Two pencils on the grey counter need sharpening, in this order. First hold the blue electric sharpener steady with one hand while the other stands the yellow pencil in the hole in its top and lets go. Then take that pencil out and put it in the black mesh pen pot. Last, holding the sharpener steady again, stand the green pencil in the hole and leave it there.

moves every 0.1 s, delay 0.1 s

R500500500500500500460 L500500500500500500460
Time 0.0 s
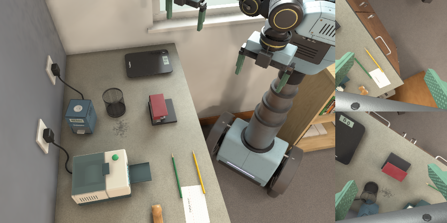C553 R516632444499600499582500443110e525591517 L566636379501600499582499443110e638595365

R498504499499502500460 L500500500502498501460
R495510497497506499460 L499501500505496502460
R492516495494511498460 L499502499508493503460
R490520494492514497460 L498502499510490503468
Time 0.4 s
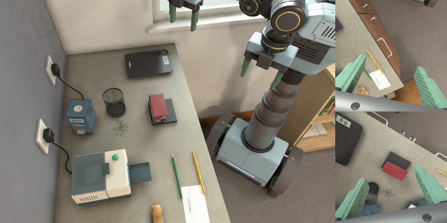C553 R515635443500600496579497438066e525593518 L565636379499600504584504446068e638595364

R488523493491515497472 L498501500512488504500
R487523493491516497500 L498501500513488505500
R487523493491517497500 L498502499513488505500
R488523493491517497500 L498502499513488504500
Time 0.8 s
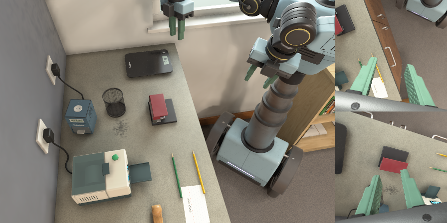C553 R509644440503598483562485423031e521602522 L565637379490597521592517464043e642599359

R488523493491516497500 L498501499513488504500
R487523493491516497500 L497501499512488505500
R487522493491517498500 L497501499513488505500
R487522493491517498500 L497501498513488505500
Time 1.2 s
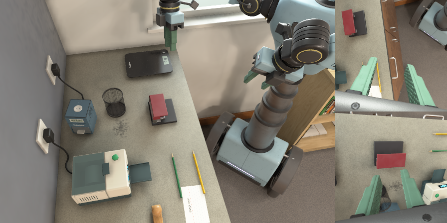C553 R504654437501595469540471413031e518615526 L563637379478591536595529485043e647604353

R487522492491516497500e491570498 L497501498513488505500
R487522493491516497500e495576492 L497501498513488505500
R486523493491517497500 L497500498513488504500
R487523492492517497500 L498500498513488504500
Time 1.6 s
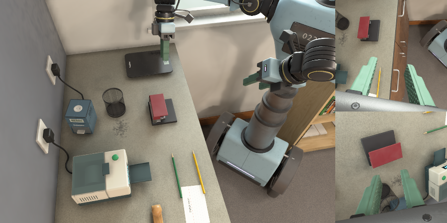C553 R498664434496590456516457411031e515642525 L562638378464581547593536509043e654610347

R491522489493517497500 L498500498513488505500
R494521485494517496500 L497501497513488505500
R498521479495517494500 L497500496512488505500
R502519474496517493500e494502488 L497500496512488505500
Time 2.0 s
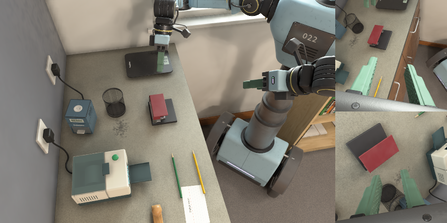C553 R494673428490586449491448415031e517655524 L561638377450568554587538532043e661616343

R508517470498517492500e491511476 L498500496513488505500e517510493
R514515466500517491500e491524462 L497500496513488505500
R517514462502516491500e493530452 L497500496513488505500
R519513460502516490500e496529447 L497500496513488504500
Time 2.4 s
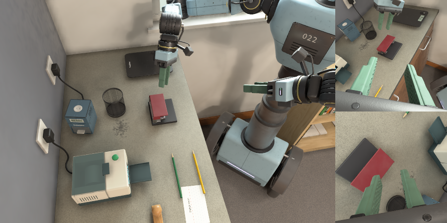C553 R498681415488586451463450422031e514660514 L560638376435553554576536554043e668620340

R520512460502516490500e500525447 L498500495513488504500
R520512461502516490500e503521448 L498500495513488505500
R520512460502516490500e506518449 L498500495513488505500
R520513460502516489500 L497501495513488505500
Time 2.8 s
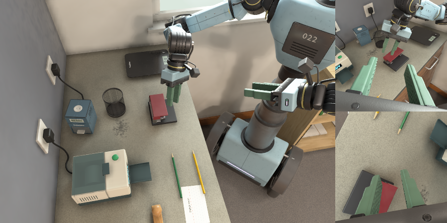C553 R507686398490589456439460432031e514671491 L559638374422538550562528573043e675625338

R519513460502515489500 L497500495512488505500
R519513460502515490500 L498499495512488505500
R520512460502516490500 L498500495513488505500
R521512460502516490500 L498500495513488505500
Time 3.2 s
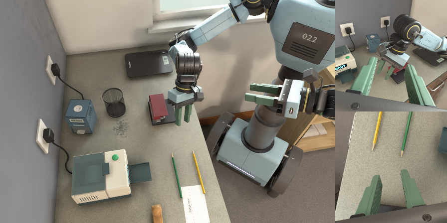C553 R516692380495592461419474447031e518676470 L557638372412523541545517588043e680627338

R520512460502516490500 L498500494512488504500
R520512460502516490500e522503460 L498500495512489504500
R520512460502515490500e523501461 L499506496510491504500
R519512460501515490500e523498464 L500516497506495502500
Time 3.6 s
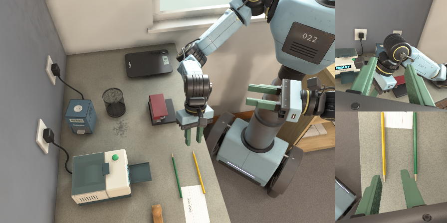C553 R525697363501594465406489467031e526678452 L557638369405511528529503596043e682623338

R515514468501512492500 L500516498502498501500
R510517480501508495500
R504514491500504497500
R501507498 L500500501
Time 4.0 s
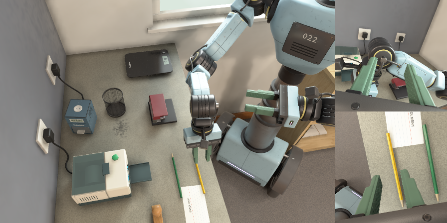C553 R530704351506594467402500482031e535677440 L557643368404508526526500597043e682625338

hold
hold
R499501500
R498511501
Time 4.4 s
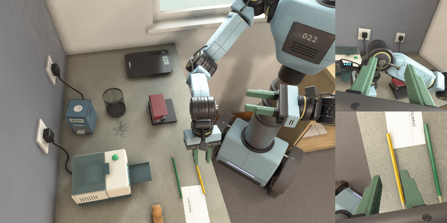C553 R531705351506594467402500483031e535678440 L557643369404509526526500597043e682625338

R496522501500500500495
R495531501
R496533501500499500496
R498528501
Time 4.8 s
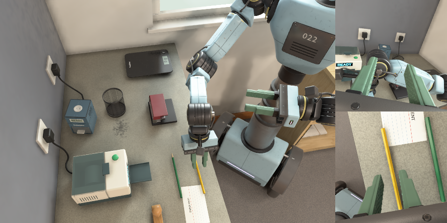C553 R529715351506594467402500482022e536680441 L557643369404509526526500597043e682625338

R499521501
R500516500
R501513500
R501512500500500500495
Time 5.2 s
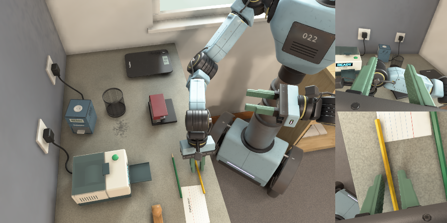C553 R528722352506594466402500482022e537682443 L557643369404509526526500597043e682625338

hold
R501513500501500500495
hold
R500513500501501500496
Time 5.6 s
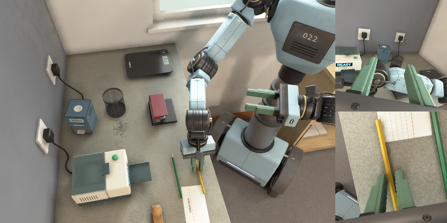C553 R528722352506594465402499482014e537683443 L557643369404509526526500597043e682625338

L498501498
R499513500501500500497
hold
R499513500501500500497
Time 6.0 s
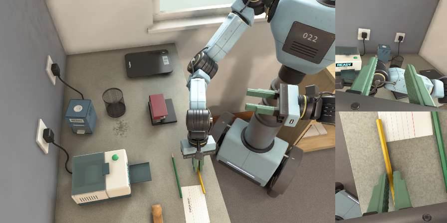C553 R529722352506594465402500482009e537683443 L557643369404509526526500597043e682625338

hold
R499513500
hold
hold
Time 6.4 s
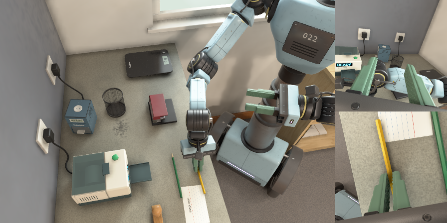C553 R529722352506594465402500482007e537683443 L557643369404509526526500597043e682625338

R499501500e503502499
R499488500500500500500e500500498
R499468498497499501500
R499455497494497502500
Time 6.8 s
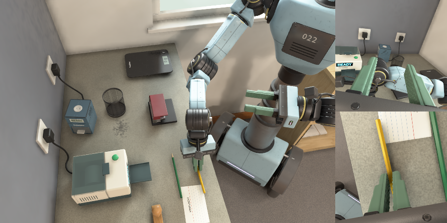C553 R528719351506594465402500482007e537683443 L557643368404509526526500597043e682625338

R499466494489494503500
R496482491486492503500
R496491490485491504500
R496491490484491504500
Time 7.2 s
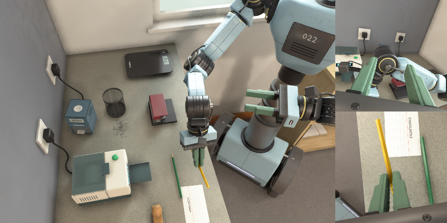C553 R527706348506587451404492473007e534682445 L557643369404509526526500597043e682625338

R498492491483491504500
R497491492483492505500
R498491494484493505500
R499490496484493505500
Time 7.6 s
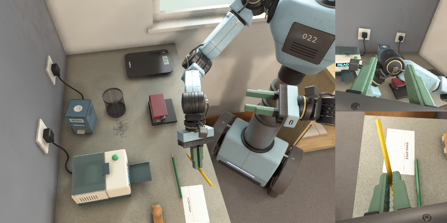C553 R526702345508573432409477465007e533685452 L557643369404509526526500597043e682625338

R499488497483493505500e503512516
R499487499483493506500
R500487501483494506500
R499486502483495506500
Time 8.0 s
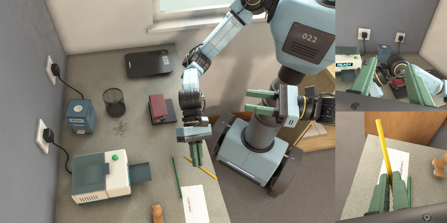C553 R526697344510555417415461464007e533690458 L557643369404509526526500597043e682625338

R499484504483495506500
R499482506483496506500
R500482509483497506500
R499481511482498506500
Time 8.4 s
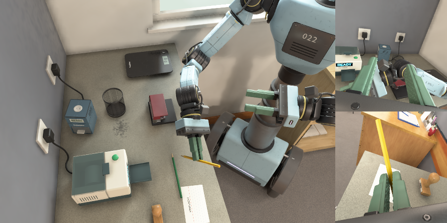C553 R526690346512533407422445470007e533693466 L557643369404509526526500597043e682625338

R498480513482499506500
R497480515483500506500
R495480519483502506500
R494480521483503506500
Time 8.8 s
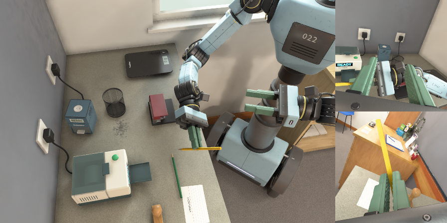C553 R524681352511509401428432486007e534696476 L557643369404509526526500597043e682625338

R493479524483505506500
R492479525483506506500e509508523 L498501500
R490479527483507506500e519514519 L490504503
R488480529484509506500e531521512 L479508506
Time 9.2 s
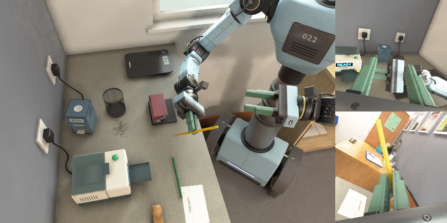C553 R521672363503485401434425509007e536698486 L556643369404509526526500597043e681625338

R486481531485511505500 L468513509
R486483531487511505500 L462516509
R489486527489509504500 L466514509
R491490520492507503500 L474511507
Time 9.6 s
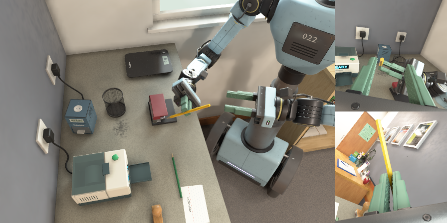C553 R515665376491465407443425534007e551708490 L542649372404509526526500597043e668628339

R496494510495504502500 L486506504
R499497503
hold
hold
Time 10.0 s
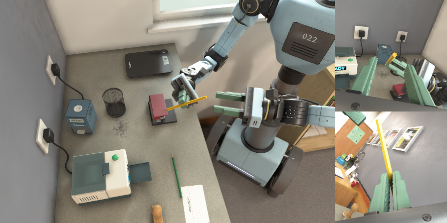C553 R513663380487459410447426541007e559711489 L537651374404509526526500597043e661630341

L492501503
L485502506
L480503508
L479503508
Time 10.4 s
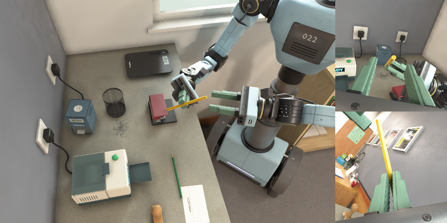C553 R513663380487459410447426541007e559711489 L533652376404509526526500597043e657630342

L480503507
L482502505
L490501502
L497500501
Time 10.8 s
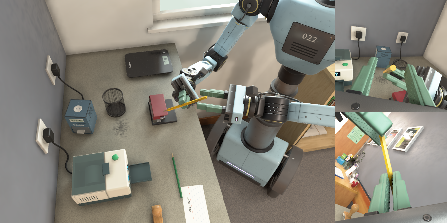C553 R514663380487459410447426541007e559711489 L525653378404509526526500597043e649632345

hold
L500500500500500500460
L500500500500500500460
L500500499500500500460
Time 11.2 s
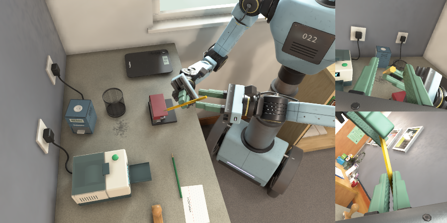C553 R514663380487459410447426541007e559711489 L524653378404509526526500597032e648633345

hold
hold
hold
hold
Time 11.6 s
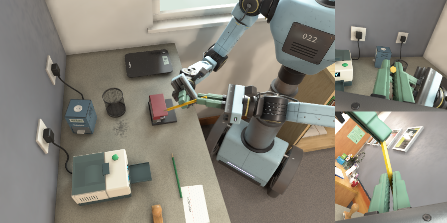C553 R514663380487459410447426541007e559711489 L524653378404509526526500597006e648633345

hold
R500500500500500500529
hold
hold
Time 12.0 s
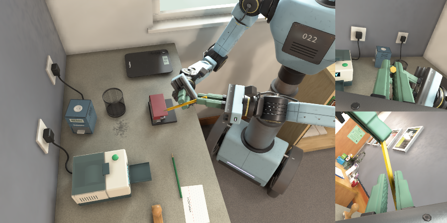C553 R514663380487459410447426541020e559711489 L524653378404509526526500597006e648633345

hold
hold
hold
R501503506
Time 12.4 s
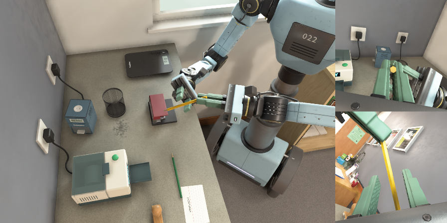C553 R514663380487459410447426541036e559711489 L524653378404509526526500597006e648633345

R502507516
R500512526500501498500
R495514533499504495500
R487512529499508492500
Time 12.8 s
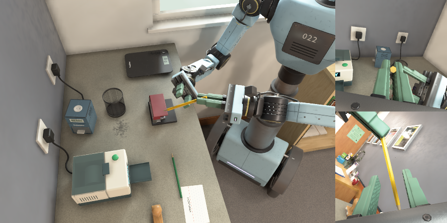C553 R513666388485460410446427542036e563712493 L524653378404509526526500597006e648633345

R478506515498511489500
R472502504498512487500
R470501500498512486500
R471500501498512486500
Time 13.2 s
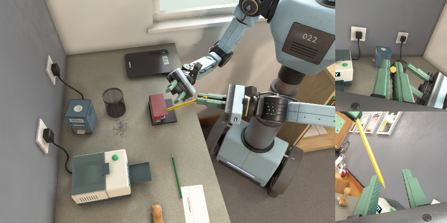C553 R504669394465462415442438552036e567713498 L524653378404509526526500597006e648633345

R472501502498513486500e449475522
R471503503498513486500
R471505502499513486500
R471504502499513486500
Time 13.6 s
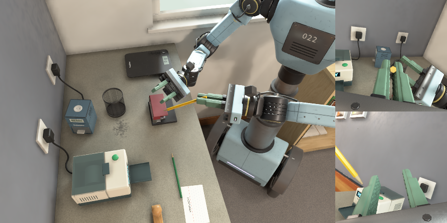C553 R491669395442469425441452565036e549704505 L524653378404509526526500597006e648633345

R471504503499513486500
R472504503498513486500
R473505503498512486500
R473506502498512486500
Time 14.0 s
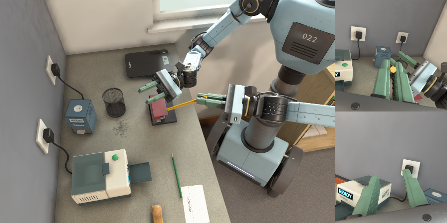C553 R479671396424481438446466577036e543702500 L524653378404509526526500597006e648633345

R473505503499513486500
R473506503499513486540
R474506503498512486540
R474507503498512486540
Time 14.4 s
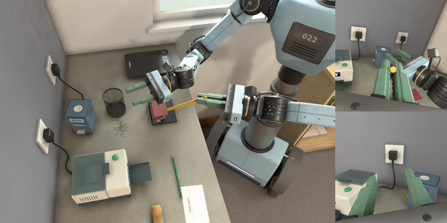C553 R467674397411497454455478587050e540701490 L524653378404509526526500597006e648633345

R474508503498513486540
R474508503498513486538e498496468
R475508503498513486500
R475509503498512486500
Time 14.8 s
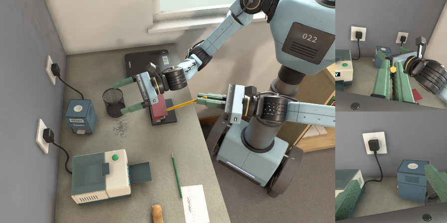C553 R456677398406515471469489594108e538699478 L524653378404509526526500597006e648633345

R475510504498512486500
R475510504499513486500
R477510503499513487500
R477509503498512487500
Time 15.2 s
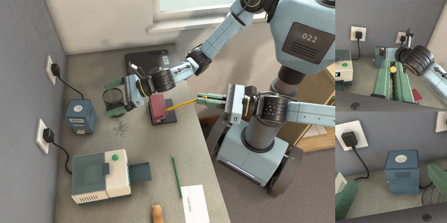C553 R445681400407535488486496599110e535694465 L524653378404509526526500597006e648633345

R477509503498512487500
R480510503498510488500
R487512502499508491500
R493510501499504495500
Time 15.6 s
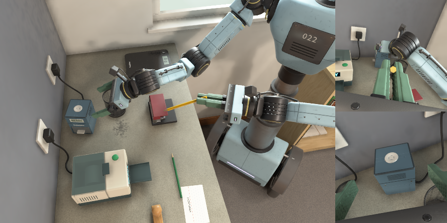C553 R437686401414551502502500600110e531684454 L524653378404509526526500597006e648633345

hold
R499501500500500500500
hold
hold
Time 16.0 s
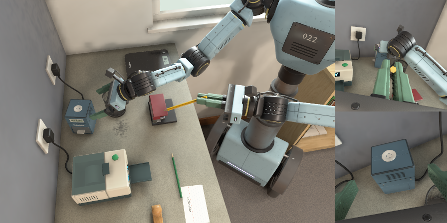C553 R435688401415553504504500600110e530682451 L524653378404509526526500597006e648633345

R494506501
R488514501
R483520502
R480521502
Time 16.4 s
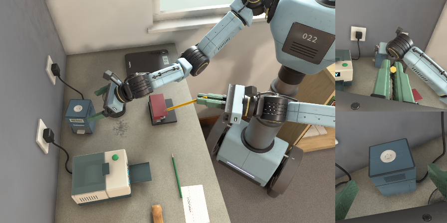C553 R432692401415553504504500600110e529681451 L524653378404509526526500597006e648633345

R478519502
R477516501
R479514501
R483511501
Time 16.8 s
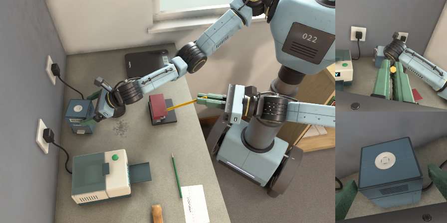C553 R422700402415553504504500600110e526675449 L524653378404509526526500597006e648633345

R490506501
hold
hold
R500500500500500500460
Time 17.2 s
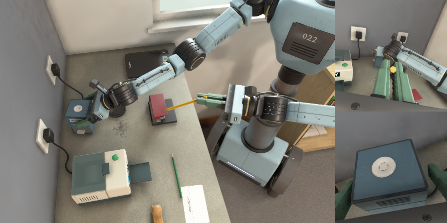C553 R419702402415553503504500600110e524669447 L524653378404509526526500597006e648633345

R500500500500501500460
R500500499500500500460
R501500499500500500460
R500501501500500500490
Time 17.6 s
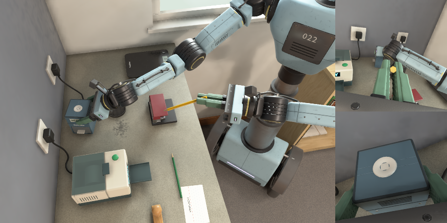C553 R419702402415553504504500600085e524668446 L524653378404509526526500597006e648633345

R500501501500500500490
R500501501500500500490
hold
hold
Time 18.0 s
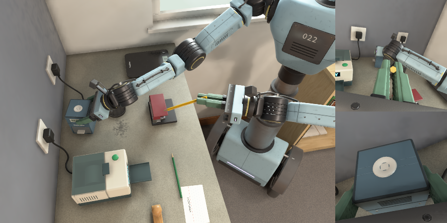C553 R419702402415553504504500600085e524668446 L524653378404509526526500597006e648633345

hold
hold
R504492499501499503500
R508482498503496507500
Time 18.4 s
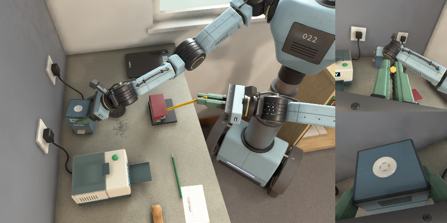C553 R419702402415553504504500600085e524669447 L524653378404509526526500597006e648633345

R513467495504494511500
R516458494505493514500
R519455494506492515500e508523517
R519458497506491516500
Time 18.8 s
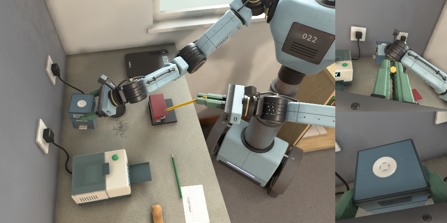C553 R425690400408540499496493600085e527679453 L524653378404509526526500597006e648633345

R519463502506491516500
R520469507506491517500
R521473511506491517500
R522477513507491517500 L500499502
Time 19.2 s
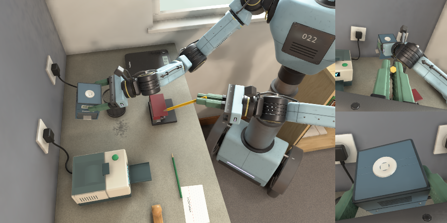C553 R434677402403520489485483597085e529688464 L524653378404509526526500597006e648633345

R522478514507491517500 L498496509498500501500
R522478514506491517500 L495491518496500503500
R523479514506491517500 L492486528494500506500
R524483514506491517500 L489483536492501507500
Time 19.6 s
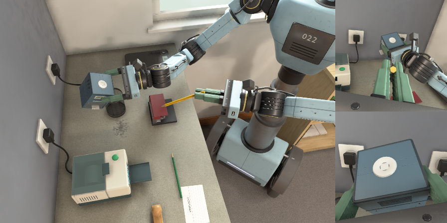C553 R443670407403500477478469592085e530693481 L522650383404507526526505596006e646629347

R527489513506491517500e510506539 L487483541491501508500
R529495513506492517500e513506537 L487485543491501508500
R530500512506492517500 L487488543491501508500
R529502511506492516500 L487491540491501508500e474488526
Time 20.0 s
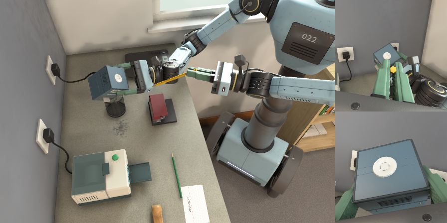C553 R455669413409482463474456586085e534696498 L517644401404499527526520594006e636620355

R525502509505493514500 L485497531493501506500
R519501507503495511500 L483503519496500503500
R510499503 L482508509
R504498501501500503500 L484509503500500501500
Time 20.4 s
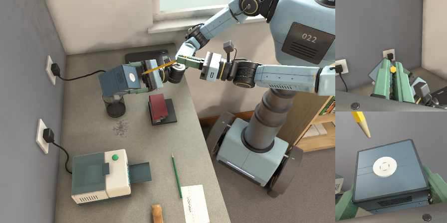C553 R464671416417470453474446580085e539696510 L509643412404495528525531592006e626619364

R502496500 L491506501
hold
hold
hold
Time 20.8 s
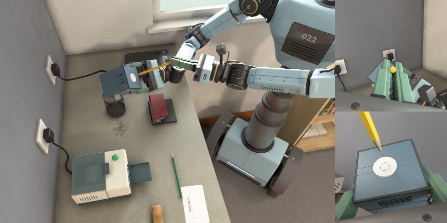C553 R465671416417471453474446580085e539696511 L505646413404494528525531592006e622623367

hold
hold
hold
L502498500
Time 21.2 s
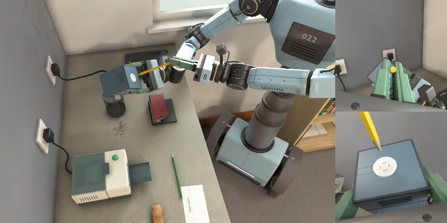C553 R465671416417470453474446580085e539696511 L506646413404494528525531592006e622623367

hold
hold
hold
L500505503
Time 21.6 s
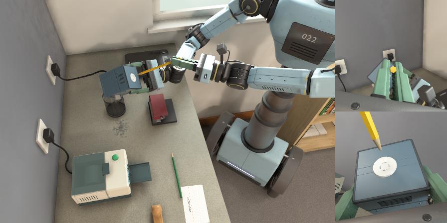C553 R465671416417470453474446580085e539696511 L506645412404494528525531592006e622623367

L498510506
L496510505
L494506502
L493503498
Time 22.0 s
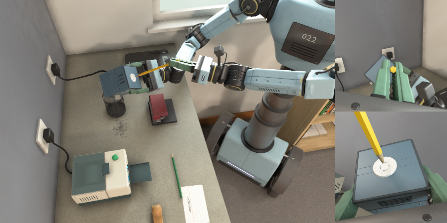C553 R464671416417470453474446580085e539696511 L504649414404494528525531592006e621626368

L492501497
L492503498
L493504500
L496502501
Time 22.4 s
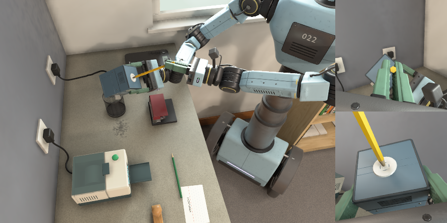C553 R465671416417470453474446580085e539696511 L500650413404494528525531592006e619629370

hold
hold
hold
L501500500
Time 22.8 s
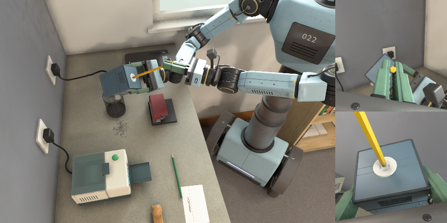C553 R465671416417470453474446580085e539696511 L499651414404494528525531592006e618631371

L501501501
L500502501
L498502501
L495503501
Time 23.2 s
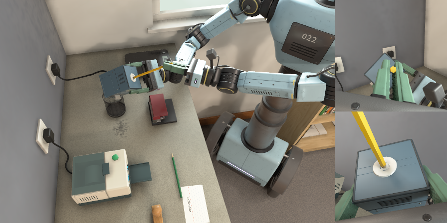C553 R465671416417470453474446580085e539696511 L499651414404494528525531592006e618631371

L493504501
L493505501
L493504500
L494504500
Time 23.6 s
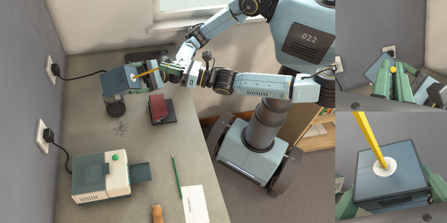C553 R465671416417470453474446580085e539696511 L496653414404494528525531592006e616634374

L496503501
hold
L500500500
hold
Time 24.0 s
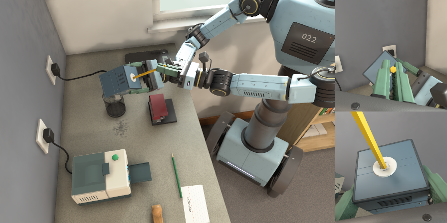C553 R465671416417470453474446580085e539696511 L494655414404494528525531592006e615637376

hold
L501499500500500500538
hold
hold
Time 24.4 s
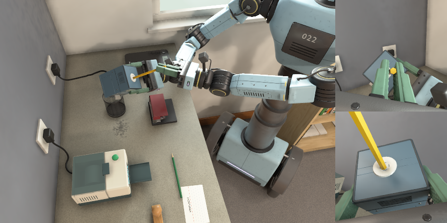C553 R465671416417470453474446580085e539696511 L494655414404494528525531592016e615637376

hold
hold
hold
L503499500
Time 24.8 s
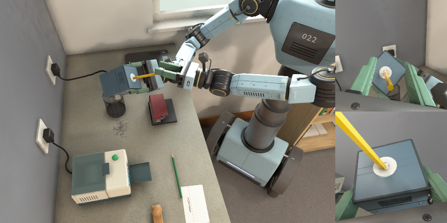C553 R465671416417470453474446580085e539696511 L494655414404494528525531592044e615637376

L509499498
L517500495
L524501492e513487481
L528501492
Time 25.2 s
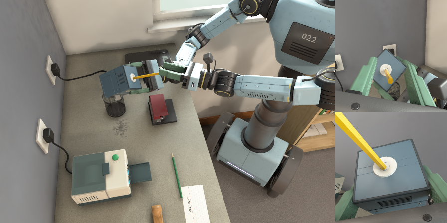C553 R465671416417470453474446580085e539696511 L498655413404494528525530592044e617635373

L526500493
L520501495
L511500497
hold
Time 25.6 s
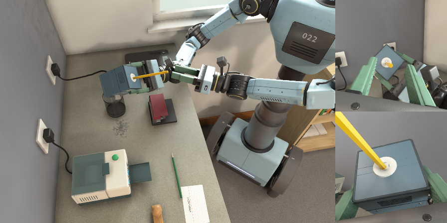C553 R465671416417470453474446580085e539696511 L508655410404494528525531592044e623631365

hold
hold
hold
hold
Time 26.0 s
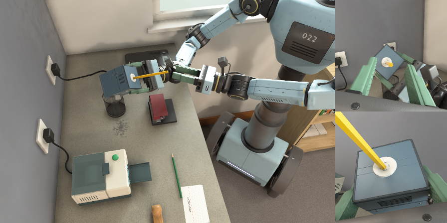C553 R465671416417470453474446580085e539696511 L508655410404494528525531592044e624631364

L501499501
hold
hold
hold
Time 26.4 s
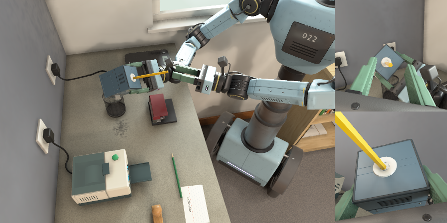C553 R465671416417470453474446580085e539696511 L508655410404494528525531592044e624631364

R494494498498502499500 L508498490501502500500
R486492495497505495500 L515496479503503500500
R479489491496507492500 L522494466505504500500
R474488490495508490500 L527493460507505500500e535512469
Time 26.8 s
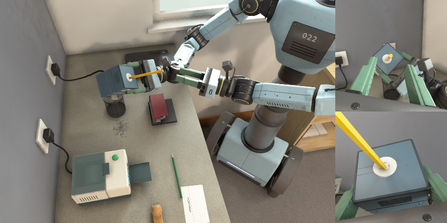C553 R460670415413475457474449582085e538696508 L512654404405493531528528592044e627632360

R471489489494508488500 L530492456507506500500e538509471
R471493488493509487500 L530493455507506500500e535499476
R473499488493509487500 L530494455507506500500e530486482
R475506488494509487500 L531495456508507500500
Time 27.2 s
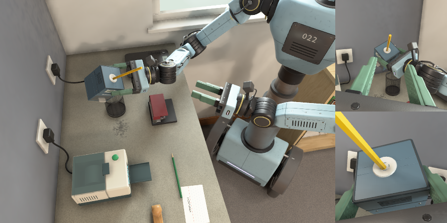C553 R448667410405489471477462590085e532695493 L524651385408490537535518592044e643635348

R476510487494508486500 L531497456508507499500
R477512486494508486500 L530498456507507499500
R479513486494509487500 L529498456507507500500
R479514486494509487500 L528499458507506500500
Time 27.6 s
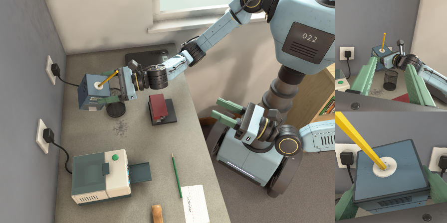C553 R438673405402509483481475595085e530692477 L537650366411486544544508590044e653627344

R479515487493508487500 L524500465506505499500
R480517490493508487500 L518500474505504499500
R481522494494508486500 L509499487
R482527498494508486500
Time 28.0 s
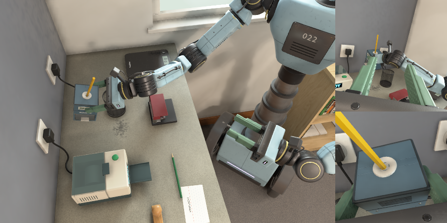C553 R429681400404528494490488599085e528686461 L546650352414483549550500587044e658625342

R483530503494508487500
R484531505494508488500
R486527504495507490500 L501500500
R490522502496505491500
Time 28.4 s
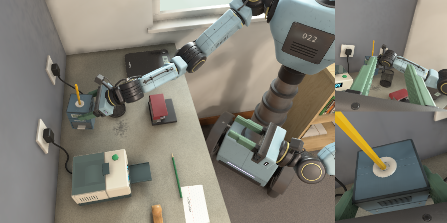C553 R421695402412547502501497600085e526676451 L546650352414483549550500587044e659625342

R495515501498503494500
R499510500
R501504500499500500500
hold
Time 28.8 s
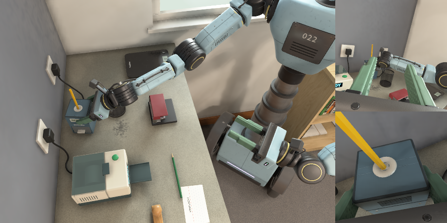C553 R419702402415553504504499600085e524669447 L547650352414483549550500587044e659626342

R500499500
hold
hold
hold
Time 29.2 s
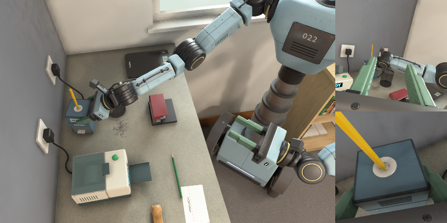C553 R419702402415553504504500600085e524669447 L547650352414483549550500587044e659626342

hold
R500501500500500500517
hold
hold
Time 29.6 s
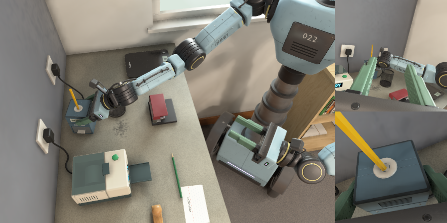C553 R419701402415553504504500600100e524668447 L547650352414483549550500587044e659626342

hold
R501495500
R503485500
R504475500500500501500
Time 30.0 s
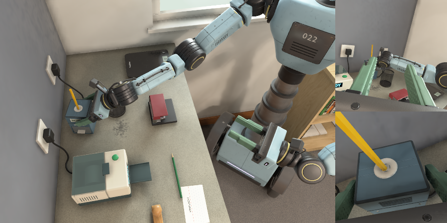C553 R419700402415553504504500600102e524669447 L547650352414483549550500587044e659626342

R504468500
R502465498501497501500
R497466496503493501500
R492469495504489501460e494492501
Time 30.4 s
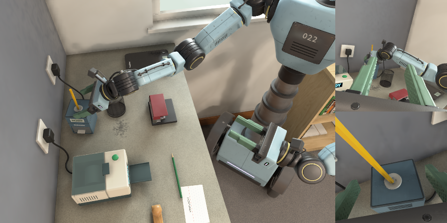C553 R420686401415552501501499600102e524670449 L547650352414483549550500587044e659626342

R489471494505486501460
R490475493505487501460
R492480494504489501468
R494488496502493501500
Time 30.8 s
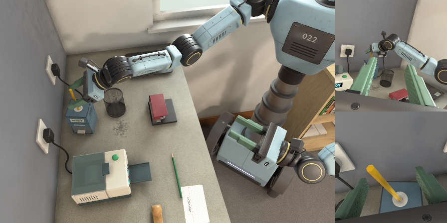C553 R416675399415551489483492598066e521666449 L547650352414483549550500587044e659626342

R497495499501497500500
hold
hold
R500501500500500500460
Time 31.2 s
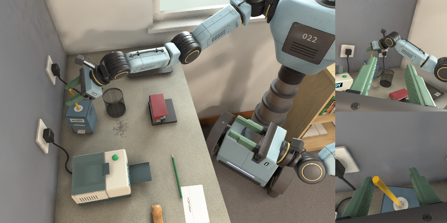C553 R415673398415551486478490597056e519663450 L547650352414483549550500587044e659626342

R500501500500500500460
R500500500500500500460
R500500500500500500473
hold
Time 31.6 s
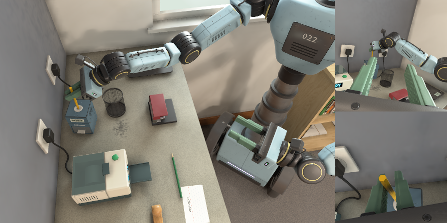C553 R415673398415551486478490597008e519663450 L547650352414483549550500587044e659626342

R500500500
hold
hold
R500489500
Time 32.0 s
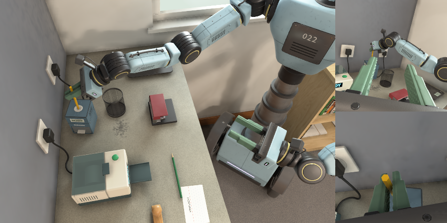C553 R415673398415551486478490597007e519663450 L547650352414483549550500587044e659626342

R500477500
R500468500
R503467503499501500500
R514475515496506498500
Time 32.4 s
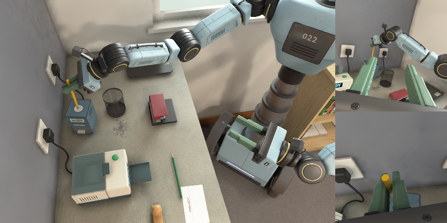C553 R415663398415551486478490597007e518660449 L547650352414483549550500587044e659626342

R526486529494511497500
R534496537492514496500e509535513
R536502540491516495500e512534511
R536508540491516495500
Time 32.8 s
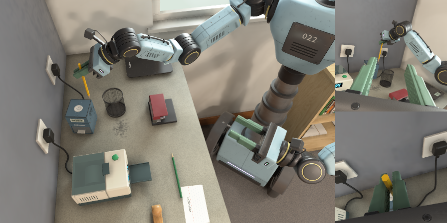C553 R427657410416554494493501600007e520668453 L547650352414483549550500587044e659626342

R535512538492515495500
R529512531493513495500
R521510523495510496500
R512506513498506498500
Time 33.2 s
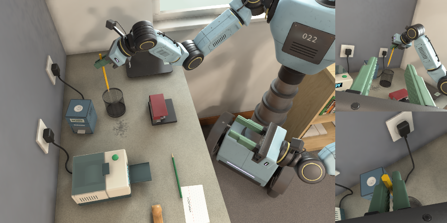C553 R440661425420559504514512598007e524680459 L547650352414483549550500587044e659626342

hold
hold
hold
R500512501496500500500
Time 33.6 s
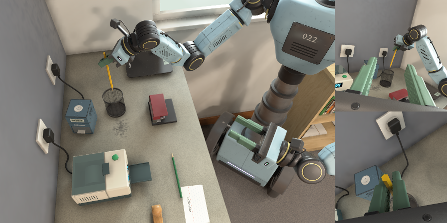C553 R442662427420560506517513598007e525682460 L547650352414483549550500587044e659626342

R499525504492500499500
R499535506489500499500e516523509
R499539506488500499500e519525510
R500541506487500498500e520524511
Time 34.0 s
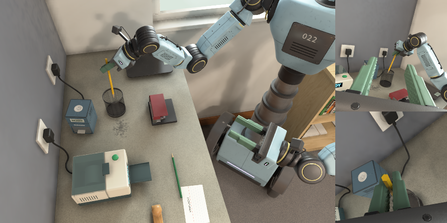C553 R442673429421562498517525595007e529688462 L547650352414483549550500587044e659626342

R499538506488500498500e519521512
R500532505490500499500e516516510
R500526503493500499500e513512507
R500521501494500499500
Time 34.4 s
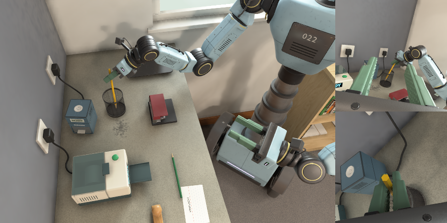C553 R442689431423562488518540590007e537697467 L547650352414483549550500587044e659626342

R500518501495500499531
R500511501497500500500
hold
hold
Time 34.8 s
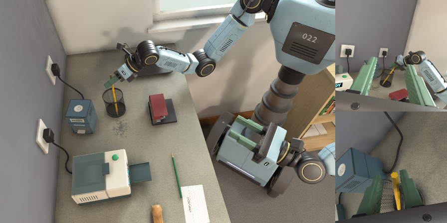C553 R442695431423562484518545588035e541700469 L547650352414483549550500587044e659626342

hold
hold
R509492502
R520484503
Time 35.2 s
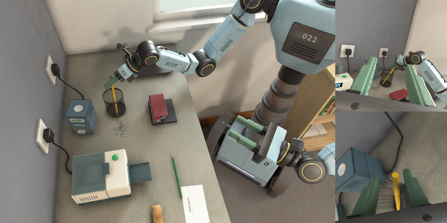C553 R442694432423562485518545588038e541700469 L547650352414483549550500587044e659626342

R531478501499501498500
R537477496498503496500e509502487
R536484483496506492500e508497473 L500500500
R531495470494508487493e506491463
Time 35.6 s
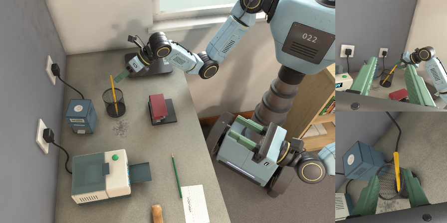C553 R455685431425564485523546586038e544701467 L547650352414483549550500587044e659626342

R527501463493509485500e505487459
R525503462493510485500e507485461
R525503462493511485500e508483463
R525503461493510486500e509482465
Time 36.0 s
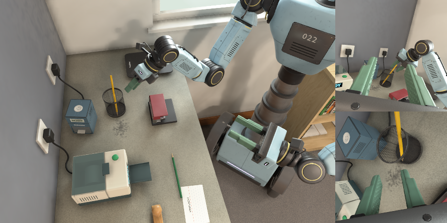C553 R467686415438578488544547576031e547697451 L547650352414483549550500587044e659626342

R524504461493510486500e510482467
R524505461493510485500e511481468
R525505461493509485500
R526505461493509486500
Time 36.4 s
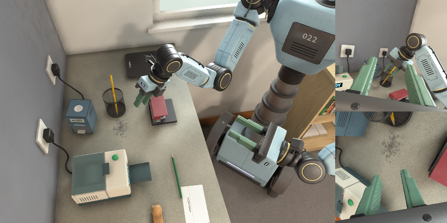C553 R478688399455588487565542563031e551689437 L547650352414483549550500587044e659626342

R525506461493510486500
R525507461493510485500
R525507461493510485500
R525507461493510486500
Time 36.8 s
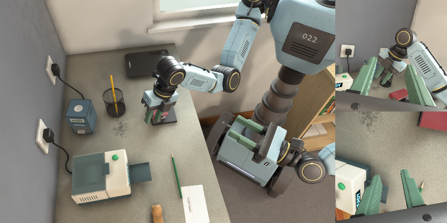C553 R489690382472595483581532549031e556681426 L547650352414483549550500587044e659626342

R525507461492510486500
R524508460492510486500
R524508460493510486500
R525508460493509485500
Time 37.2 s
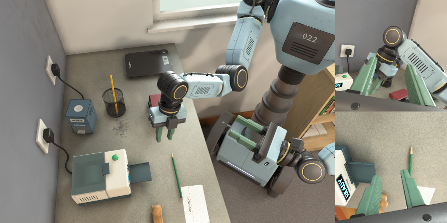C553 R500694365490597476593518533031e560673419 L547650352414483549550500587044e659626342

R525508461493509486500
R522510464493509487500
R514516477495506492500
R506521490497503497500
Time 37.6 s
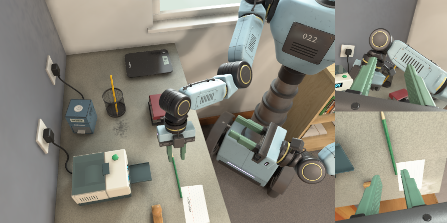C553 R510698349505594468598501519031e561665415 L547650352414483549550500587044e659626342

R501517498499501499500
hold
hold
hold
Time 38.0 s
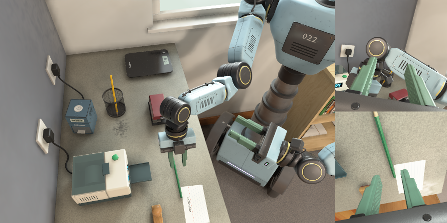C553 R511703347506594466598500518031e561667416 L547650352414483549550500587044e659626342

hold
R499512501
R499524501500499500495
R499532501
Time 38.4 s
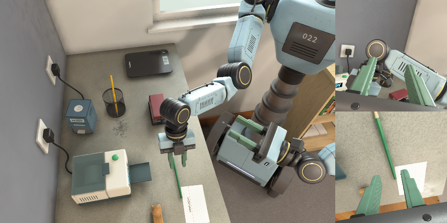C553 R511707348506594466598500518030e561667416 L547650352414483549550500587044e659626342

R498533500500500500497
R499529500
R500521500
R500515501
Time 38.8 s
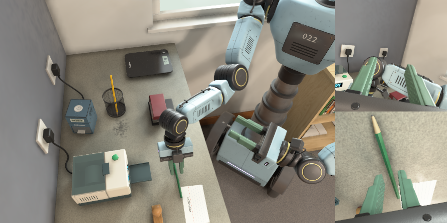C553 R510719348507594466598500518023e560671419 L547650352414483549550500587044e659626342

R500513501
R500508500
hold
R500507500501500500495
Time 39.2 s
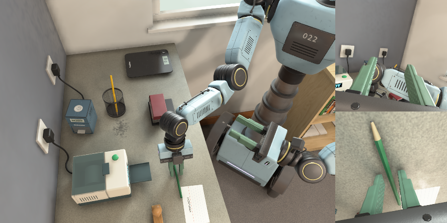C553 R510722348506594466598500518023e559672419 L547650352414483549550500587044e659626342

hold
R500507500500500500495
hold
R500507500500500500495
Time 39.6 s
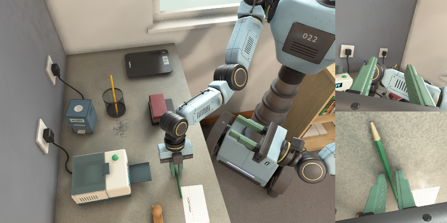C553 R510722348507594466598500518016e559672419 L547650352414483549550500587044e659626342

hold
R500507500501500500497
hold
R499507499501500500497
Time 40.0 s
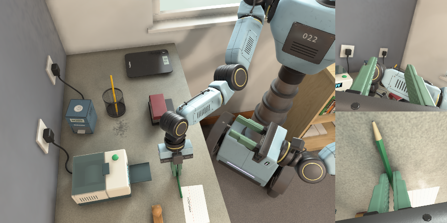C553 R510722348507594466598500518008e560673419 L547650352414483549550500587044e659626342

hold
R500507500
hold
hold
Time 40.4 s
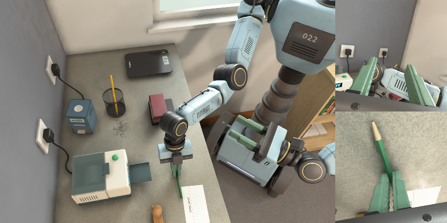C553 R510722348506594466598500518007e559672419 L547650352414483549550500587044e659626342

hold
R500494500
R500481501500499500500
R499461502497498502500e506501498
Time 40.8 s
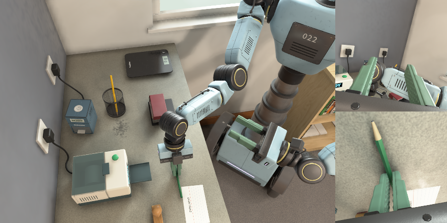C553 R510720348507594467598500518007e559672419 L547650352414483549550500587044e659626342

R500451505494497504500e504508503
R498452509491495507500e501517510
R497456512488493509500e499521514
R498458513486492509500e496522516
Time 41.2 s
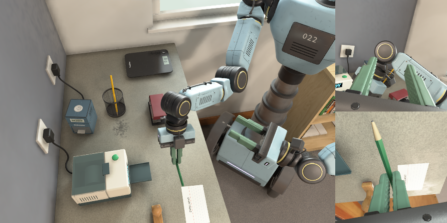C553 R509701351501590457597510523007e561675421 L547650352414483549550500587044e659626342

R498457513485491510500e496516513
R498458513486491510500
R498459513486492510500
R498464514486492509500
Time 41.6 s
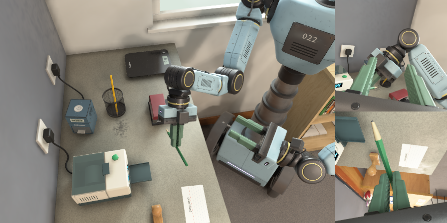C553 R508683356495579439590529531007e560682426 L547650352414483549550500587044e659626342

R497468514486492509500e494509511
R497473514486492510500e491512515
R498476514485492510500e494513515
R499481514485492510500
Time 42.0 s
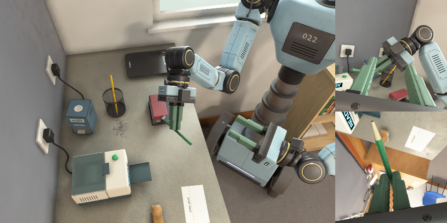C553 R507669363493563423581549533007e558686430 L547650352414483549550500587044e659626342

R499484514486492510500 L499500501
R498487514486492509500 L491501505
R498488514486492509500 L481503511
R498489515486492510500 L471505517
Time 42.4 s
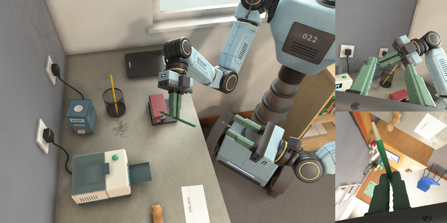C553 R507662369495544410569566529007e558692436 L544650353414483549550500587044e657626342

R499490515487493509500e503509509 L466506519
R499492512489494508500e503506506 L469504518
R500494508491495506500 L477504513
R500496504 L488502507
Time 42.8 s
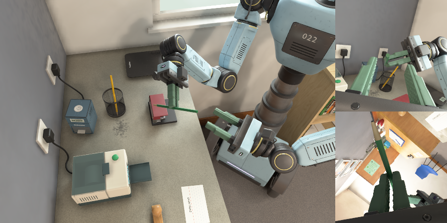C553 R506659374500527404557579522007e558696440 L531652361415483549550500587044e646630347

R500499502 L496501502
R501500500500500500500
hold
hold
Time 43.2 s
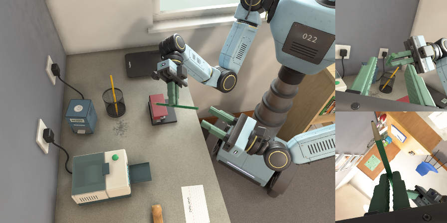C553 R506658375501524403555581521007e559696441 L529653362415483549550500587044e643631348

hold
hold
L500501499
hold
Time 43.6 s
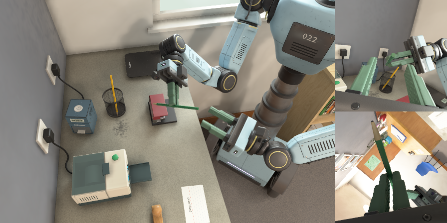C553 R506658375501524403555581521007e559696441 L529653362414483549550500587044e643631348

hold
hold
L493499505
L485498510
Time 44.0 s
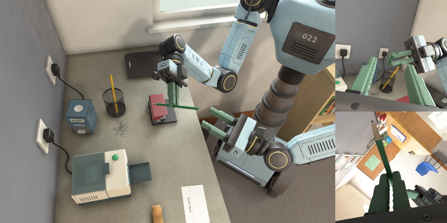C553 R506658375501524403555581521007e559696441 L529653362414483549550500587044e643631348

L481497513
L480496513
L482496511
L484497509
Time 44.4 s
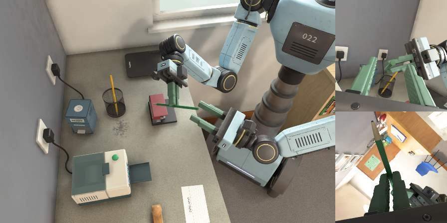C553 R506658375501524403555581521007e559696441 L521651367415483549550500587044e637632352

L490499506
hold
hold
L500500499500500500460
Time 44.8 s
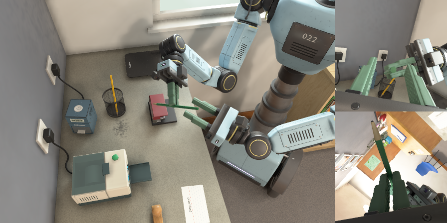C553 R506658375501524403555581521007e559696441 L517651369414483549550500587044e633633355

L500500500500500500460
L500500500500500500460
L500499500500500500473
L500500500
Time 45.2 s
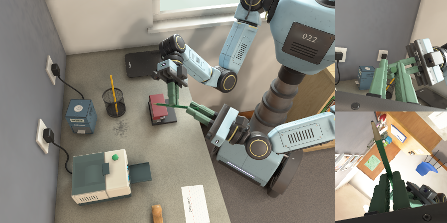C553 R506658375501524403555581521007e559696441 L517651369415483549550500587008e633633355

hold
R500500500
hold
hold
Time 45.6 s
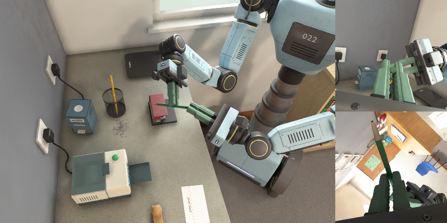C553 R506658375501524403555581521007e559696441 L517651369415483549550500587006e633633355

R500500500500500500529
hold
hold
hold
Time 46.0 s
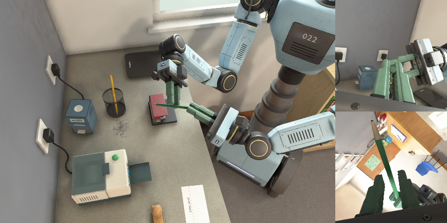C553 R506658375501524403555581521030e559696441 L517651369415483549550500587006e633633355

hold
hold
R500498506
R500496517
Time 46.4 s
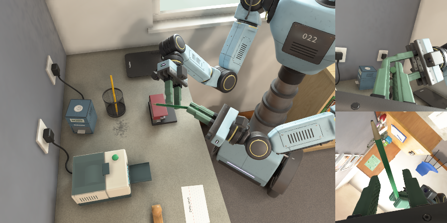C553 R506658375501524403555581521036e559696441 L517651369415483549550500587006e633633355

R497495529502500501500
R491495537505501504500e478503521
R485498531508501507500e468502531
R480505517511501509500e465498533
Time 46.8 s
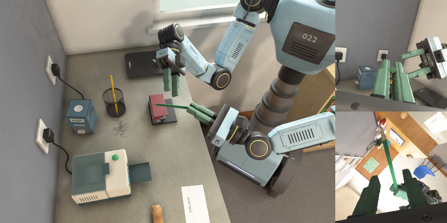C553 R504656388499529404552582524036e554697446 L517651369415483549550500587006e633633355

R477509506514502511540e468493527
R476510503515502512540
R476510503514502512540
R475511504514502511540 L500500500
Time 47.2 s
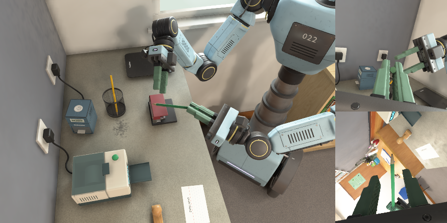C553 R494659391490547412539583540036e540695458 L517651369415483549550500587006e633633355

R475511504514503511540
R475510504514503512540
R475510504515502512540
R474511505515502512537e486488506
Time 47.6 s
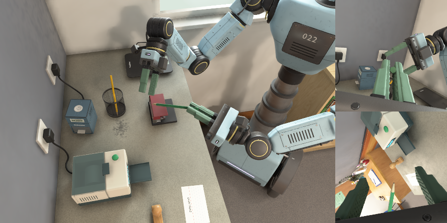C553 R483664393478562424527578556080e532690462 L517651369415483549550500587006e633633355

R474511505514503511500
R475511504514503511500
R475511504514502512500
R475512505514502512500
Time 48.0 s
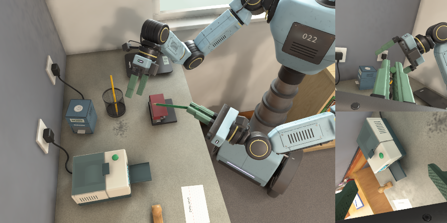C553 R472669394464571440517568571110e526685465 L517651369415483549550500587006e633633355

R475512505514503512500
R475511505514503512500
R475511505514502512500
R475512505514502511500
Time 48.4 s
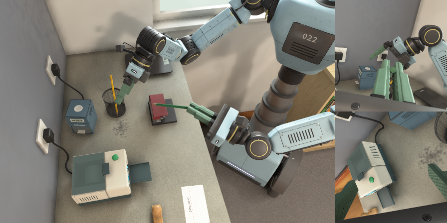C553 R461674397449575457508554584110e522681468 L517651369415483549550500587006e633633355

R475512505514502511500
R475512505514502512500
R475512505514503512500
R475512504514503512500
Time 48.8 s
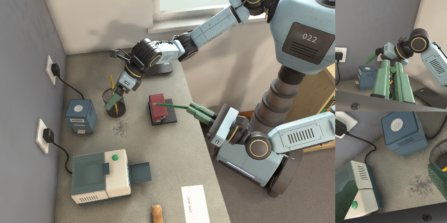C553 R450679399435572475503536593110e519677468 L517651369414483549550500587006e633633355

R475513504514502512500
R475513505514502512500
R476512505514502511500
R477511504514502511500
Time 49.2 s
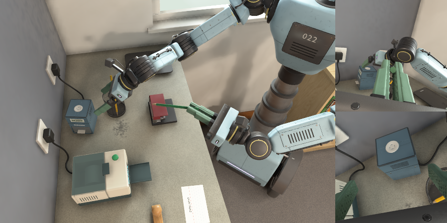C553 R439685401423563492502515599110e518675466 L517651369414483549550500587006e633633355

R482512502512502510500
R490514500508501507500
R497512498504500504500
hold
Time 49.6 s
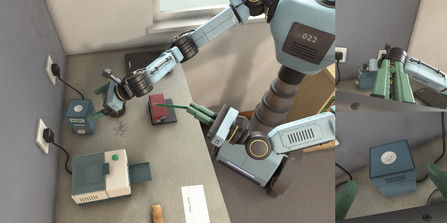C553 R433690402416553503504500600110e519673462 L517651369415483549550500587006e633633355

hold
hold
R494508502
R486516502500501500500
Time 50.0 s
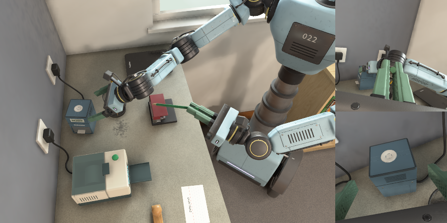C553 R432691401415553503503500600110e519674462 L517651369415483549550500587006e633633355

R480519501
R477518500
R476515501
R479512501
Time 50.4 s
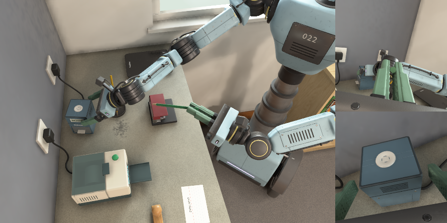C553 R423699402415553504504500600110e520671457 L517651369414483549550500587006e633633355

R488507501
hold
hold
R500500500500500500460
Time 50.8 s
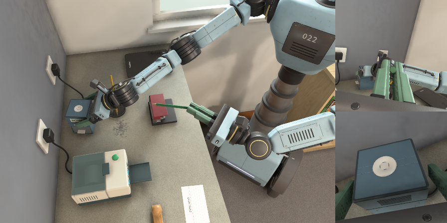C553 R419701402415553504504500600110e520667452 L517651369415483549550500587006e633633355

R500500500500500500460
R500500500500500500460
R500500500500500500460
R500500500500500500490
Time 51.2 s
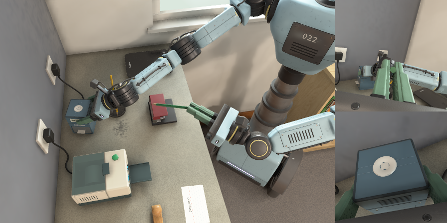C553 R419701402415553504504500600085e520667452 L517651369415483549550500587006e633633355

R500500500500500500490
R500500500500500500490
hold
hold
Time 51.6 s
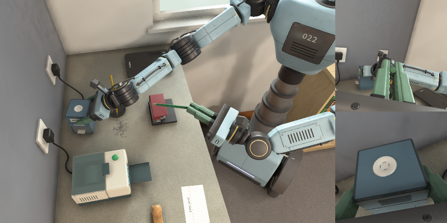C553 R419701402415553504504500600085e520667452 L517651369415483549550500587006e633633355

R504491499501498503500
R508481498503496506500
R512468495504494511500
R516459494505493514500
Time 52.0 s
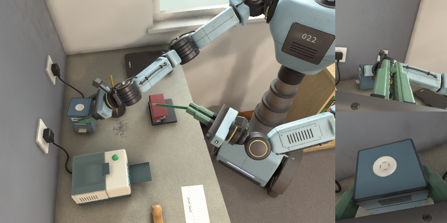C553 R421697402413548502500497600085e519670456 L517651369415483549550500587006e633633355

R519457494505492515500
R519458497506491515500e498510526
R519464502506491516500e498510529
R520470507506491517500
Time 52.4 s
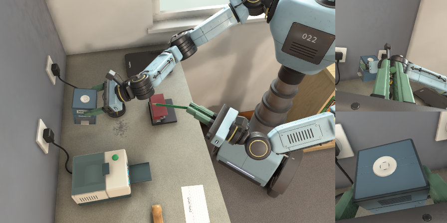C553 R429682400405530494490488599085e518675467 L517651369415483549550500587006e633633355

R521476511506491517500
R522478513506491517500 L500499502
R522479514507491517500 L500496511498498501500
R522479514507491517500 L499492523496496501500e507489496
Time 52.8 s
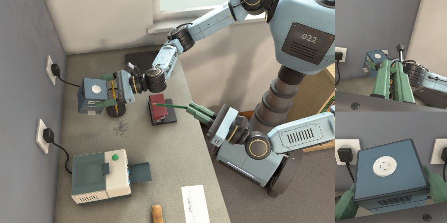C553 R439674404402509483481476595085e517677482 L517651370414483549549501587006e633633355

R523480514506491517500 L498488535493493501500e507487495
R524483513506491516500 L498486542490492500500e507494494
R521489511505493513500 L499489539491493500500
R517494508504495511500 L499493530493495500500
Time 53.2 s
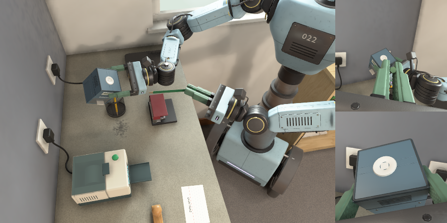C553 R449668410405491470475462589085e516675498 L516646385410488542541511591006e636629353

R515496506503495510500 L499495525494495501500
R514497506502495510500 L499494526494496501500
R515499507502496509500 L500495527494496501500e494502504
R515501506503496509500 L500496527494496501500
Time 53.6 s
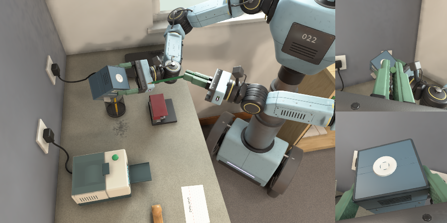C553 R455668413409481462474455585085e517672506 L515644397408490537535519592006e637637352

R515501506503496509500 L499497526494495500500
R515501506503496508500 L498499524494495500500
R516501506503496508500 L494501524494495500500
R515502505503497509500 L488504523495495500500
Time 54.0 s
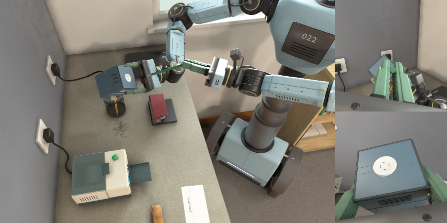C553 R462670415414474456473448581085e518670512 L514643408405493531528527592006e631626357

R510501503501498506500 L483508516497497500500
L482510507
R502496499500500502500 L489506501
L497501500500500500500
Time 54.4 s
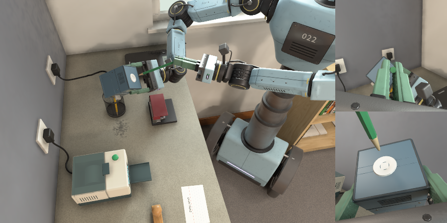C553 R465671416417471453474446580085e518669515 L507646413404494528525531592006e624624365

hold
R501496500
hold
hold
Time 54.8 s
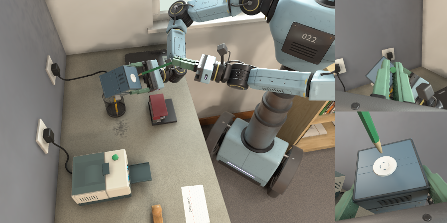C553 R465671416417471452474445579085e518669515 L506646413404494528525531592006e623625366

L502499500
hold
L502499500
hold
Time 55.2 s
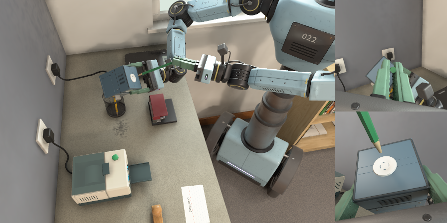C553 R465671416417471452474445579085e518669515 L507646413404494528525531592006e623625366

hold
L501499500
L500501501
L497505503
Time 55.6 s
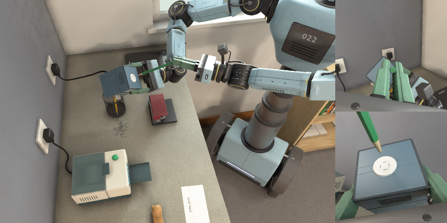C553 R465671416417471452474445579085e518669515 L507646413404494528525531592006e623625366

L494508503
L493507502
L492504500
L492502497
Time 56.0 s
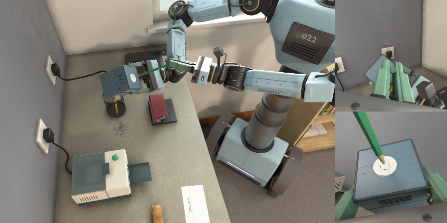C553 R465671416417471452474445579085e518669515 L504649414404494528525531592006e621628368

L492502497
L492504499
L494503501
hold
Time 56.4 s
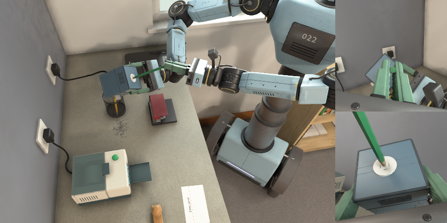C553 R465671416417471452474445579085e518669515 L500651413404494528525531592006e619632370

L501500500
hold
hold
L501500501
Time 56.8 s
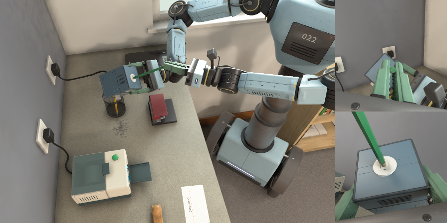C553 R465671416417471452474445579085e518669515 L499651413404494528525531592006e619633370

hold
L499501501
L497502501
L495503501
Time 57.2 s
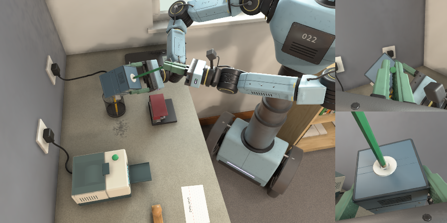C553 R465671416417471452474445579085e518669515 L499652414404494528525531592006e618633371

L494504501
L493505500
L493505500
L494504501
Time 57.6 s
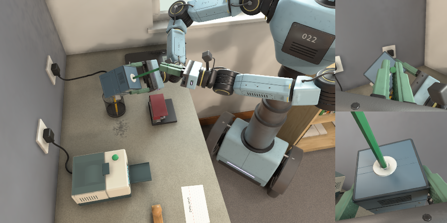C553 R465671416417471452474445579085e518669515 L496654414404494528525531592006e617637373

L496502501
L498501501
hold
hold
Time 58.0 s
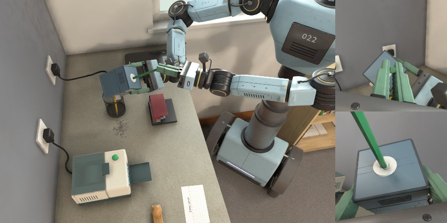C553 R465671416417471452474445579085e518669515 L494655414404494528525531592006e615639375

hold
L501499500500500500537
hold
hold
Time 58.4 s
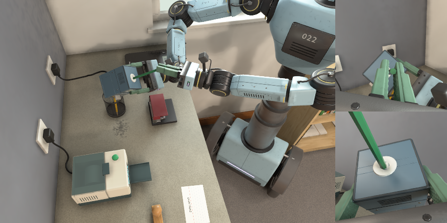C553 R465671416417471452474445579085e518669515 L494655414404494528525531592016e615639375

hold
hold
hold
L506500499
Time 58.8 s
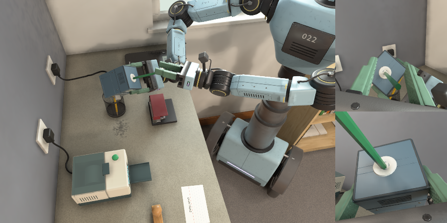C553 R465671416417471452474445579085e518669515 L494655414404494528525531592043e615639375

L513500496e506492489
L520500493e511487483
L526500492
L527501493
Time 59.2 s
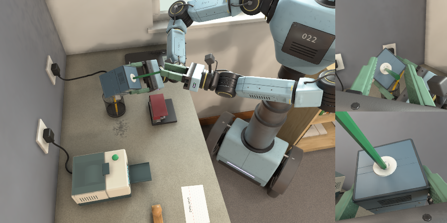C553 R465671416417471452474445579085e518669515 L500655412404494528525531592043e618636371

L524501494
L516500496
L508499498
hold
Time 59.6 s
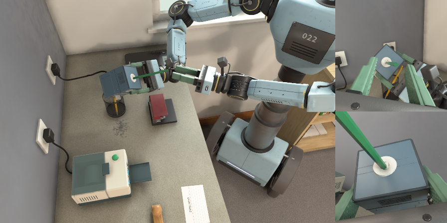C553 R465671416417471452474445579085e518669515 L508656410404494528525531592043e624633364

hold
hold
R495494498498502499500 L509499498
R487492495497504495500 L519498495
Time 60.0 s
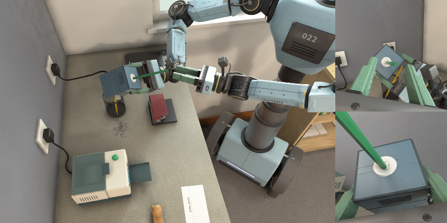C553 R465671416417471453474446580085e518669515 L508656410404494528525531592043e624633363

R479489491496507492500 L529497491
R474489490495508490500 L533497490
R471490489494509488500 L529497491e520488484
R471493489493509487500 L523497494
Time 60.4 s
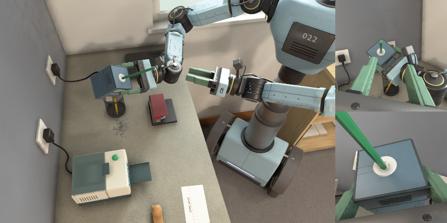C553 R455668413409481463474455585085e518672508 L521655406404494528525531592043e632629356

R473499488493509487500 L513498497
R475504487494509487500
R477510486494508487500
R477511487493508487500
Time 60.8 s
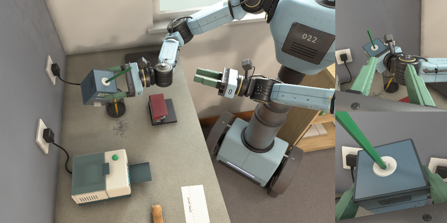C553 R443669407403499477478468592085e517676494 L525654405404494528525531592043e636627353

R478512487493509487500
R479513486494509486500
R480515487494508486500
R480517489494508487500
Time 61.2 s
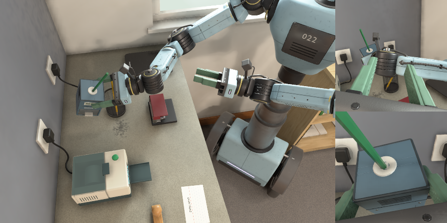C553 R434676402402519489485481597085e517677478 L525654405404494528525531592043e636627353

R481522494494508487500
R482526498494508487500
R483530502494508487500
R485531504494508488500
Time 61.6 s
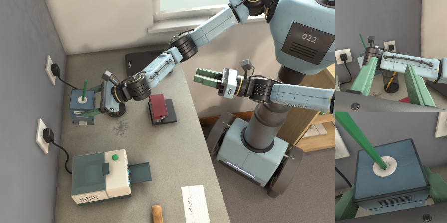C553 R425687400408538498495492600085e518674464 L525654405404494528525531592043e636627353

R487527504494507489500
R490522502496505491500
R495516500497503495500
R499511499498501498500
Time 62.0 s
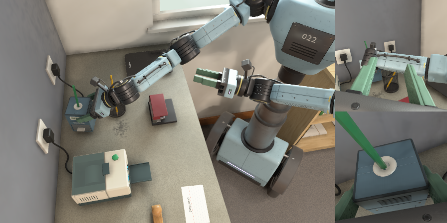C553 R419699403415552504504499600085e519668454 L525654405404494528525531592043e636627353

R501504499
hold
hold
hold
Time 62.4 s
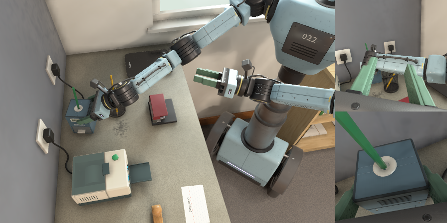C553 R419701402415553504504500600085e520667452 L525654405404494528525531592043e636627353

hold
hold
L500501501
hold
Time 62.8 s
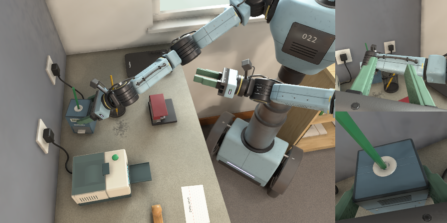C553 R419701402415553504504500600085e520667452 L525654405404494528525531592043e636627353

L500500500
hold
hold
R500501500500500500523
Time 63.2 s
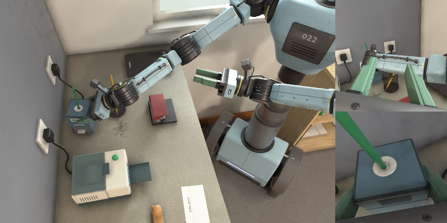C553 R419701402415553504504500600085e520667452 L525654405404494528525531592043e636627353

hold
hold
R500501500
R504498500
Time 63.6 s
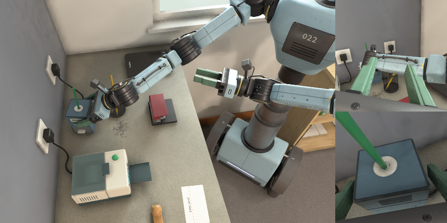C553 R419701402415553504504500600108e520667452 L525654405404494528525531592043e636627353

R511493499
R520488499
R528482499
R531475499
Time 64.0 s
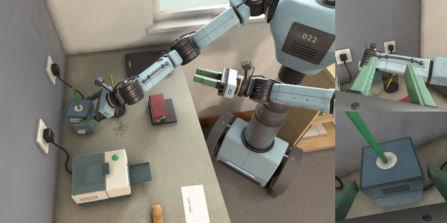C553 R426697402415553503504500600108e520671456 L525654405404494528525531592043e636627353

R530470499
R527466499
R524465499
R520469499
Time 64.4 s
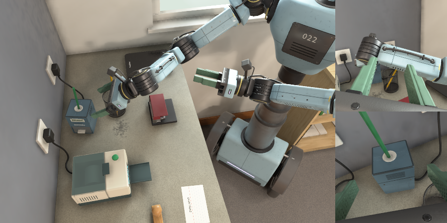C553 R438684401415553503504500600108e520675463 L525654405404494528525531592043e636627353

R515475500
R509484500
hold
hold
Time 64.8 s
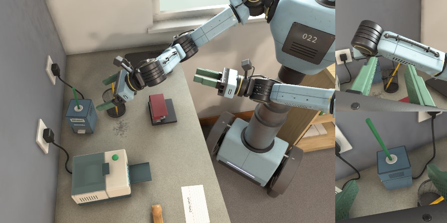C553 R444675401415553503504500600108e519674463 L525654405404494528525531592043e636627353

hold
hold
hold
hold
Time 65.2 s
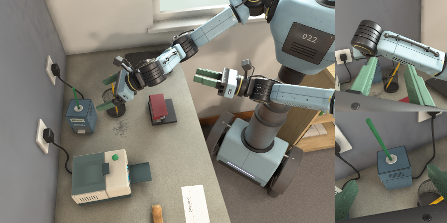C553 R444675401415553504504500600108e519674463 L525654405404494528525531592043e636627353

hold
hold
hold
hold
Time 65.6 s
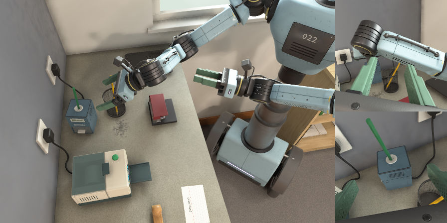C553 R444675401415553504504500600108e519674463 L525654405404494528525531592043e636627353

hold
hold
hold
hold
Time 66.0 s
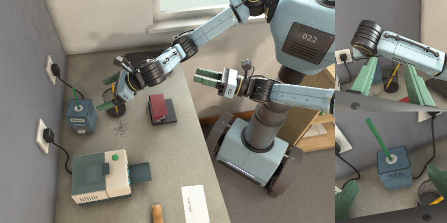C553 R444675401415553504504500600108e519674463 L525654405404494528525531592043e636627353

hold
hold
hold
hold
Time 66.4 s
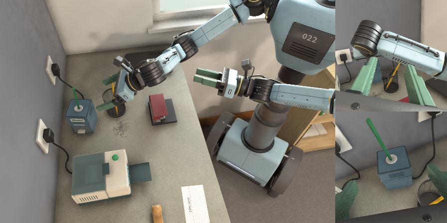C553 R444675401415553504504500600108e519674463 L525654405404494528525531592043e636627353

done
